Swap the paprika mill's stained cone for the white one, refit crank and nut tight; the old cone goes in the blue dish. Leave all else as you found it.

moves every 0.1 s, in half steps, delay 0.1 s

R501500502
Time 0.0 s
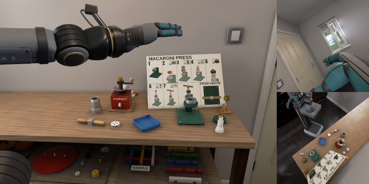C522 R513512376548515586587480455081t513490603i518589604m503590605e401514307

B504499496
B514497486
B527493472
B539490459
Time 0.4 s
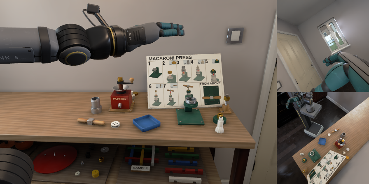C522 R515512377550515585586480453081t513490603i518589604m503590605e401514310

B549487448
B556484441
B559483437
B559483437
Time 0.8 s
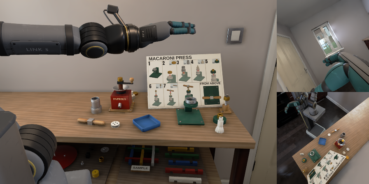C522 R526512387563515576577480440081t513490603i518589604m503590605e402514336

B556484441
B549486448
B540489457
B528493470
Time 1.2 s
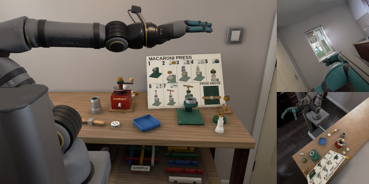C522 R540513396575515564566480428081t513490603i518589604m503590605e410514366

B515497484
hold
hold
hold
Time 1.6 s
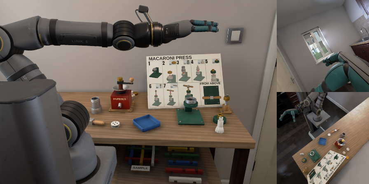C522 R543512397578515561563480425081t513490603i518589604m503590605e413514376

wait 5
Ri501500500
Rm501500500
Ri502500500m502500500
hold
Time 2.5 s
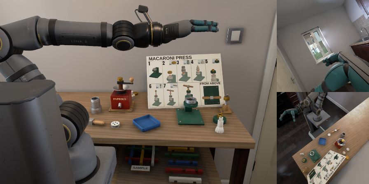C522 R543512396578515561563480425081t513490603i519589604m504590605e413514376

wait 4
R502500506
R501500517498494501500
R498498538497486503500
R494498563496474506500
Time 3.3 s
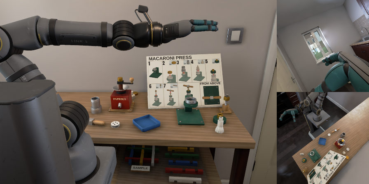C522 R543512398577516562564480426081t513490603i520589604m505590605e413514376

R489500592493464509500
R480502617489454511500
R466504640484446513500
R451508657481438517500e541482452
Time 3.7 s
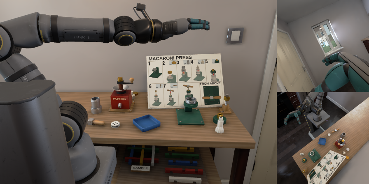C522 R541513413562522575578481441081t513490603i520589604m505590605e415512371

R432514668475432519500e551480450
R416520672469430520500e563478448
R399528668463430520500e570478455
R387534658458432518500e577480467
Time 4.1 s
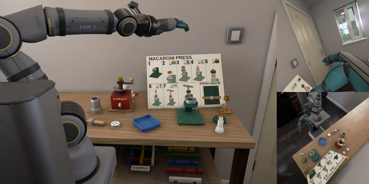C522 R529516440529538588596484476081t513490603i520589604m505590605e422509364

R377540645452436514500e580480479
R371544632447440509500e580482494
R371544615445446504500e577484509
R375542600445454497500e572488522
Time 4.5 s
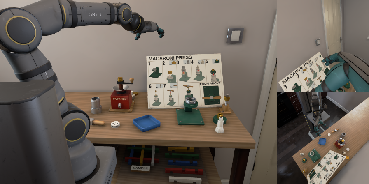C522 R508523463495562579599491514081t513490603i520589604m505590605e434506360

R382536585448462489500e562490533
R390528573452472483500e549492540
R398518562458478477500e536494545
R408510554465484474500e527498547
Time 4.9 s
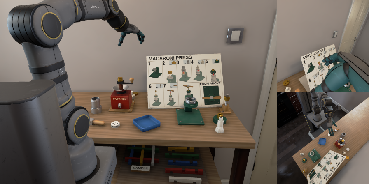C522 R488529476485582555593493536081t513490603i520589604m505590605e445504364

R417502546472488470500e515500546
R425494538479492470500e507500543
R433488532484494472500e501500539
R444486526490496476500
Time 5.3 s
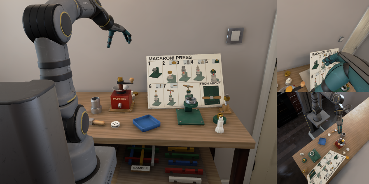C522 R475530482496591540589485544081t513490603i520589604m505590605e448504372

R455486521494498481500
R467490514498500486500
R480492509
R491496504500500496500
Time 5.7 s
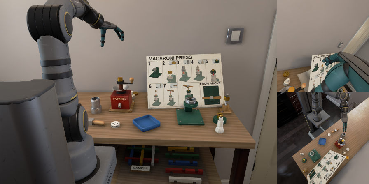C522 R468528485505593537586477545081t513490603i520589604m505590605e448504376

hold
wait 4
R503500501
R503500503
hold
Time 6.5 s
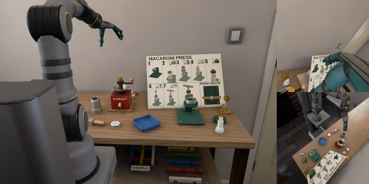C522 R467528486507593537586476545081t513490603i520589604m505590605e447504377

hold
hold
hold
R503506501e501508502
R503520501e501522502
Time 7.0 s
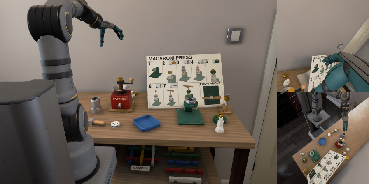C522 R468528486507593537586476545081t513490603i520589604m505590605e447504377

R503538501e500538500
R502556499e502548499
R502566499e501554497
R500566500e502556499
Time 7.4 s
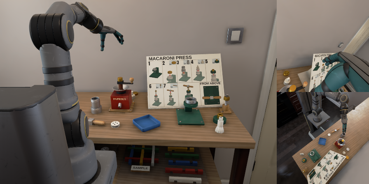C522 R468534486507593537586476545081t513490603i520589604m505590605e448509377

R503562501e500556500
R501556502e499556503
R501554502e499556503
R501548502e499556503
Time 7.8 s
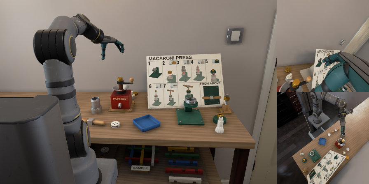C522 R468544486507593537586476545081t513490603i520589604m505590605e448518377

R500538500e499552503
hold
hold
R503502501
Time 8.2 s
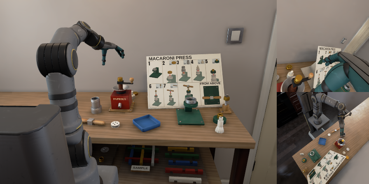C522 R468550486507593537586476545081t513490603i520589604m505590605e448526377

hold
hold
R506512519488500503500t500503501i500493501m500496500
R512524538478502505500t500509501i500492501m500491500
R517542562470502506500t500510501m500490500
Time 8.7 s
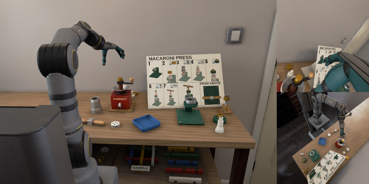C522 R468551487506594535586478546081t513491604i520585605m505588605e447527378

R523554575467504505500t500505500i500495500m500495500
R524566577466504506500i500499500m500499500
R521572571466504506500t500509501i500494501m500495500
R516570554466502508500t500502500i500499500m500498500
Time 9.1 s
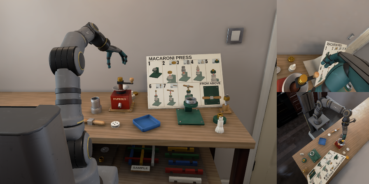C522 R471559498503599516588489547069t513498604i520579605m505581605e446531396

R510562535470502506500t500509501i500496500m500496500
R505542517478502505500t500497499i500502499m500501500
R503522507
hold
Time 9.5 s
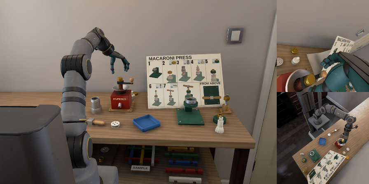C522 R473569503500600500588500547061t513503605i520577605m505578605e447540411

Rt500498500i500501500
hold
hold
R502516499t500507500i500493500m500494500
R502532499t500512500i500487500m500489500
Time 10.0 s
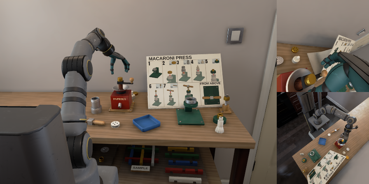C522 R473569503500600499588500547066t513500604i520579605m505578605e447541412

R502546499t500512500i500487500m500488500
R502548499t500511500i500488500m500488500
R502540499t500511500i500488500m500488500
R502528499t500510500i500488500m500488500
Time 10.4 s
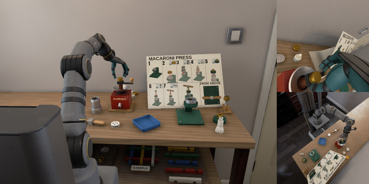C522 R473576503500600499589500547038t513513605i520564605m505565605e447540411

Rt500510500i500490500m500489500
Rt500509500i500495500m500494500
Rt500499500i500499500m500499500
R500502500500492500500t501516495i499491497m500492496
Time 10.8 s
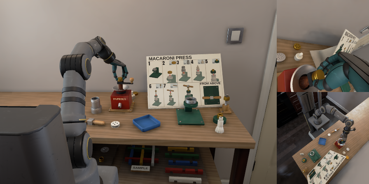C522 R473579503500600500588500547021t513521605i520555606m505555606e447540410

R500502500500454500500t504532485i497483493m499484491
R500502500501410502500t505539479i497479491m499481489
R502500499501376502500t504538479m499481490
R500500500503360501500t502540477i496477490m499479490
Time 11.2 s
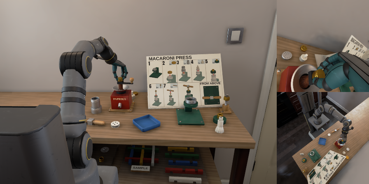C522 R473579503499600499572501570016t518524604i522553605m505553604e449537406

R499498503502356499500t498539478m499480490
R498498501502354499500t497536481i493479491m499482491
R498500501503352501500t497532485i495481493m499483493
R500500500503358503500t498527488i496485494m499485494
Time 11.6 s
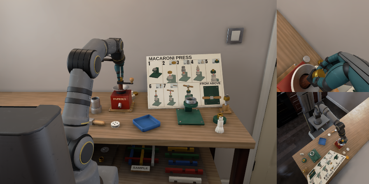C522 R473579503501600498501502600016t515524604i521553605m505554605e458534400

R503498501503396503500t499523491i497487495m499487495
R504500500503440503500t499519493i498489496m499489495
Rt499518494i498491497m500491496
R504500500t499518494
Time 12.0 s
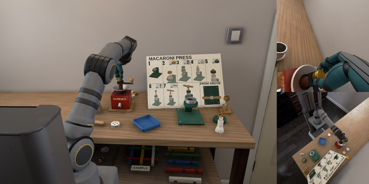C522 R472579503500600501449500586018t513523604i521552605m505554605e468541407

Rt500521493i498490497m500489496
Rt501525490i498487495m500487494
Rt500513497i499493498m500493498
R503502501t500499500i499500500m499500500
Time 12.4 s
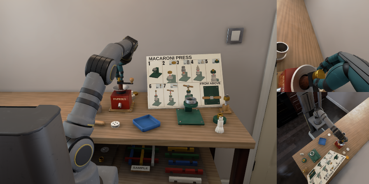C522 R473579503500600501447499585018t513523604i521552605m506554605e469542407

Ri499501500m499501500
R503500501t500499500i499502500m500502500
R503500501497516499500t500498500i500502500m500502500
R502500499498542501500t500498500i500503500m500503500
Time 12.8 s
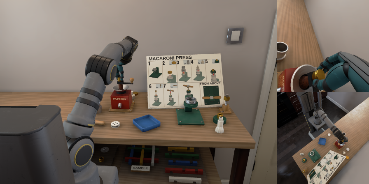C522 R473579503500600501447499585022t513521604i520555606m505556606e469542407

R500500506500558500500t499492500i500510500m500508500
R497500519500558500500t499492500i499510500m500509500
R498498527500546500500t500495500
R508500529500530500500t500498500i500503500
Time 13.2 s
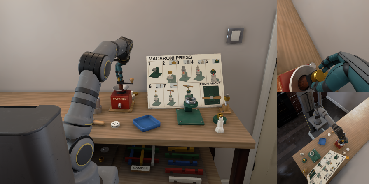C522 R472579504500600500473500596038t512514604i520564606m505564606e465538404

R515498526500520500500
R517500525500514500500t500504500
R512500528502512499500t499507500
R503500527502512499500t499509500
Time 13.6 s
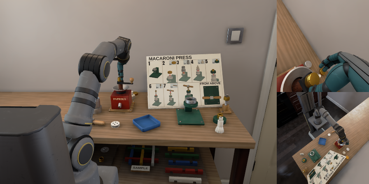C522 R475579508500600500485500599047t513506605i520566606m505566606e463540407

R491498525502512499500t501511500
R480500519500512500500t503511500
R474500511500512500500t506511500
R468500502500512500500t508509500
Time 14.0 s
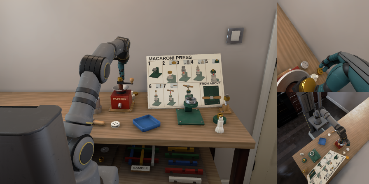C522 R474579512500600500492500600040t506513604i520566606m505566606e463541410

R468500492500512500500t511505500
R475502482500512500500t512499501
R487502475500512500500t510493501
R501502471498512501500t506489502
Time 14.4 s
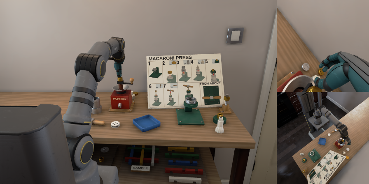C522 R470579511500600501499499600027t515526603i520566606m505566606e460540408

R513500473498512501500t502487501
R521500478500512500500t499488501
R529500488500512500500t496490500
R533498495500512500500t494492500
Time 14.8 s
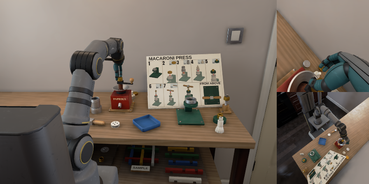C522 R471579507500600500505500600039t521514604i520566606m505566606e458537404

R535500505500512500500t493495500
R530500514499512498500t492500500
R522500521499512498500t491504500
R513500525499512498500t491508500
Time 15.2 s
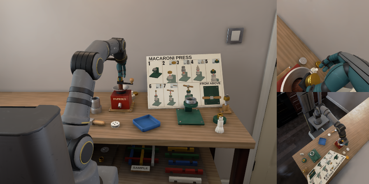C522 R476579508500600500513500599051t517503604i520566606m505566606e459537405

R500500526500512500500t494511500
R489500524500512500500t498513500
R479500517500512500500t502513500
R472498510500512500500t506512500
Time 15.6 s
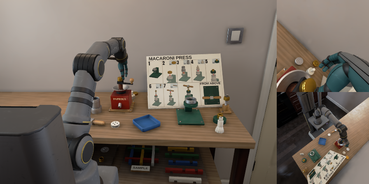C522 R477579511500600500519500598044t504509604i520566606m505566606e458539408

R470500500500512500500t510509501
R470500491501512502500t513503501
R477502481500512500500t513497502
R487504475500512500500t512490502
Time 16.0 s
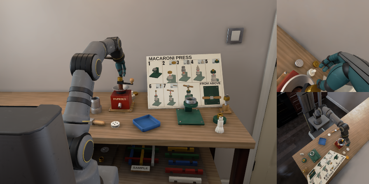C522 R473578512500600500526500597026t509528602i520566606m505566606e456539409

R503504471498512501500t508486503
R514504472498512501500t503483502
R523502477500512500500t498484502
R531500485500512500500t496486501
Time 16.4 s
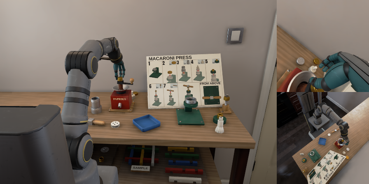C522 R472579508500600500532500595036t523517604i520566606m505566606e454536405

R533500495500512500500t495491500
R533500506500512500500t493495500
R526500515499512498500t492500500
R519498520499512498500t491505500
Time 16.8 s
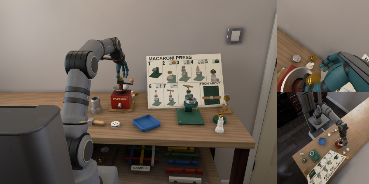C522 R477579507500600500539500592052t520502605i520566606m505566606e454536404

R508500525500512500500t490511500
R498500527500512500500t493515500
R487500525500512500500t499517500
R477500518500512500500t505517500
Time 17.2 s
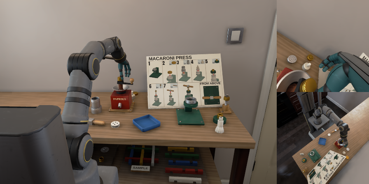C522 R479578510500600500545500589049t503504603i520566606m505566606e454539408

R471500508500512500500t510515500
R469502498500512500500t514509500
R471502488500512500500t514502501
R480504478498512501500t514494502
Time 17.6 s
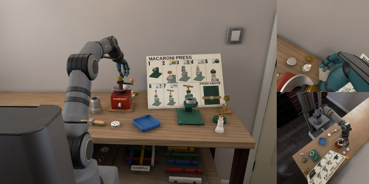C522 R476578511500600500551499586026t507528601i520566606m505566606e453540410

R491504473498514501500t510488503
R503504471498514501500t506483504
R511504474t500481503
R512502482500506500500t497482502
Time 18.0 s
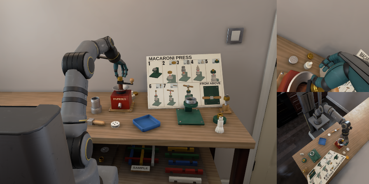C522 R473578508500600500557500582031t523522603i520566606m505566606e451538407

Rt493486501
Rt491491501
Rt493496500
Rt495504500
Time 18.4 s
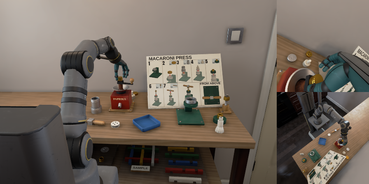C522 R475578506500600500558500581048t516505605i520566606m505566606e450536405

Rt497507500
Rt498508500
Rt499508500
R506500500
R516500497t499508499
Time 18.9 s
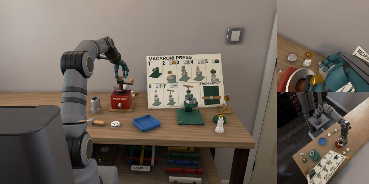C522 R475578506500600500558500581045t513508605i520566606m505566606e450536405

R523500499t499509499
R529500503t498510499
R529498512t498512499
R522500521t499513499
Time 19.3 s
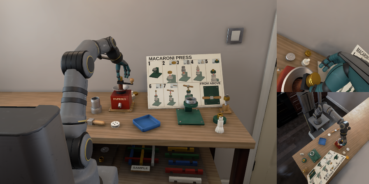C522 R477578505500600500558500581045t512508605i520566606m505566606e451536405

R512500528t501514499
R498500531t504512499
R486500528t506509499
R477500523t508504500
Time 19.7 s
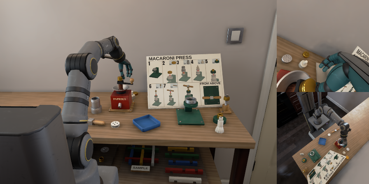C522 R480578509500600500558500581033t507520603i520566606m505566606e452539409

R471500512t508499501
R470502502t508494502
R472502490t506491502
R479502481t504487502
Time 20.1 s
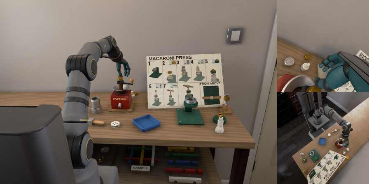C522 R476578511500600500558500581027t515526603i520566606m505566606e452540411

R491502473t501485502
R503500471t498484501
R514500472t495486501
R522498480t493490500
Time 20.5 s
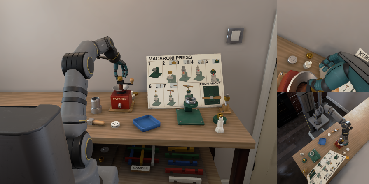C522 R474578508500600500558500581039t520514604i520566606m505566606e450538407

R528498488t492494500
R530498498t491499499
R527500508t491503500
R523500519t493507500
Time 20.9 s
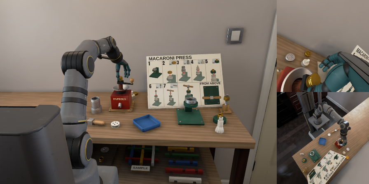C522 R477578506500600500558500581050t514503604i520566606m505566606e451536405

R513500525t496509500
R501500528t499511500
R489500526t503512500
R477500523t507512500
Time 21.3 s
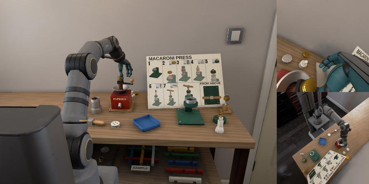C522 R480578509500600500558500581046t503507603i520566606m505566606e452539409

R469500515t510511500
R465502504t513506501
R466504492t513501501
R466504486t516497502
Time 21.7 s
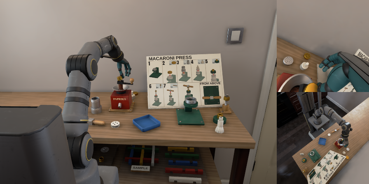C522 R477578510500600500558500581031t503522602i520566606m505566606e452540411

R470504480t517493502
R478504474t519487503
R481504471t520481504
R476504469t520475504
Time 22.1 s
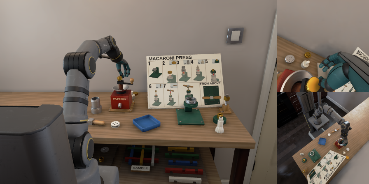C522 R477578507500600500558500581019t508534600i520566606m505566606e451537407

R468504470t519469504
Rt517462503
Rt517456503
Rt517451501
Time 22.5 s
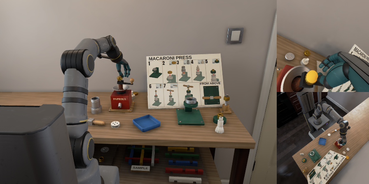C522 R477577503500600501559499581016t514537599i520566606m505566606e450535403

Rt517447499
Rt516445498
Rt517445497
Rt517445496
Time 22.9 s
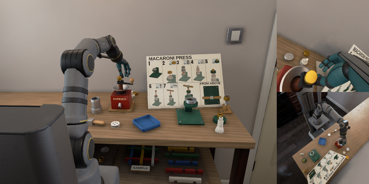C522 R477576504501600501559499581019t513534602i520566606m505566606e450535403

Rt517460493
Rt493512502
Rt487525505
Rt488527504
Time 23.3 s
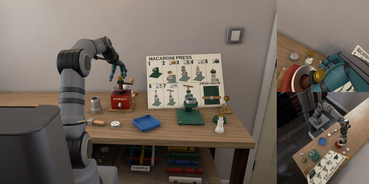C522 R472578503500600500558500581063t524490603i520566606m505566606e449534402

Rt492517500
hold
hold
Rt499501500i500495500m500496500
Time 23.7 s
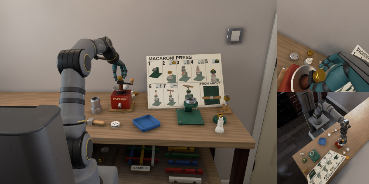C522 R473578503500600500558500581041t513512604i520566606m505566606e449534402

Rt500506500i500489500m500490500
Rt500511500i500487500m500487500
Rt500511500i500493500m500494500
Rt500507500m500497499
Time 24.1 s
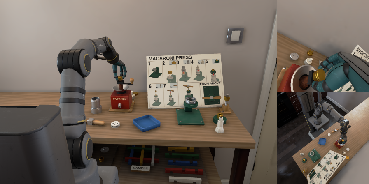C522 R473578503500600500558500581024t513519605i521555606m505556606e449534402

Rt500501499i499497498m500498498
Rt501506497i499493497m500494497
Rt501513496i498490497m500492497
R502498499500486500500t501513496i498492498
R501496497500446500500t501514497i498491498m500492498
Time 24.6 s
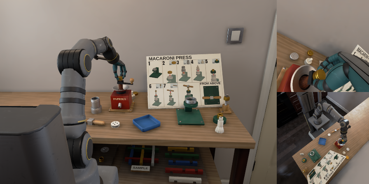C522 R473578503500600500558500581019t513522604i520553605m505555605e449534402

R502496499500404500500t501514496i499490497m500491497
R502496499500374500500
R500496500500360500500t497513496
R500496500503354501500
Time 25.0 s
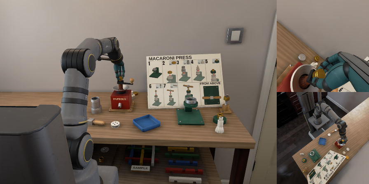C522 R473578503500600499521501598018t518523604i520554605m505553605e454534400

R497496499503364503500t490513496m500494498
R495496498504404505500
R494496496503446503500t491513496i498486496m501498499
hold
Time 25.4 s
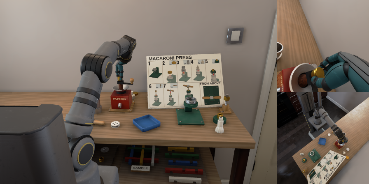C522 R474578503501600499452501588017t517523604i521556606m504549604e466541408

Rt498514496i497484495m501498499
hold
Rt499512497i497484496
Rt500505499i499493499m500499500
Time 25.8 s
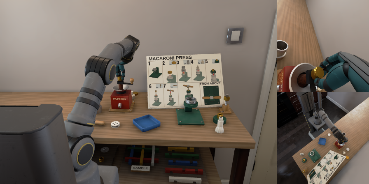C522 R474578504501600500445500583015t512525603i520556606m505549604e467543409

Rt500499500i501500500m500501500
Ri501501500
Rt500498499i501501499m500502499
R490494496t500498500i500501500m500503500
Rt500496500i500503499m501505500
R490494498499530503500t500492501i499507499m501514501
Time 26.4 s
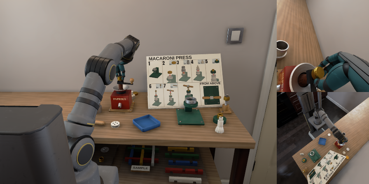C522 R474578503501600500444500583019t512523603i522559606m504550604e467543409

R488496498498572501500t501494501i499506499m501517501
R497500497500610500500t501495501i499503500m502513501
R501500497502630499500i499500500m501504500
R502498499502636499500m500498500
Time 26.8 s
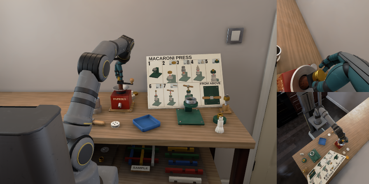C522 R472578503500600498472502596036t512516604i521565605m505566605e462538404

R502496499504640498500i500499500
R501496502504640498500
R503496501503640497500
R503496503503612497500
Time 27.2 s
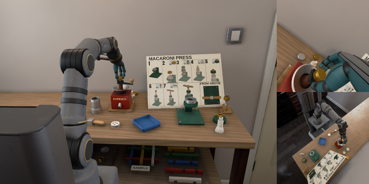C522 R472578502499600498545502589036t513515604i520564606m505564605e451534401

R501496502502570495500
hold
R500498500
hold
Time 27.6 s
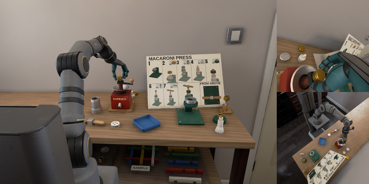C522 R473578503500600500582500558036t513515605i520564606m505564605e446538407

hold
Rt500504500i500495500m500496500
Rt500509500i500490500m500491500
Rt500502500i500498500m500499500
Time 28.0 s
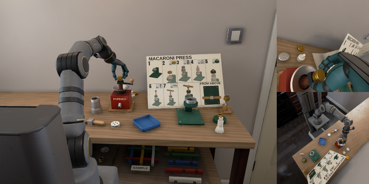C522 R473578503500600500582500557033t513517605i520562606m505562605e446538408

Rt500507499i499496499m500497499
Rt500502500i500496500m500497500
Rt500504500
Rt500498500i500498500
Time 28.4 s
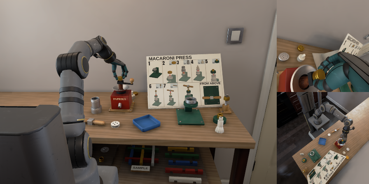C522 R473578503500600500582500557023t513522604i520556606m505557605e446538408

Rt500501500i500498499m501500500
Rt501509498i499495498m500497499
Rt501516496i499491498m500494498
R502500499500486500500t502518495i498490498m499492497
R503500501500448500500i498490497
R503500501501406502500t502517495i498489497m500492497
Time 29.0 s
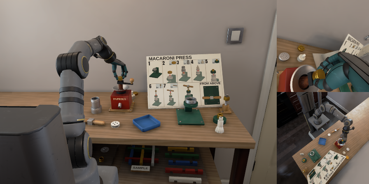C522 R473578503500600500580500560019t513523604i520555606m505554605e446538407

R500500500501378502500m500494498
R500498500500364500500t498518495
R498498501502360499500t494517495
R503498501502360499500
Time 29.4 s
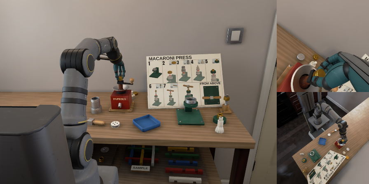C522 R472578503500600498528502596016t519526604i520555606m504554605e452534401

R503498501503358501500t490514495i499488496m501493497
R504494500503370503500
R511484500503408503500t488511495i500494498m500491496
R514474498t487512495m500491497
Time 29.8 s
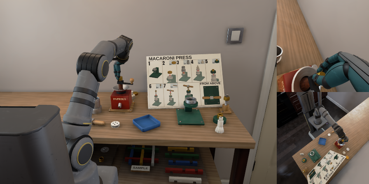C522 R471578503501600499455502589009t521529603i519548604m505554605e463539406

R515462500t494513495i499496499m500492497
R516458502
R514470503t495511496
Rt494492503i501507502m500501501
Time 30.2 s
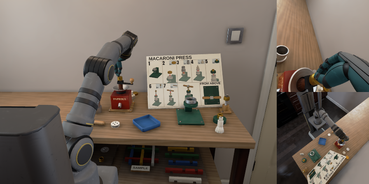C522 R472573503500600500443500582000t517536601i519545603m505548603e467543410

Rt497490504
hold
hold
Rt499498500
R500500500
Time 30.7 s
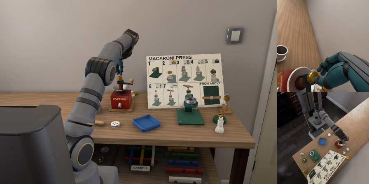C522 R473572503500600500443500582013t513527604i520552605m506552605e467544411

hold
R497500499
hold
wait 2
Rt500499500i500502500m500502500
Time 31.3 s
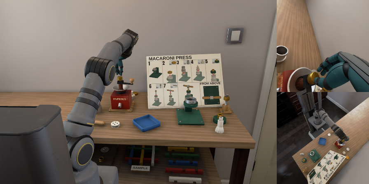C522 R472572503500600500443500582013t513526604i520552605m506552605e467544411

Rt500493500i500507500m500507500
Rt500487500i500513500m500512500
Rt500487500i500512500m500512500
hold
Ri500504500
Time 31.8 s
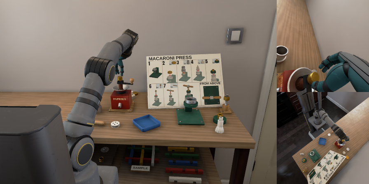C522 R472572503500600500443500582037t513515604i520564605m506564605e467544411

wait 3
R502498499
hold
R503498501500510500500
R501500502500526500500
R501502502500540500500
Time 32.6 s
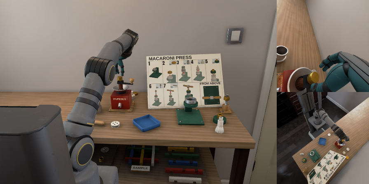C522 R473572503500600500444500583042t513512604i520567605m506566605e467544411

R500504500500548500500
R500504500500550500500
R500504500500550500500
R502502499502550499500
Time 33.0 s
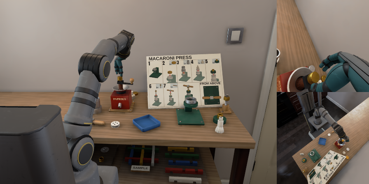C522 R473572503500600499465501594042t513512604i520567605m506566605e463539406

R500502500502550499500
R502502499502552499500
R500502500500552500500
R500502500500550500500
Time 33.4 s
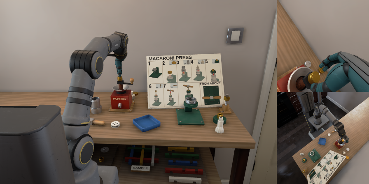C522 R473573503500600500493500600042t513512604i520567605m506566605e458535402

R500502500500550500500
R500504500500550500500
R501504502500550500500
R501504502500552500500
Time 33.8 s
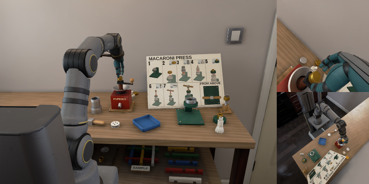C522 R473573503500600500521500598042t513512604i520567605m506566605e454534400

R502502499502552499500
R502502499502552499500
R502504499500550500500
R501504502499550498500
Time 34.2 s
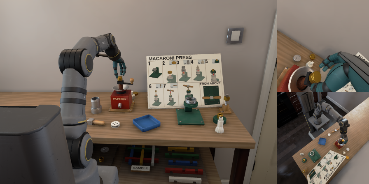C522 R473574503500600500548500588042t513512604i520567605m506566605e451534401

R501504502499550498500
R500502500500552500500
R500504500500550500500
R500510500500544500500
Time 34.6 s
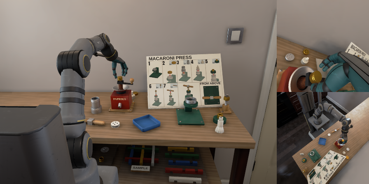C522 R473575503500600500571500571042t513512604i520567605m506566605e448536405

R502518499500532500500
R500518500500520500500
R502512499
hold
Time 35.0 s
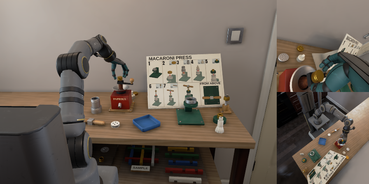C522 R473577503500600500584500555042t513512604i520567605m506566605e446538408

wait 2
Rt500501500i500499500m500499500
R501502502
hold
R502500499
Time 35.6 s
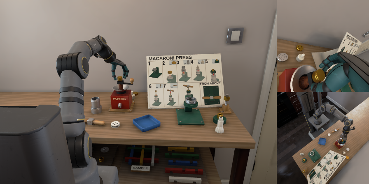C522 R473578503500600500585500553041t513512604i520566605m506566605e445538408

R502498499
R503496501500498500500
R512498508499488498500
R521502515499478498500
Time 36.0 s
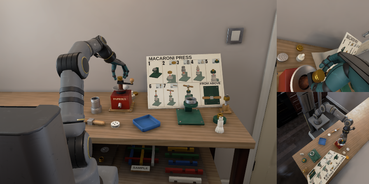C522 R473578503500600500584500554040t513513604i520566605m506565605e445538408

R529502512500476500500
R530502505500480500500
R531500502500484500500
R531500506500488500500t500506500
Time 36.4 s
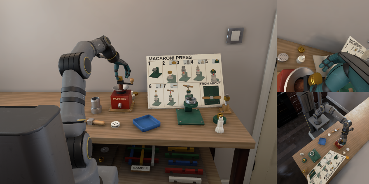C522 R476578504500600500577500564045t512508604i520566605m506565605e448538408

R526500515500488500500t501507500
R519500525502488499500t503508500
R506500530501488502500t505508500
R492500532501488502500t506507500
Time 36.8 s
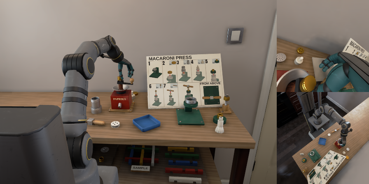C522 R481578506500600500572500569040t509513604i520566605m506565605e450539409

R481500527500488500500t507504500
R470500521500488500500
R466502512500488500500t506497501
R460502504501488502500t506494501
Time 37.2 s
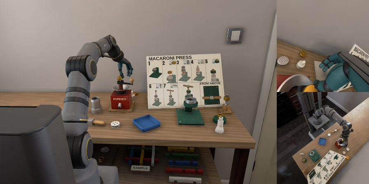C522 R479577510500600499568500574031t511522603i520566605m506565605e451541412

R466502491500488500500t505491502
R477500477502488499500t502489501
R494498470502488499500t498495500
R504498468500488500500t496498500
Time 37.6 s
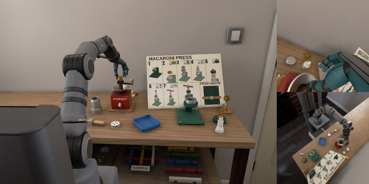C522 R473578509500600500562500578039t517514605i520566605m506565605e450539410

R502500469t495500500
R496500469t495501500
R493500479
Rt499501500
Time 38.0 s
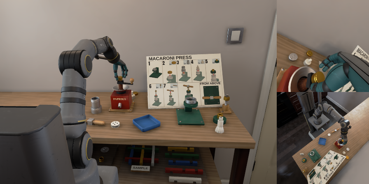C522 R473578504500600500559500581041t512513605i520566605m506565605e450535404

R498500496
Rt501500500
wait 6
R502498499
R503496501
R509498511
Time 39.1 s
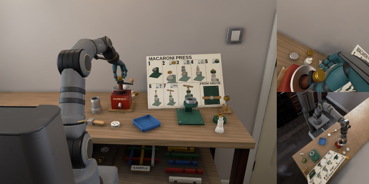C522 R473578503500600500559500581040t513513605i520566605m506565605e449535402

R517500521
R525502518
R530502509
R531500506
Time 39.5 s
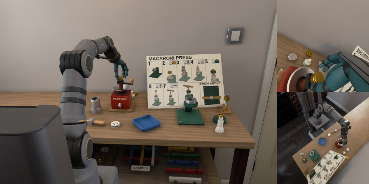C522 R475578505500600499559500581042t513511605i520566605m506565605e450536405

R529500512t500505499
R521500519t501506499
R513500525t503508499
R501500528t504507500
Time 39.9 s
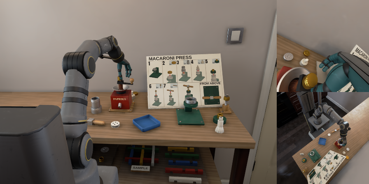C522 R479578506500600499559500581043t509510604i520566605m506565605e452537407

R488500529503500501500t506505500
R478500525
R470502521t507501501
R463502511t509499501
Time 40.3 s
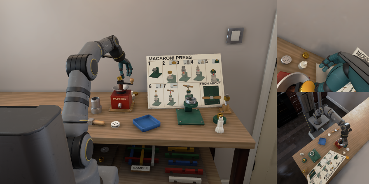C522 R479577510500600500559500581036t508517603i520566605m506565605e452540411

R461504499500500500500t510496502
R471502482t507493501
R484498472t501494501
R498498468t496497500
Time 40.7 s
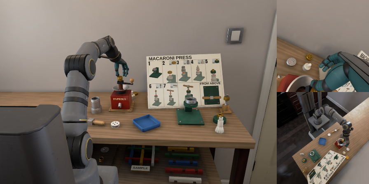C522 R474578511500600500558500581037t517516605i520566605m506565605e450540410

R508500466
R506500467t495499499
R498500470t495501499
R493500479
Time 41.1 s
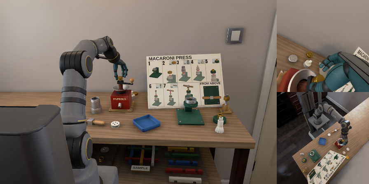C522 R473578505500600500558500581041t515512605i520566605m506565605e450536405

Rt499501500
Rt501500500
hold
hold
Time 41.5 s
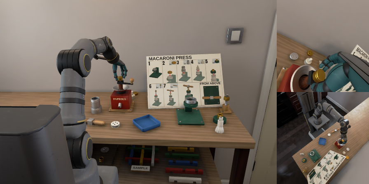C522 R473578503500600500558500581040t512513604i520566605m506565605e449534402

Rt500505500i500494500m500495500
Rt500511500i500489500m500489500
Rt500511500i500488500m500488500
Rt500503500i500499500m500498500
Rt501503499i500499499m500499499
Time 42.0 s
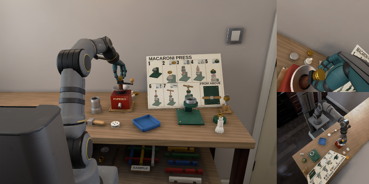C522 R473578503500600500558500581023t513521604i520557606m506557605e449534402

Rt501509497i499496498m499497497
Rt502515496i499492498m499493497
Rt501514496
R503498501500484500500t501514496i499492498m500493498
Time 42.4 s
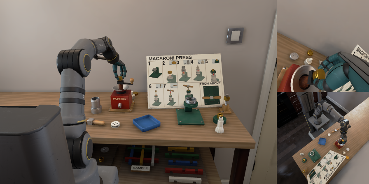C522 R473578503500600500558500581020t513524603i520557605m505556604e449534402

R501498502500454500500i499491498
R501498502500424500500t501514496m500493498
R501498502500408500500
R503498501500402500500
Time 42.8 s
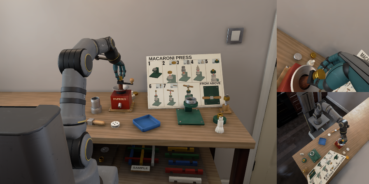C522 R472578503500600499541501591019t512524604i520556605m505555604e451534401

R503498501500400500500
R503492501503414501500
R503484501503444501500
R500472500
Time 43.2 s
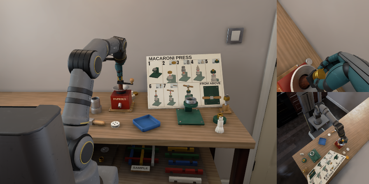C522 R473578503501600499489501599019t512524604i520555605m505555604e459535402

R500464500
R500468500
R502478499
Rt502516495i498490497
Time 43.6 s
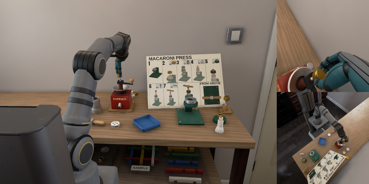C522 R473573503500600500478500597018t512524604i521555605m505554604e461537403

hold
hold
R500498500
R496498502
R478498509507502495500
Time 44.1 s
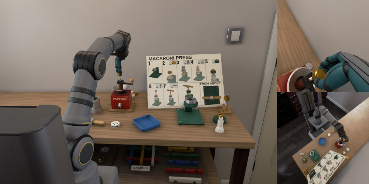C522 R473572503500600500478500597018t512524604i520555605m505554604e461537403

R457498520515506489500
R426500531523508484500
R404500540530510479500
R384500549532510478500
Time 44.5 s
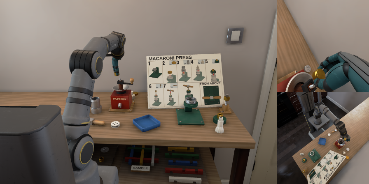C522 R467572506505600506480495598018t512524604i520555605m505554604e458535402

R374502555530510479500
R369512560525508483500
R369528560518508490500
R382556554510508498500
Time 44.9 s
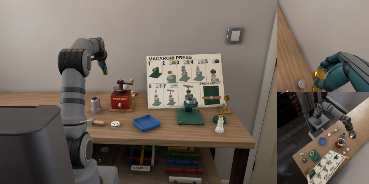C522 R449572515517596521484482597018t512524604i520555605m505554604e449534401

R399582549502510504500
R423608539492510512500
R443626530484510518500
R464634522475510523500
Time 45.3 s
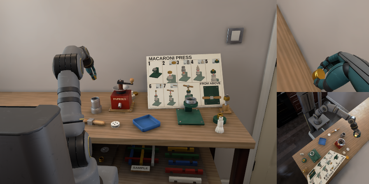C522 R431584523518596522490480597018t512524604i520555605m505554604e441540410

R478636516472510527500
R491626510471508525500
R498610505477508523500
R501586502485506515500
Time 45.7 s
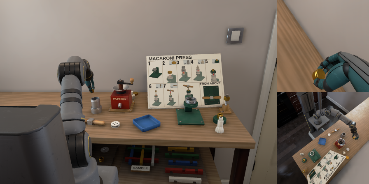C522 R426606526506600507497493600018t512524604i520555605m505554604e440549420

R503564501
R502538499
R502520499i498489497m500495499
hold
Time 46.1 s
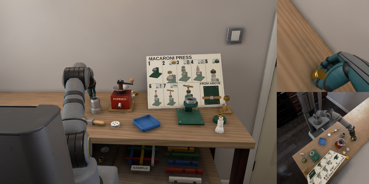C522 R425618526500600500500500600018t512524604i520555605m505554604e441554424

hold
hold
R502502499t501508498i499495498m500497499
Rt500501500i501500500m500500499
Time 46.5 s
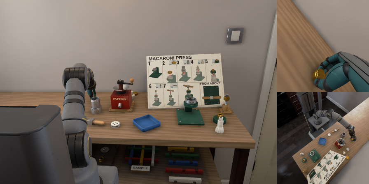C522 R425619526499600501500499600018t512524604i520555605m505554605e441554424

Rt500499500i500501500m500501500
R500500500t500499500i500502500m500502500
R500498500t500498500i499502500m500503501
R500492500t500498500i500503500m500503500
R502474499t501491500i500508500m500509500
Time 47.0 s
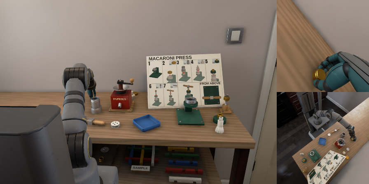C522 R425619526499600501500499600023t512522604i520558605m505556605e441554424

R502452499501500502500t501486500i500513500m500514500
R504422498506500508500t501482500i500517500m500518500
R507398497513502516500t500484500i500516500m500516500
R515378494522504526500i500510500
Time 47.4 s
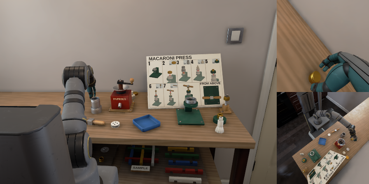C522 R425613526498600501500499600048t512509604i520570605m505570605e442552423

R521366489528506531500
R532362482529506533500
R545364477527506532500
R565374468520504526500
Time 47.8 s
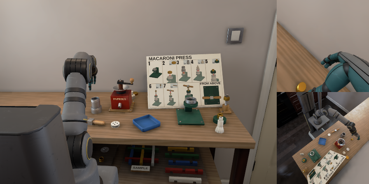C522 R428592525483597515504485599068t512499604i520580605m505580605e447543414

R582390459514504518500
R603418450506504508500
R616446445497504499500
R623470442486504488500
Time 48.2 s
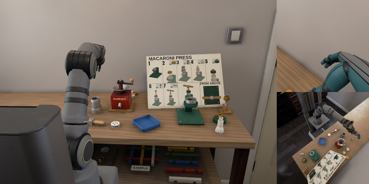C522 R439574519473593525508477597068t512499604i520580605m505580605e454536404

R625486441478504479500
R617494444470506471500
R605496451466506466500
R587498459469506468500
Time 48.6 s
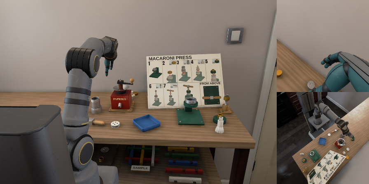C522 R459570510482597517509485598068t512499604i520580605m505580605e457533398

R567500469472506470500
R543500480481504480500
hold
R509500496
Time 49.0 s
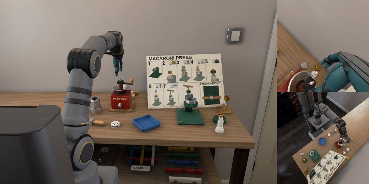C522 R471570503498600502511498599068t512499604i520580605m505580605e458534400

hold
hold
hold
R501522502t500507501i500495500m501494501
R501544502500502500500t500513501i500489500m501488501
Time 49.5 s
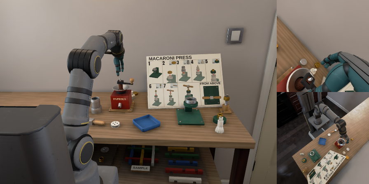C522 R473570503500600500511500599068t512499604i520580605m505580605e458534400

R503562501t500513500i500489500m500488500
R502564499t500510500i500489500m500488500
R502554499t500508500i500489500m500487500
R500538500t500510500i500488500m500488500
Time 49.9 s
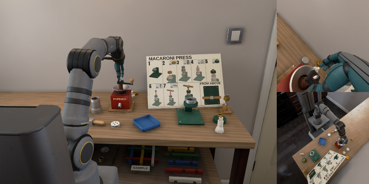C522 R473578503500600500512500599044t512511605i520568606m505567605e458534400

Rt500509500i500489500m500494500
R500510500t500509500i500494500m500494500
Rt501505499i500497499m500496499
Rt502517495i499492497m499490496
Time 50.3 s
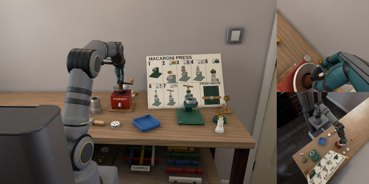C522 R473583503500600500512500599027t512518605i520558606m506558606e458534400

Rt503528489i498486495m499485493
R500498500t503531488i498485495m499484493
R500484500t503532487i498483495m499483493
R500464500
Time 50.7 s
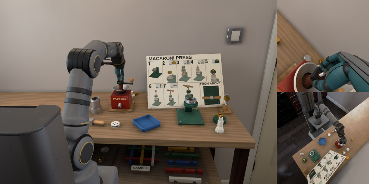C522 R473583503500600500512500599024t513520604i520557605m505557605e458534400

R500446500
R502440499
R502454499t504530489i497484495
Rt503528489i497485495m500484493
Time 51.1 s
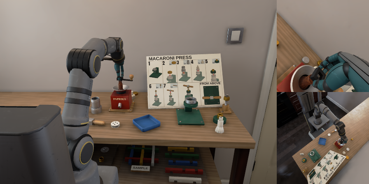C522 R473576503500600500512500599024t512520604i521556605m504557606e457534400

Rt503527490
Rt503526491i498486496m500485494
Rm500486494
Rt502526491
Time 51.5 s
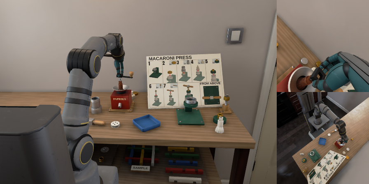C522 R473573503500600500512500599024t512520605i519556605m504556606e457534400

R508498494505500496500
R525498481510500493500t502525491
R543500462519500488500
R562500446524500485500i499487496
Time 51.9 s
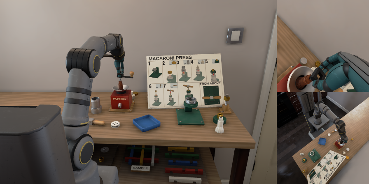C522 R474573502501600502512498599024t513520605i519556606m505556606e457533398

R574514434529498486500
R583532428531498485500
R582558431525500487500
R574584438t501525492m500487495
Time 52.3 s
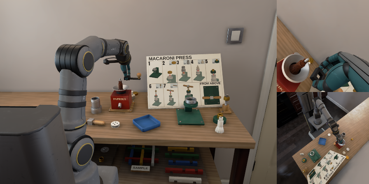C522 R485575493509598517510482598024t513519604i520556606m505556606e455529386

R560604453500502496500
R545620468487500499500
R531626480476500504500
R519626490467500505500t502524492i498488496
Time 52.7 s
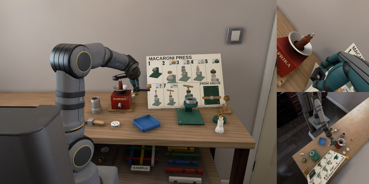C522 R495590485512597521510478597024t512519604i520556606m506556606e455528383

R513618495466500506500
R506604500468498502500t502523493
R504584500477498501500t503524492
R500564500485500500500t503526492m499486494
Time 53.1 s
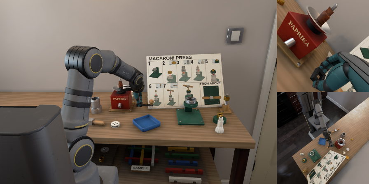C522 R498610483509600504510496599024t511519604i520556605m506556606e461531392

R500542500
R500524500t503526491i499487496
hold
hold
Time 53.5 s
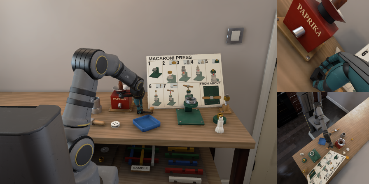C522 R498619483509600497510502600024t512519604i520556605m505556606e463534396

hold
hold
Rt501514497i499494498m500492497
R500500500t500499500i499500500m500499500
Ri500501500m500501500
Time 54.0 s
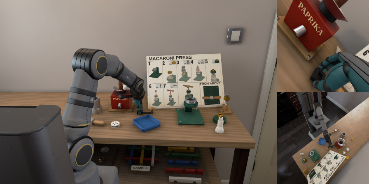C522 R498619483509600497510502600024t512519604i520556605m506556606e463534396

R501498502t500499500i500502500m500502500
Rt500499500i500502500m500503500
R501492502t500498500i500503500m500503500
R500476500t501494500i500508500m500508500
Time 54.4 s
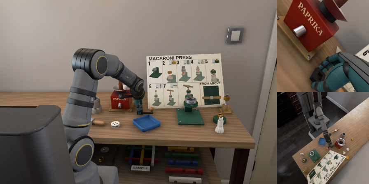C522 R498619483509600497510502600029t511516605i520558605m506559606e463534396

R500456500502498499500t501490500i500513500m500512500
R500430500503490497500t501486500i500516500m500516499
R497408499503480492500t501488500i500514500m500513499
R496386502503470488500
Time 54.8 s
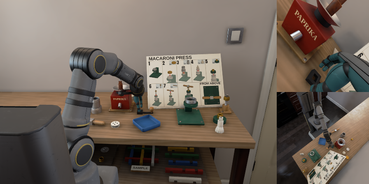C522 R498613483510600498508501600050t512508605i520570606m506570606e462533394

R491372504505464485500
R486366508506462484500
R478364514506460484500
R464370524506460482500
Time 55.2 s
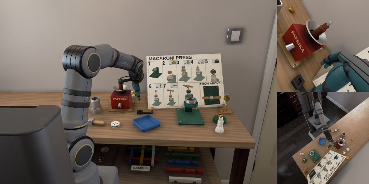C522 R497594484517598503490499600066t513500605i520579606m506578605e459530389

R452382535506458482500
R431412553506460482500
R415442566506458484500
R410470569506460484500
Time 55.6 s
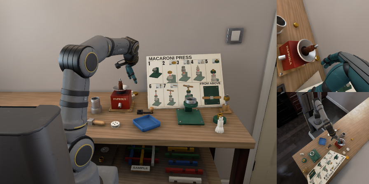C522 R490574489525596511468498595066t513500605i520579606m506578605e458530388

R414490564506460484500
R430504551507460482500
R449512539508460484500
R471512523506472489500
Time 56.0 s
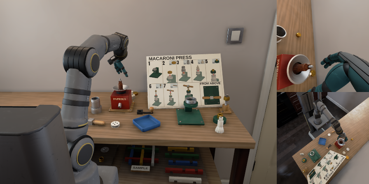C522 R476571500531593520447499585066t513500605i520579606m506578605e458532394

R486506513504484494500
hold
hold
hold
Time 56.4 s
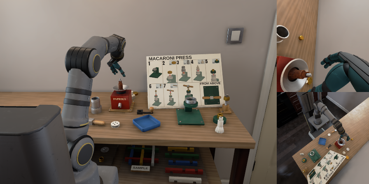C522 R472572503533591527437500578066t513500605i520579606m506578605e458532395

R502526499t500502500i500498500m500497500
R502552499498500501500t500507500i500493500m500491500
R501574497t500511500i500489500m500488500
R502576499t500511500i500489500m500488500
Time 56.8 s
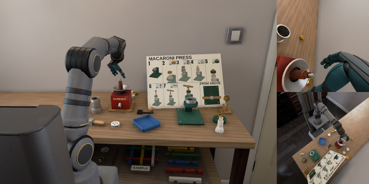C522 R472576503532591527437500577062t513501605i520576606m506575605e458532395

R500564500t500510500i500489500m500488500
R500546500t500510500i500488500m500488500
Rt500510500i500487500m500488500
R502510499t500510500i500488500m500492500
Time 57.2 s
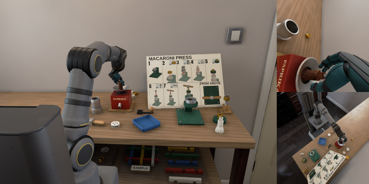C522 R472586503532591526437500577035t513514605i520562606m506560605e459533396

Rt500511500i500493500m500495500
R502498499t500502499i499497499
R502484499t500507498i499495498m499496498
R500468500t501514495i498492497m499492496
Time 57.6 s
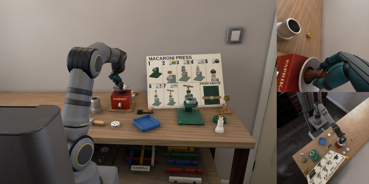C522 R472588502532591526437500577018t513523605i521553606m506553606e459533396

R500446500t502518493i498490496m499490495
R500428500t501517494m500491496
R500416500t501518494i498488496m500490496
R500410500
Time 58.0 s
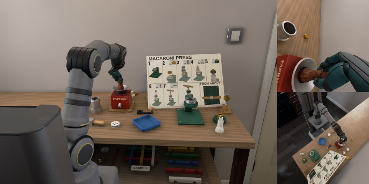C522 R472581503532591526437500577015t513524604i520552605m505551605e459532396

R500418500
R502430499
R502454499
hold
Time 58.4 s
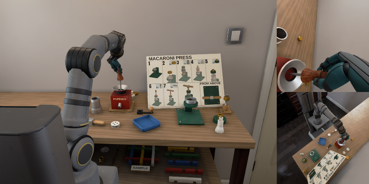C522 R472568503532591526437500577015t513524604i519552605m506550605e458533396

hold
hold
hold
R512498482500506500500
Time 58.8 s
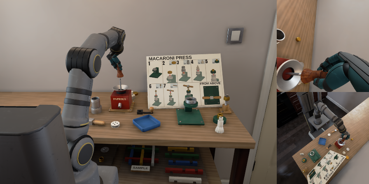C522 R472565502532591526437500577015t513524604i519552605m506550605e458533396

R525498461501510502500
R543498436501514502500
R555498418501516502500
R565500403499516503500
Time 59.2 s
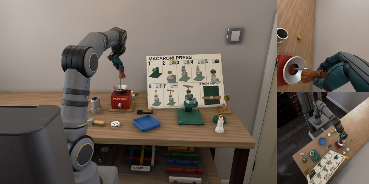C522 R477564496533591525441499581015t513524604i519552605m506550605e457531392

R572500392499516503500
R576500386499518503500
R576502381499518503500
R576510381498518501500
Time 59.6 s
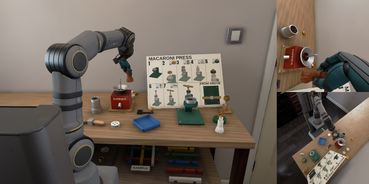C522 R488565479534591522449498586015t513524604i519552605m506550604e452527380

R576524386498516501500
R569548395499516503500
R561572407499516503500
R548598428499518503500
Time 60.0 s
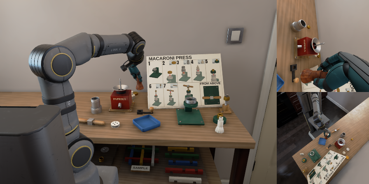C522 R500569460535592519457498590015t513524604i519552605m506550604e447526371

R535614448499518503500
R522620469498518501500
R512616482498516501500
R505600491498516501500
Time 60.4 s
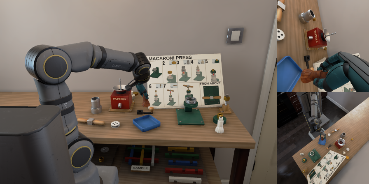C522 R505587452536592515466497594015t513524604i519552605m506550604e445527368

R503580497499516503500
R502550499
R500526500
hold
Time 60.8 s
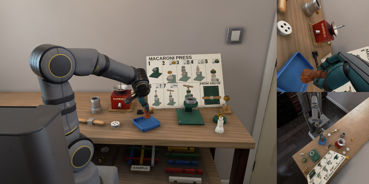C522 R506599451536593512473498596015t513524604i519552605m506550604e447527370

hold
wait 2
Rt500518494i499490497
hold
R502498504
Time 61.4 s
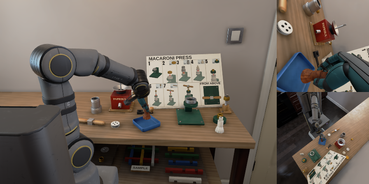C522 R506600451536593512474498596015t513524604i520552605m506550604e447526370

hold
hold
hold
hold
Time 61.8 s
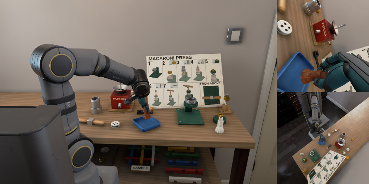C522 R506600451536593512474498596015t512524604i520551605m506550605e447526370

R500512500
R500526500503500501500
R502538499
R503542501
R503538501
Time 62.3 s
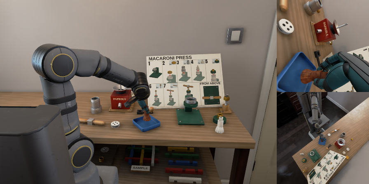C522 R506603451535593513474497596015t512524604i520551605m506550605e448526371

R502532499
R502520499
hold
hold
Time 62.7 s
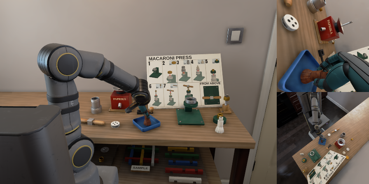C522 R506609451535593513474496596015t512524604i520551605m506550605e450527373

hold
hold
R501502502t501509497i499495498m499495498
Rt501500500i500499500m500499500
Rt500499500i500501500m500501500
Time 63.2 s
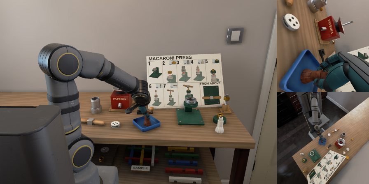C522 R506609451535593513474496596015t512523604i520551605m505550605e451527373

R500498500t500499500i500502500m501502500
Rt500499500i500503500m500503500
R500494500t500498500i500503500m500503500
R501476502t500492500i500510500m500511500
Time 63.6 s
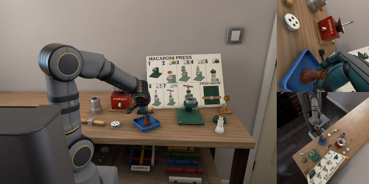C522 R506609451535593513474496596020t512521604i520554605m506553605e451527373

R501452502500502500500t500487500i500514500m500515500
R503422501500504500500t500483500i500518500m500518500
R506396500500508500500t500484500i500517500m500517500e463500474
R524382496499512498500t501490500e466502482
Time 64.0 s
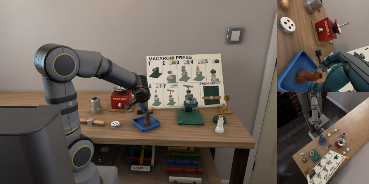C522 R506603451535593513474496597045t512510604i520567606m506567605e448526371

R548378491499516498500
R580394484498520496500
R605416477498520496500
R627446472498520496500
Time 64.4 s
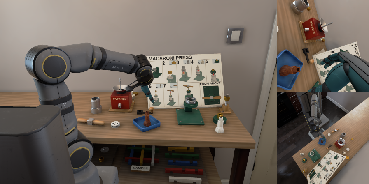C522 R512584450537592510482496598066t513500604i520578606m506578605e445527369

R639470470498520496500
R645486469498520496500
R645494469498520496500
R647498468498520496500
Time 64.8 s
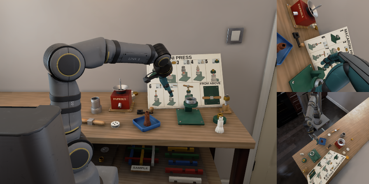C522 R533577445539592505493498600066t513500604i520578606m506578605e454527375

R647500468498520496500
R647504468498520496500
R645510469498520496500
R640526471498520494500
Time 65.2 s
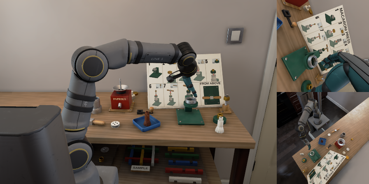C522 R557577439541591500504499600066t513500604i520578606m506578605e469531382

R630546473500520494500
R602570479500520494500
R568586486500520494500
R536584493498520496500
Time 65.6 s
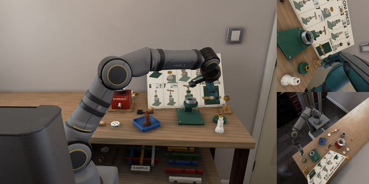C522 R579583435542591494515500599066t513500604i520578606m506578605e483540387

R515574500498520496500
R505548502
hold
R498508501499504498500
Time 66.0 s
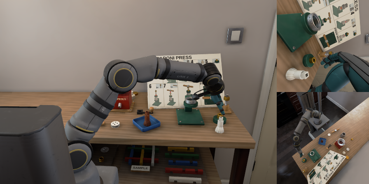C522 R583595434543590489525500597066t513500604i520578606m506578605e486542389

hold
hold
hold
R502522499500486500500t500507500i500496500m500494500
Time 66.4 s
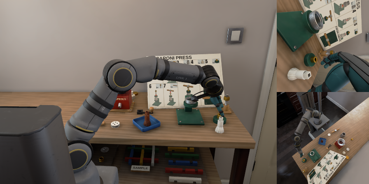C522 R583596434543589488527500596066t513500604i520578606m506578605e485542389

R502546499500474500500t500512500i500490500m500489500
R504566498500470500500t500513500i500489500m500488500
R502568499502474499500t500512500i500490500m500488500
R500556500502482499500t500511500i500489500m500488500
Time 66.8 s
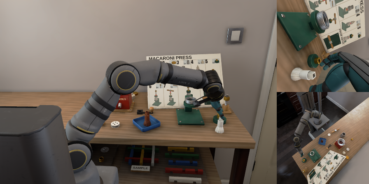C522 R584602433544589492517500599048t513509604i520570606m506569605e488543387

R500540500t500510500i500488500m500488500
R500522500500496500500t500509500i500487500m500488500
Rt500509500i500493500m500495500
Rt499505500i500493500m500495500
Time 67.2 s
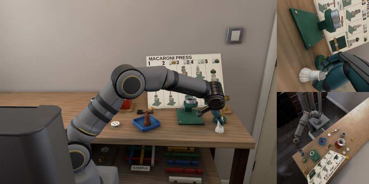C522 R584610433545589496509500600023t513521604i520557606m506555605e491546386

R498498501t500502499i499497499m499498499
R498484501t501509497i498493498m499494497
R500466500t502515495i498492497m499492496
R501446502t501512496i499495497m500495497
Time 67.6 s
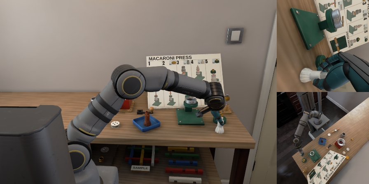C522 R584610433545589496509500600017t513523604i520553606m505552605e491546386

R500440500t501514496i499492498m500493498
R499454503t501514496i499491498m500492498
R498472501t501516495i499490497m500491497
Rt501518494m500490496
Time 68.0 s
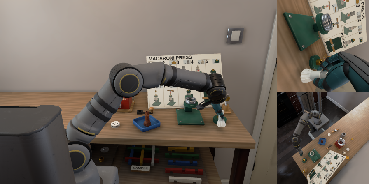C522 R584602433545589496509500600016t513524604i520552606m505552605e490544386

Rt501519494i498490497
hold
hold
R499478503500496500500
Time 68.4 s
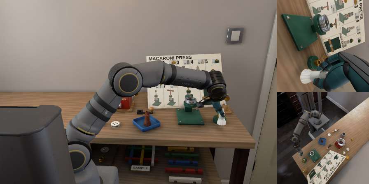C522 R584600433545589496509500600015t513524604i521552606m506551605e489544386

R499452503501494502500
R495420504501490502500
R492396506499490503500
R481378510499490503500
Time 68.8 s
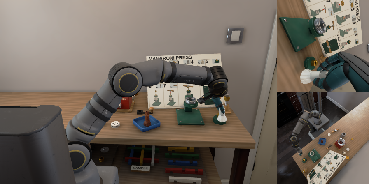C522 R583594434544590498506500600015t513524604i520551606m506551605e489544386

R468368518499490503500
R452370529501490502500
R434380539501490502500
R412406554501490502500
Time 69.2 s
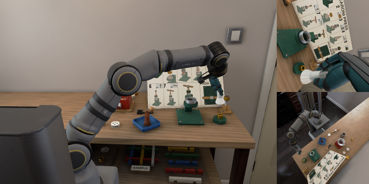C522 R579574436543590500500500600015t513524604i520551606m506551605e488543386

R396432563501488502500
R383462573501488502500
R378480575499488503500
R374492577499490503500
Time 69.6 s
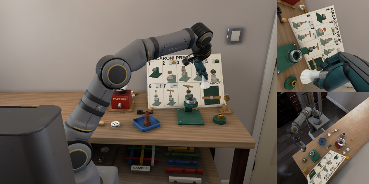C522 R564561446542590503494499600015t513524604i520551606m506551605e479537387

R374498577499490503500
R372500578501490502500
R372500578501488502500
R372498578502488504500
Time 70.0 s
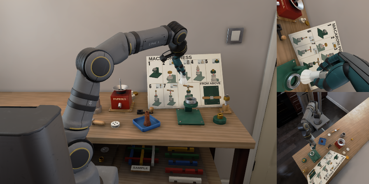C522 R544561458541591505489500599015t513524604i520551606m506551605e467532386

R374498577500488504500
R375500579499490503500
R375500579499490503500
R375500579501490502500
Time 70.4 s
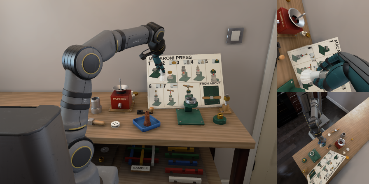C522 R523561471540591508483499598015t513524604i520551606m506551605e460529385

R374498577501488502500
R374498577501488502500
R374500577502488504500
R374500577502488504500
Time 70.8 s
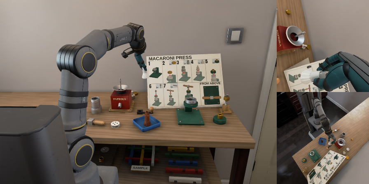C522 R503561483539592510477499597015t513524604i520551606m506551605e457529386

R378500575502490504500
R385502572501490502500
R398506562501490502500t502520493i498490496
R423516548501488502500
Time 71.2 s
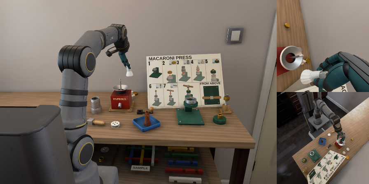C522 R483561496536592513471498596015t513524604i520551606m506551605e455530392

R449522533501490502500
R473520518501492502500
hold
hold
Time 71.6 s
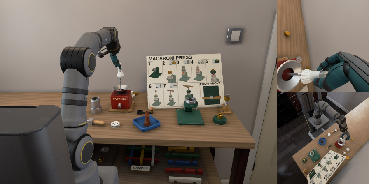C522 R473564502535593515466498594015t513524604i520551605m506551605e455532396

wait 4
R502498499
hold
hold
R502504499499500503500
R504510498498500505500
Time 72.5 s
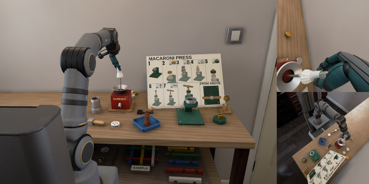C522 R472564503534593515465498594015t513524604i520551605m506551605e455532396

R504516500497500508500
R504518500
R503518501498500505500
R502516499
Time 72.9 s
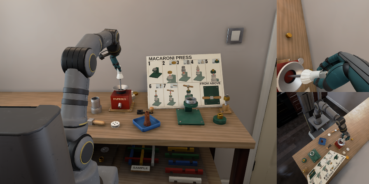C522 R472566502531594514465498594015t513524604i520551605m506551605e455532396

hold
R502506499
hold
hold
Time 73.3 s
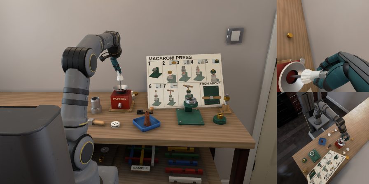C522 R472569502530594514465498594015t513524604i520552605m506551605e456532396

hold
R500516500498500501500
R500536500
R500554500496500500500
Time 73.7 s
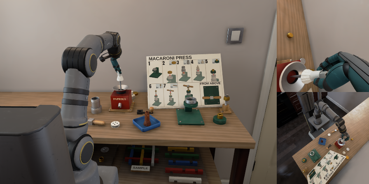C522 R472570502530594513465498594015t513524604i520552605m506551605e456532396

R502564499
R502568499
R501568497498500501500
R501558497
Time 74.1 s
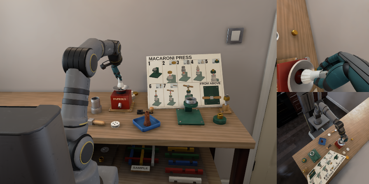C522 R472580503530595512465499594015t513525604i521552606m506552605e456532396

R501546497
R501530497
hold
hold
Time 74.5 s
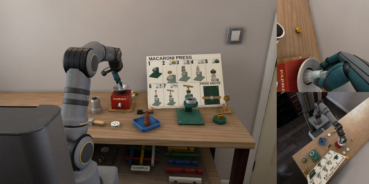C522 R472587503530595512465499594015t513525604i521552606m506552605e456533397

Rt503518494
hold
hold
R501502497t501509497i499494498m499495498
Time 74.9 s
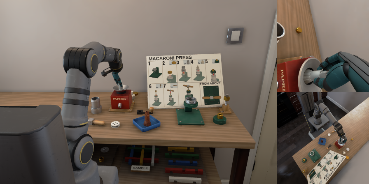C522 R472587503530595512465499594015t513525604i521552606m506552605e456533397

Rt499500500i500499500m500499500
Rt500499500i500501500m500501500
R501500497t500498500i500501500m501501500
R501498497t500498500i500502500m500502500
R502494499t500497500i500502500m500502500
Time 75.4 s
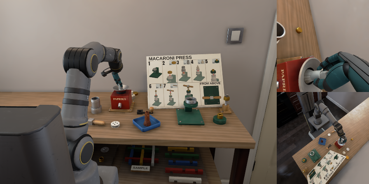C522 R472588502530595512465499594018t513523604i521554606m506554606e456533397

R500478500t500492500i500509499m500509499
R502458499t500487500i500516498m500516498
R508434494501504502500t500483500i499518499m500519498
R522422484503508501500t500481500i499517500m500518500
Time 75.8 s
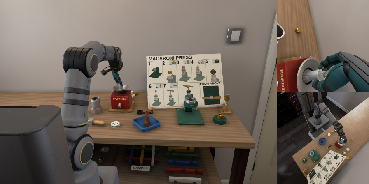C522 R472585502530595511465500594033t513517604i521562605m506562605e456533397

R549432462503514503500t500487500i499511500
R575452440506520504500
R594482425504522505500i500502500
R600508423507524506500
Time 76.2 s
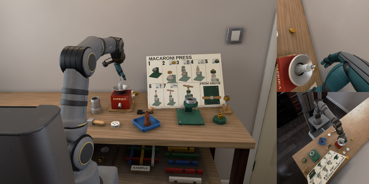C522 R479574497529595511471497596068t513499604i520579605m506580605e455531392

R590544430505524507500
R575576442504526509500
R556604459501526513500
R540618472497526519500
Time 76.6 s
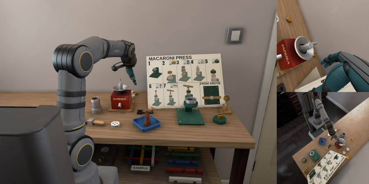C522 R493579486527596511484493599069t512498604i520580605m506580605e455528385

R524616485494526526500
R517606493492526532500
R510588498491526534500
R506570500491524534500
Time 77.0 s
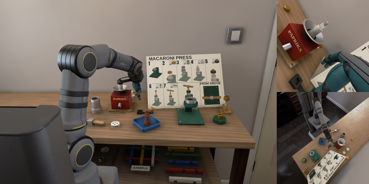C522 R498597482516599505500495600069t512498604i520580605m506580605e458530388

R504544500493518525500
hold
hold
R500502500
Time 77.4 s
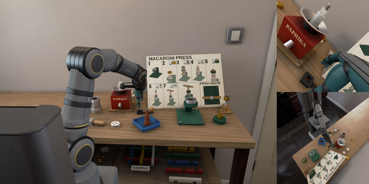C522 R498606482501600500511500599069t512498604i520580605m506580605e461532392

hold
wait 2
R499520503500496500500t500504500i500496500m500497500
R499542503500494500500t500510500i500491500m500491500
R499560503499492503500t500513500i500487500m500488500
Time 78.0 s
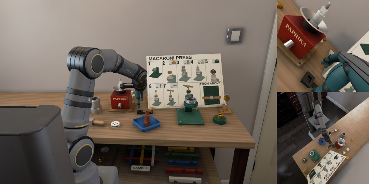C522 R498607482501600500511500599068t512499604i520579605m506580605e462532392

R499562503t500513500i500487500m500488500
R500552500500496500500t500512500i500488500m500488500
R498536501t500511500i500488500m500488500
R500520500t500510500i500489500m500488500
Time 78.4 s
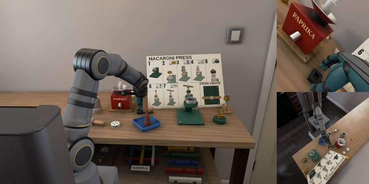C522 R498617482500600500508500600040t513513604i520564605m506566605e465534395

Rt500509500i500495500m500495500
Rt500499500i500499500m500499500
Rt501510497i499494498m499495498
Rt502522492i498488496m499489495
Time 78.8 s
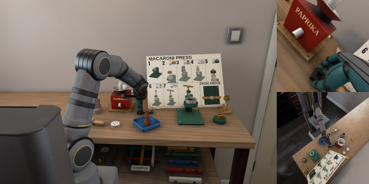C522 R498619482500600500507500600027t512519605i521558606m506559606e466534396

R500498500t503531488i498484494m499485493
R500484500m499486494
R500464500t504530488i498483495m499485494
R500446500
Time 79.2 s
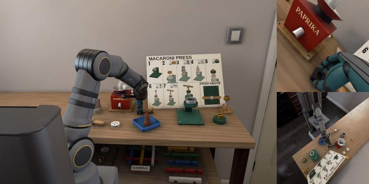C522 R498619482500600500507500600024t512520604i521556605m505557605e466534396

R500440500i497484495
R502454499
hold
hold
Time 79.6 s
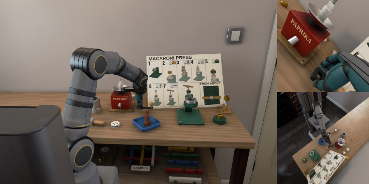C522 R498610482500600500507500600024t512520604i520557605m504557605e463533393

R501496502
hold
hold
R500476500506500493500
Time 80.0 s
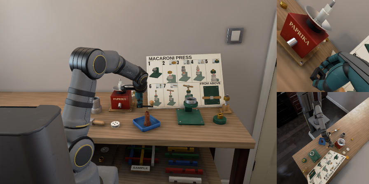C522 R498609482500600500507500600024t513520604i520557605m504557605e463532393

R497450499513500486500
R494418500521498478500
R489398500528498473500
R485378506530498472500
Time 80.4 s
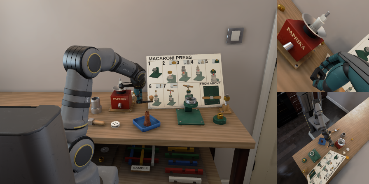C522 R498601483508599508507492599024t513520604i520557605m504557605e460531389

R477368512528498473500
R465366526518500481500t502530488i498483494
R450376541509500490500
R432404559495500504500
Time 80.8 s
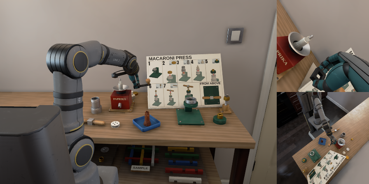C522 R494580485521595521504477597024t512520604i520557605m504557605e453528381

R416436574485500515500
R410470581475500523500
R416490579472500527500
R435510562472500527500
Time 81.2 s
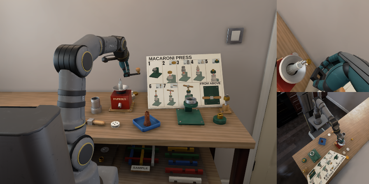C522 R480570497513598513505486599024t512520604i520557605m504557605e454529387

R457522542477498523500
R479522522485498517500
hold
hold
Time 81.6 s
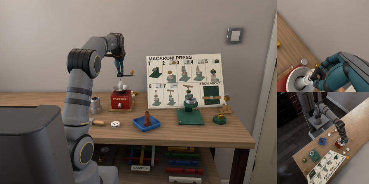C522 R473573503501600501505499600024t512520604i520557605m504557605e458534400

hold
hold
R500508500500502500500
R498518501499504498500
R498526501
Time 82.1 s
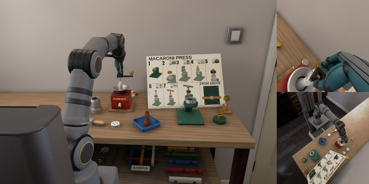C522 R473574503500600500505500600024t511520604i520557605m504557605e458535400

R500530500499504498500
R500530500
R500530500
R500528500500502500500
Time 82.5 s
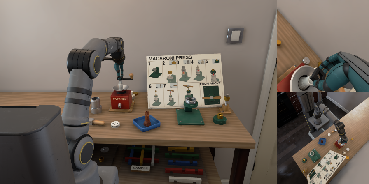C522 R472578503501600500507500600024t511520604i520557605m504557605e457534400

R502528499
hold
R502510499
hold
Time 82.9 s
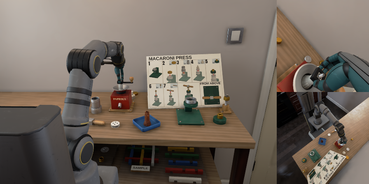C522 R472583503501600500508500600024t511520604i520557605m504557605e457534400

hold
R500502500t502523492i499487496m500489496
Rt501508498i500495499m500496499
Rt500499500i500501500m500501500
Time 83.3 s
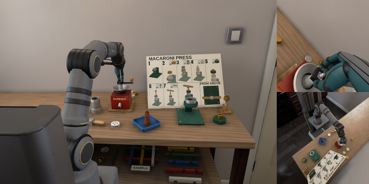C522 R472583503501600500508500600024t511520604i520557605m504557605e457534400

Rt500499500
R500500500t500499500i499502500m500502500
R500494500t500499500i500502500m500502500
R500478500t501495500i500506500m500506500
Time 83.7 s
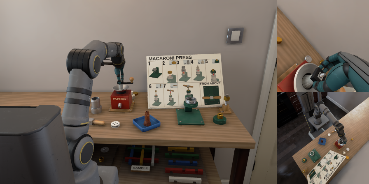C522 R472583503501600500508500600028t511518604i520558605m504559605e457534400

R497458503t501489500i500511500m500511500
R479446511509500505500t501486500i500515500m501515500
R453448522518498512500t501486500i500515500m501515500
R422460535529498518500m501509500
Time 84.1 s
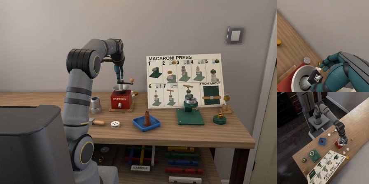C522 R471578504500600501508499600047t512509604i520569606m505569605e457534400

R399474545537496521500
R385486551542496523500m500501500
R380496555540496522500
R378508556531496517500
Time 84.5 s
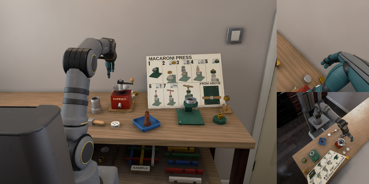C522 R457573511490598519507482598066t513500604i520579606m505578605e455533398

R381524557522496510500
R388546554510496504500
R399570549499496498500
R421594540485496491500
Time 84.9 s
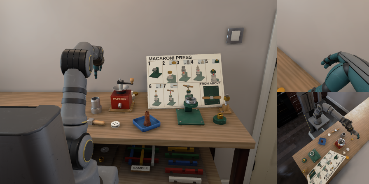C522 R437576520482593532507469595066t513500604i520579605m505578605e451535402

R442610531476496484500
R464614522467496479500
R479608513462496477500
R490590508462496477500
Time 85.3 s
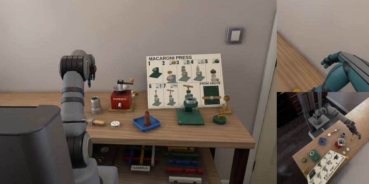C522 R426592526488597521503479598066t513500604i520579605m505578605e445542413

R495570504466498482500
R499544503477498488500
R500522500
hold
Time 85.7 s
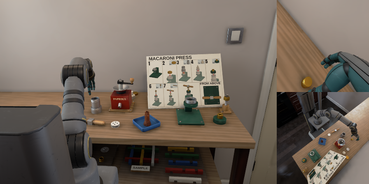C522 R425605526499600502500498600066t513500604i520579605m505578605e441552422

R502500499499500498500
R502500499
hold
hold
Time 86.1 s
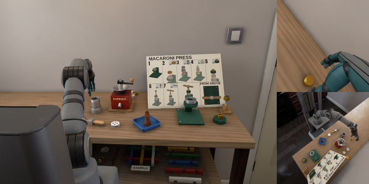C522 R425606526500600500500500600066t513500604i520579605m505578605e441553423

R502520499t500507500i500495500m500495500
R502540499t500513500i500490500m500489500
R502558499t500513500i500489500m500488500
R502562499t500512500i500489500m500488500
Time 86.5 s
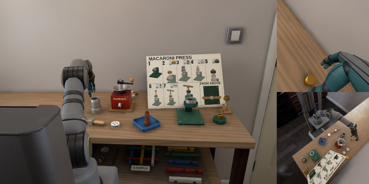C522 R425609526500600500500500600057t513505604i520574606m505574605e441553423

R502552499t500511500i500489500m500488500
R502536499t500510500i500488500m500488500
Rt500509500i500488500m500489500
Rt500508500i500494500m500494500
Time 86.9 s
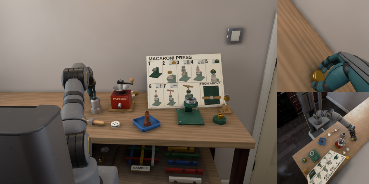C522 R425618526500600500500500600029t513519604i520560606m505559606e440554424

Rt500499500i500499500m500499500
R500500500t501505499i500497499m500497498
R500484500t501511496i499494497m500493496
R500466500t502516495i499492497m500492496
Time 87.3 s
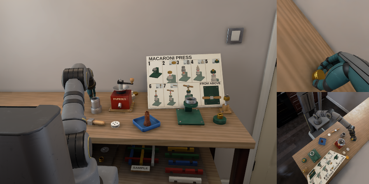C522 R425618526500600500500500600021t513521605i520555606m505555605e440555424

R502446499t501515495
R502440499t501517495i499491498m499491497
R502452499
hold
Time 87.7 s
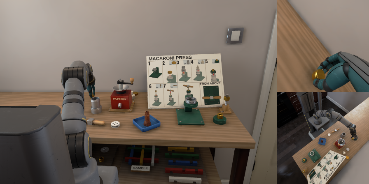C522 R425611526500600500500500600019t513523604i520554605m505554605e440553423

R502488499
hold
hold
hold
R502478499505492496500
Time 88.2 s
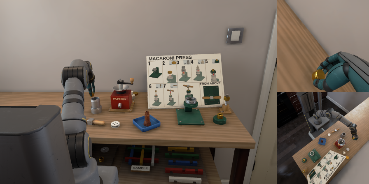C522 R425609526500600500500500600019t513522604i520554605m505553605e441553423

R501454497511484491500
R505424496515480485500
R508404492518478481500
R515388489519478479500
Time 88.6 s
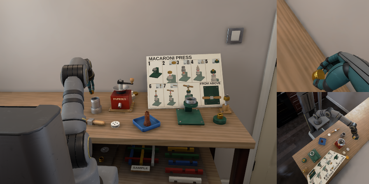C522 R425603526504600505493496600019t513522604i520554605m505553605e441550421

R523378484519476477500
R540376477514476481500
R557382470507476486500
R580400462501478491500
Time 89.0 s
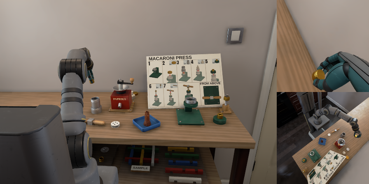C522 R429585524515598516479487597019t513522604i520554605m505553605e443543414

R598420454498478494500
R612448446495478498500
R619472443494476500500
R623488442487476505500
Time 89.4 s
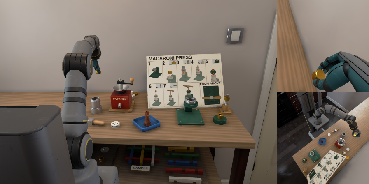C522 R443571517517597518467488594019t513522604i520554605m505553605e451538408

R624496443482476510500
R617500448478476516500
R604506454475476519500
R579514467478476520500
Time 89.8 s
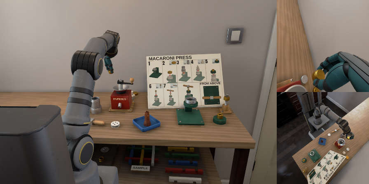C522 R462569508511599512455494589019t513522604i520554605m505553605e460537404

R552524478481478517500
R528522490488484512500
Rt502517495m500493497
R506504498
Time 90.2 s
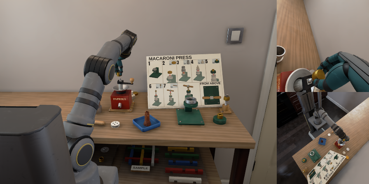C522 R472572503500600502445499583019t513522604i520554605m505553605e467543409

hold
R500500500498500501500
R500500500
hold
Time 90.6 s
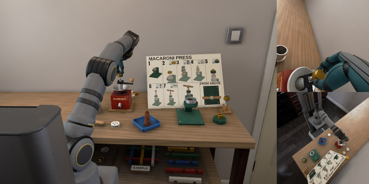C522 R473573503499600501444499583019t513522604i520554605m505553605e468544410

hold
R500504500
R500508500
R500512500
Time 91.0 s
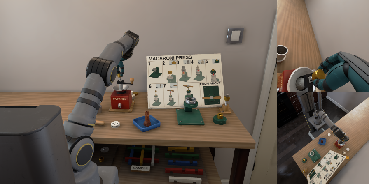C522 R473573503499600500444499583019t513522604i520554605m505553605e468544410

R500512500
R500514500
R500514500
R500514500
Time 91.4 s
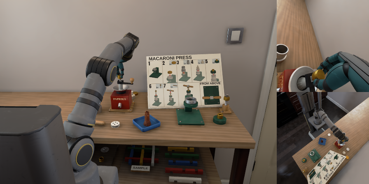C522 R473576503499600500444499583019t513522604i520554605m505553605e468544410

R500512500500506500500
R500508500500536500500
R500504500500572500500
R501502497500600500500
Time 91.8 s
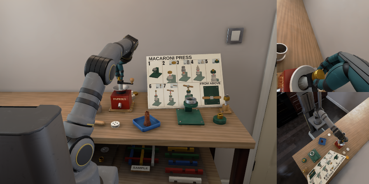C522 R473578503499600500452500588018t513522604i520554605m505553605e467542408

R501500497500612500500
R501500497500616500500
R502500499500616500500
R500500500500616500500
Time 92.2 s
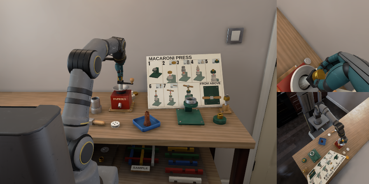C522 R473578503499600500511500599018t511523604i520554605m505554605e458535401

R500500500500618500500
R500500500499618498500t504516495i498490497m500492498
R500500500499614498500
R500500500499584498500
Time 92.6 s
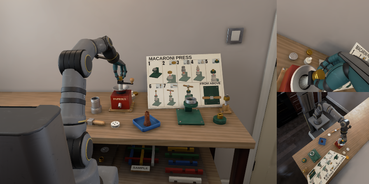C522 R473578503498600500568502573018t512523604i520554605m505554605e450535403

hold
R500500500499520498500
hold
hold
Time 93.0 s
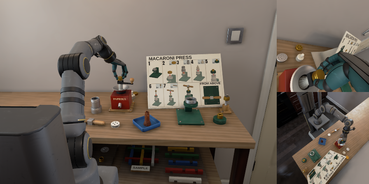C522 R473578503499600500586501551018t512523604i520554605m505553605e446539409

hold
R500502500t502509498i499495499m500496499
R500504500t500499500i500499500m500499500
R500502500i500501500m500501500
R500502500500498500500t500498500i500502500m500502500
R500500500500486500500t500498500i500502500m500502500
R501500502499474498500t500497500i500503500m500503500
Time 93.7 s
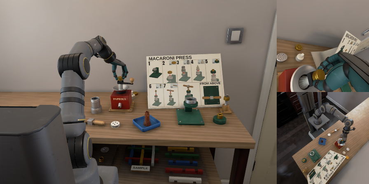C522 R473578503499600500586501551023t512521604i520556606m505555606e446539409

R510498509499466498500t500492500i500509499m500511499
R517498519499464498500t501494500
R515498526500470500500i500506500m500507500
R506500530500476500500m500502500
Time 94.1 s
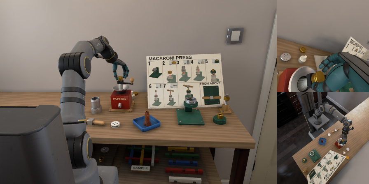C522 R474578504500600500575500566038t512514604i520564605m505565605e448538407

R502500532501482502500
R506500530502486499500
R513500527502486499500t501507500
R520500522502486499500t500509500
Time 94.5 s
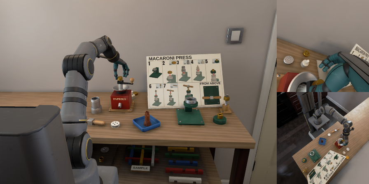C522 R474578509500600500568500573046t514507604i520565605m505566605e449540410

R526500511500486500500t499510500
R530500500500486500500t497511500
R530500489500486500500t494510500
R526500480500486500500t491506499
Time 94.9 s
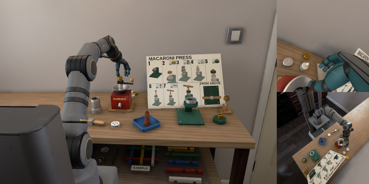C522 R477578511500600500562500578037t520516605i520565605m505566605e451541412

R515500474500486500500t489501499
R504502472500486500500t489495500
R492502475500486500500t492490501
R481502482500486500500t495487501
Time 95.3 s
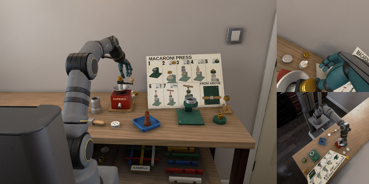C522 R479578508500600500556500583027t510525603i520565605m505566605e453538408

R474502489500486500500t499486501
R469500498500486500500t502489501
R469500509498486501500t505490501
R470500517498486501500t508494501
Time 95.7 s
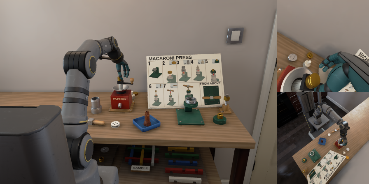C522 R476578506501600500549499587041t504512604i520565605m505566605e453536404

R480500524501486502500t510498501
R487500527501486502500t510502501
R501500528501486502500t509506501
R511500526500486500500t506509500
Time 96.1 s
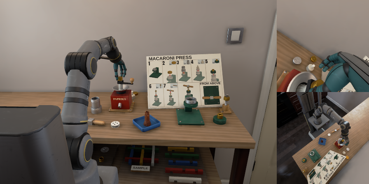C522 R472578509500600500542500591050t512503604i520565605m505566605e453537406

R520500517500486500500t503511500
R525500509500486500500t500512500
R528500499500488500500t496512499
R528500490500486500500
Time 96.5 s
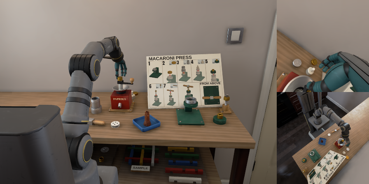C522 R474578512500600500535500594042t523511605i520565605m505566605e455540410

R525502481500486500500t492505500
R517502473500486500500t490499501
R504502472500486500500t488493502
R493504473500486500500t486487502
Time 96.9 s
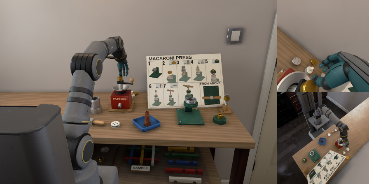C522 R477578510500600500528500596024t519528602i520565605m505566605e457539408

R480504478498484501500t489482502
R471504484498484501500t494479502
R466502497500486500500t500481501
R466500508500486500500t505487500
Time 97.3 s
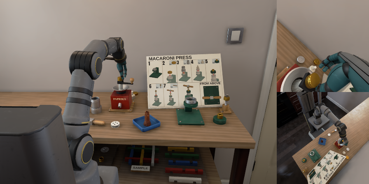C522 R475578507500600500520500598039t502514604i520565605m505566605e457537404

R472500516500486500500t508493500
R481500523500486500500t509499501
R493500525500486500500t508504501
R503500527500486500500t507507501
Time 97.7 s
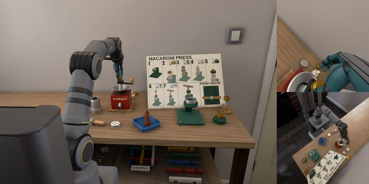C522 R471578509500600500512500599052t509501604i520565605m505566605e457537405

R514500522500486500500t505511501
R522500517500486500500t501514500
R529500507500486500500t497515500
R532502499500486500500t494514499e527508502
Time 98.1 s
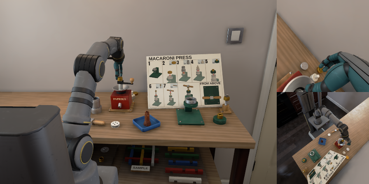C522 R471578512500600500504500600046t523507604i520565605m505566605e459540409

R530502489500486500500t489510499
R526502480500486500500t487504500
R514502472500486500500t488497501
R503504471500486500500t489491502
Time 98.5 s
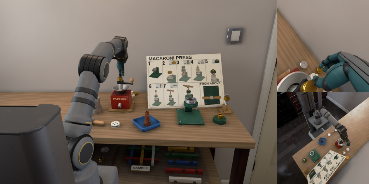C522 R475578511500600500497500600026t516527602i520565605m505566605e462541409

R489504474500486500500t492486502
R480504478500486500500t497482502
R480502484t502482502
R485500491498494501500t506485502
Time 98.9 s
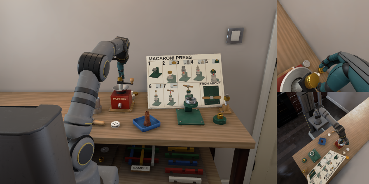C522 R474578507501600500489500599035t502518603i520565605m505566605e463539406

Rt510490501
Rt510496501
Rt508500500
Rt503506500
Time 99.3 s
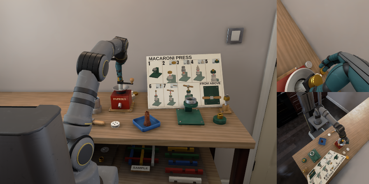C522 R472578507500600500487500599048t512505604i520565605m505566605e463538405

Rt500508500
R500500500t499508500
Rt499508500
R493500503t499509500
R485500506t499510500
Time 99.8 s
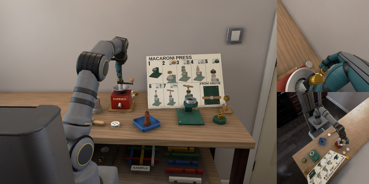C522 R472578506500600500488501599045t513508605i520565605m505566605e463538405

R479500513t500510499
R478500520t501512499
R485500526t502513499
R495500530t501515499
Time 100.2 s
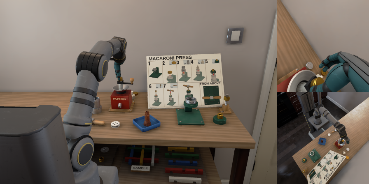C522 R470578507500600499488501599046t512506605i520565605m505566605e462538405

R511500530t499515499
R523500525t497512498
R530502514t495507499
R532502504t494501500
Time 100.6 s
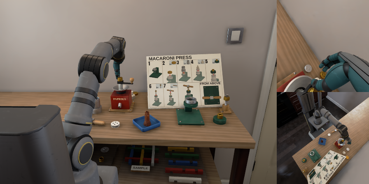C522 R469578512500600499488501599031t517521604i520565605m505566605e462541410

R527500493t495497501
R523500484t496493501
R514500477t497490501
R506502474t499488501
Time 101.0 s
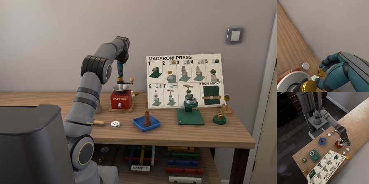C522 R474578512500600500488500599027t511526603i520565605m505566605e464542410

R493502473t501485502
R482500477t503485502
R472500486t506487501
R468498496t508491500
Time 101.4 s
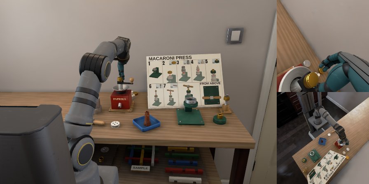C522 R474579508500600500488500599038t506515604i520565605m505566605e464539406

R468498507t509496500
R474500515t508501500
R481500523t507506501
R493500529t503508500
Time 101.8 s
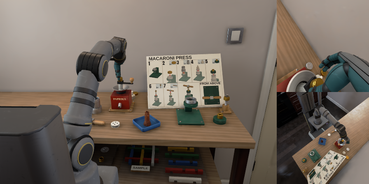C522 R470579508500600500488500599049t514504604i520565605m505566605e462538406

R504500531t501509500
R518500527t498509500
R530500515t496508500
R537500506t494507500
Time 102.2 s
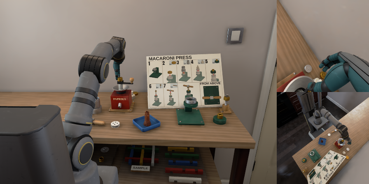C522 R469579512500600499488501599043t520510604i520565605m505566605e462542410

R540502492t492505500
R535502479t490500500
R522502469t489495501
R509502464t491491501
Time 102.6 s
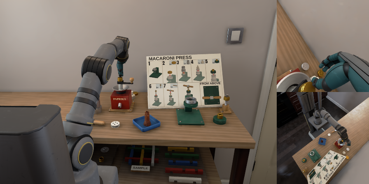C522 R474579512500600500488500599030t517523603i520565605m505566605e464543411

R492502466t495488501
R479500472t499490500
R480500474t502492500
R488498471t504495500
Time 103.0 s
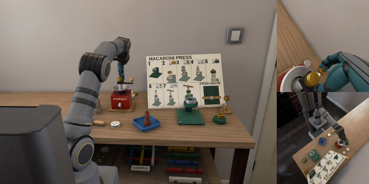C522 R474579507500600500488500599039t506514604i520565605m505566605e464539405

R496498476t505498501
R500498485t504502501
Rt503504500
hold
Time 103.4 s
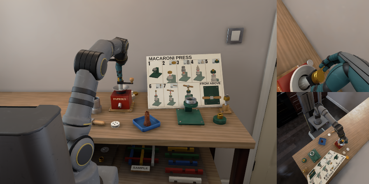C522 R473579503500600500488500599043t511509605i520565605m505566605e462536401

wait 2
Rt500503500i500496500m500496500
Rt500509500i500490500m500491500
Rt500511500i500488500m500488500
Rt500511500i500494500m500490500
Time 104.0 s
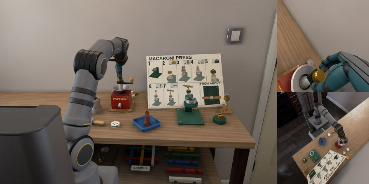C522 R473579503500600500488500599034t512516604i520562606m505562605e462536401

Rt500503500i500494500m500495500
Rt501502499i499497499m500499499
Rt502520493i498488496m500491496
Rt505536483i497481492m499484491
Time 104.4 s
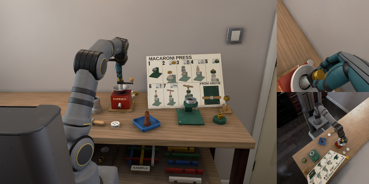C522 R473579503500600500488500599021t512521604i520554606m505555605e462536401

R500500500500514500500t506542476i496477490m499480489
R500500500500554500500
R499500498500596500500t507541476i494477489m500481490
R500500500500626500500t508539478i492480491
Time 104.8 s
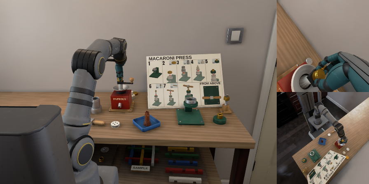C522 R473579503500600499503501600014t510524603i525550604m503553604e461535401

R503498501502628499500t509534483i492484493m501482492
R504498500504594498500t511529487i494486494m502484493
R506498500t512525490i495487495m503486494
Rt513522492i496489496m503487495
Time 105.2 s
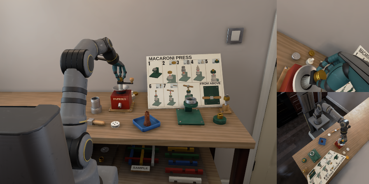C522 R472579503500600500560500580015t505525603i522551605m504555605e452534402

Rt513519494i496490496m500489496
Rt513517495i497490497m499491497
Rt514517495i497491497m499490497
Rt512516496m499491497
R502500499t505507499i499496499m500496499
R502502499t499500500i501500500m501500500
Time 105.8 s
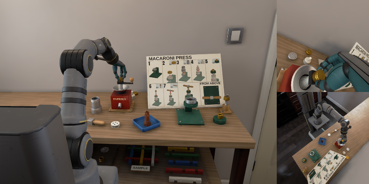C522 R473579503500600500563500577019t507522604i521553606m506555605e451535402

Rt499500500i500501500m500501500
Rt500499500i500502500m500502500
R500498500t501498500i500502500m500503500
Rt501496499i500503499m500504499
R500496500500468500500t503494500i499508499m500506500
R500500500498422501500t504496501i499507500m500504500
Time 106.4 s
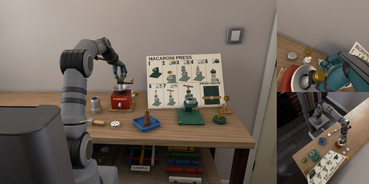C522 R473579503500600500563500577025t507520604i521556605m506559605e451535403

R502500499500384500500t505498501i499504500
R504500500501366502500
R503496501504388500500
R503494503505430502500
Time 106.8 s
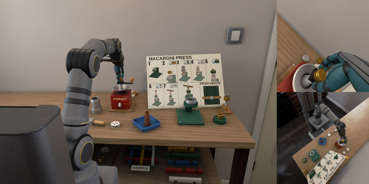C522 R472579503500600498509502600033t512516604i520561605m506562605e457534400

hold
Rm499500500
hold
hold
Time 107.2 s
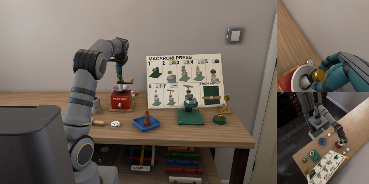C522 R473579503500600500488500599033t512516604i520561605m506562605e462535401

hold
Rt501504500i500497500m500496500
Rt501510500i500491500m500491500
Rt501507499i500497500m500497499
Rt502522493i499490497m500490496
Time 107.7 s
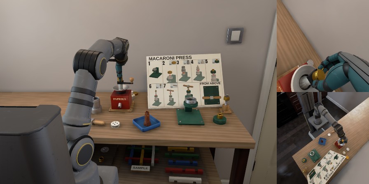C522 R473579503499600500488500599023t513521605i520556605m505557605e462536401

Rt504534484i498485494m500486493
Rt505538480i497482493m499483492
R501498502500514500500t505539477i497481492m499482491
R501500502499554498500
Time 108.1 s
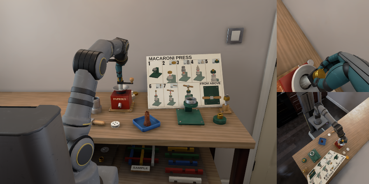C522 R473579503499600500488500599017t513525604i520554604m505555604e462535401

R501500502499598498500t506540476i497480492m500480490
R503500501499628498500m499479490
R505498502502628499500t510539477
R509498501504594498500
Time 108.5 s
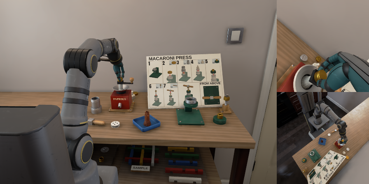C522 R471579503499600499537501593016t503526602i518552604m505557604e455534400

Rt518537480i499485494
R513496495t522534482i499488495m496478490
Rt524531485i499491496m495482492
Rt524529487i498493497m496483493
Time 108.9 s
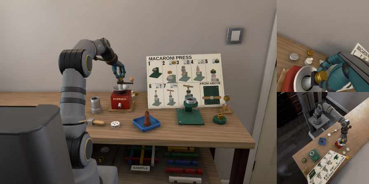C522 R471579504500600501563499578013t499527601i520549603m506557605e450535402

Rt525527489i498494498
Rt520525491i498495498m501485494
Rt511511498i499498499m501493498
R512500497t499500500i499500500m500499500
Rt499499500i499501500m499501500
R511498495t500499500i499502500m499501500
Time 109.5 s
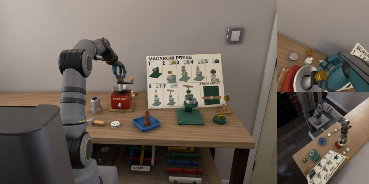C522 R471579503500600501563499578015t500526602i521550604m505558605e450535402

R511496495t501498500i499503500m499502500
Rt500497499i500502499m499504499
R502484499t506488501i500510501m500510500
R502466499t509484502i500519501m501515500
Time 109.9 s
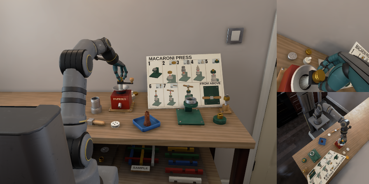C522 R473579503500600501564500577021t500524602i521554604m503560605e451535403

R500442496506498498500t510484502i499521501m502514501
R498424490516496496500t507490501i499511500m502508500
R495410474526496494500t505495501m501501500
R492406456532494493500i500499500
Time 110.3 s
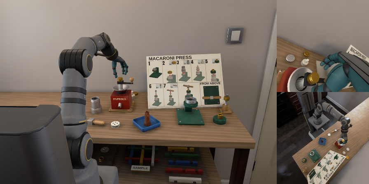C522 R473572502501600503563497577054t509507604i520574605m505575605e450534401

R490416439534494492500
R486432432534494492500t501500500
R488450436532494493500
R490464446532494493500
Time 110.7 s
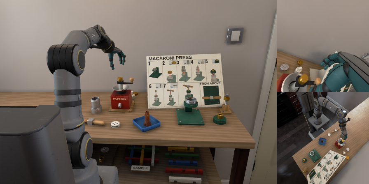C522 R471558495505598522560480577055t512505605i520573605m505574605e449528385

R495478463524494496500
R496490480
hold
R500500500502500499500
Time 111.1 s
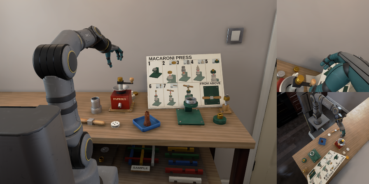C522 R470553488507593536557467575055t512506605i520573605m505573605e448527372

hold
hold
hold
hold
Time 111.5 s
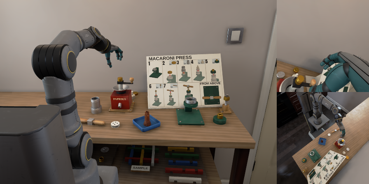C522 R470553488507593537557466575055t512506605i520573605m505573605e448526372

hold
hold
hold
hold
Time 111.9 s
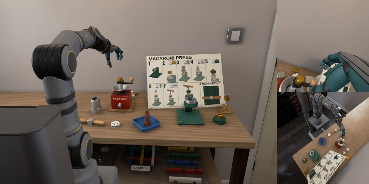C522 R470553488507593537557466575055t512506605i520573605m505573605e448526372

hold
hold
hold
hold
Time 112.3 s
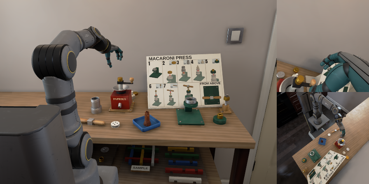C522 R470553488507593537557466575055t512506605i520573605m505573605e448526372

done
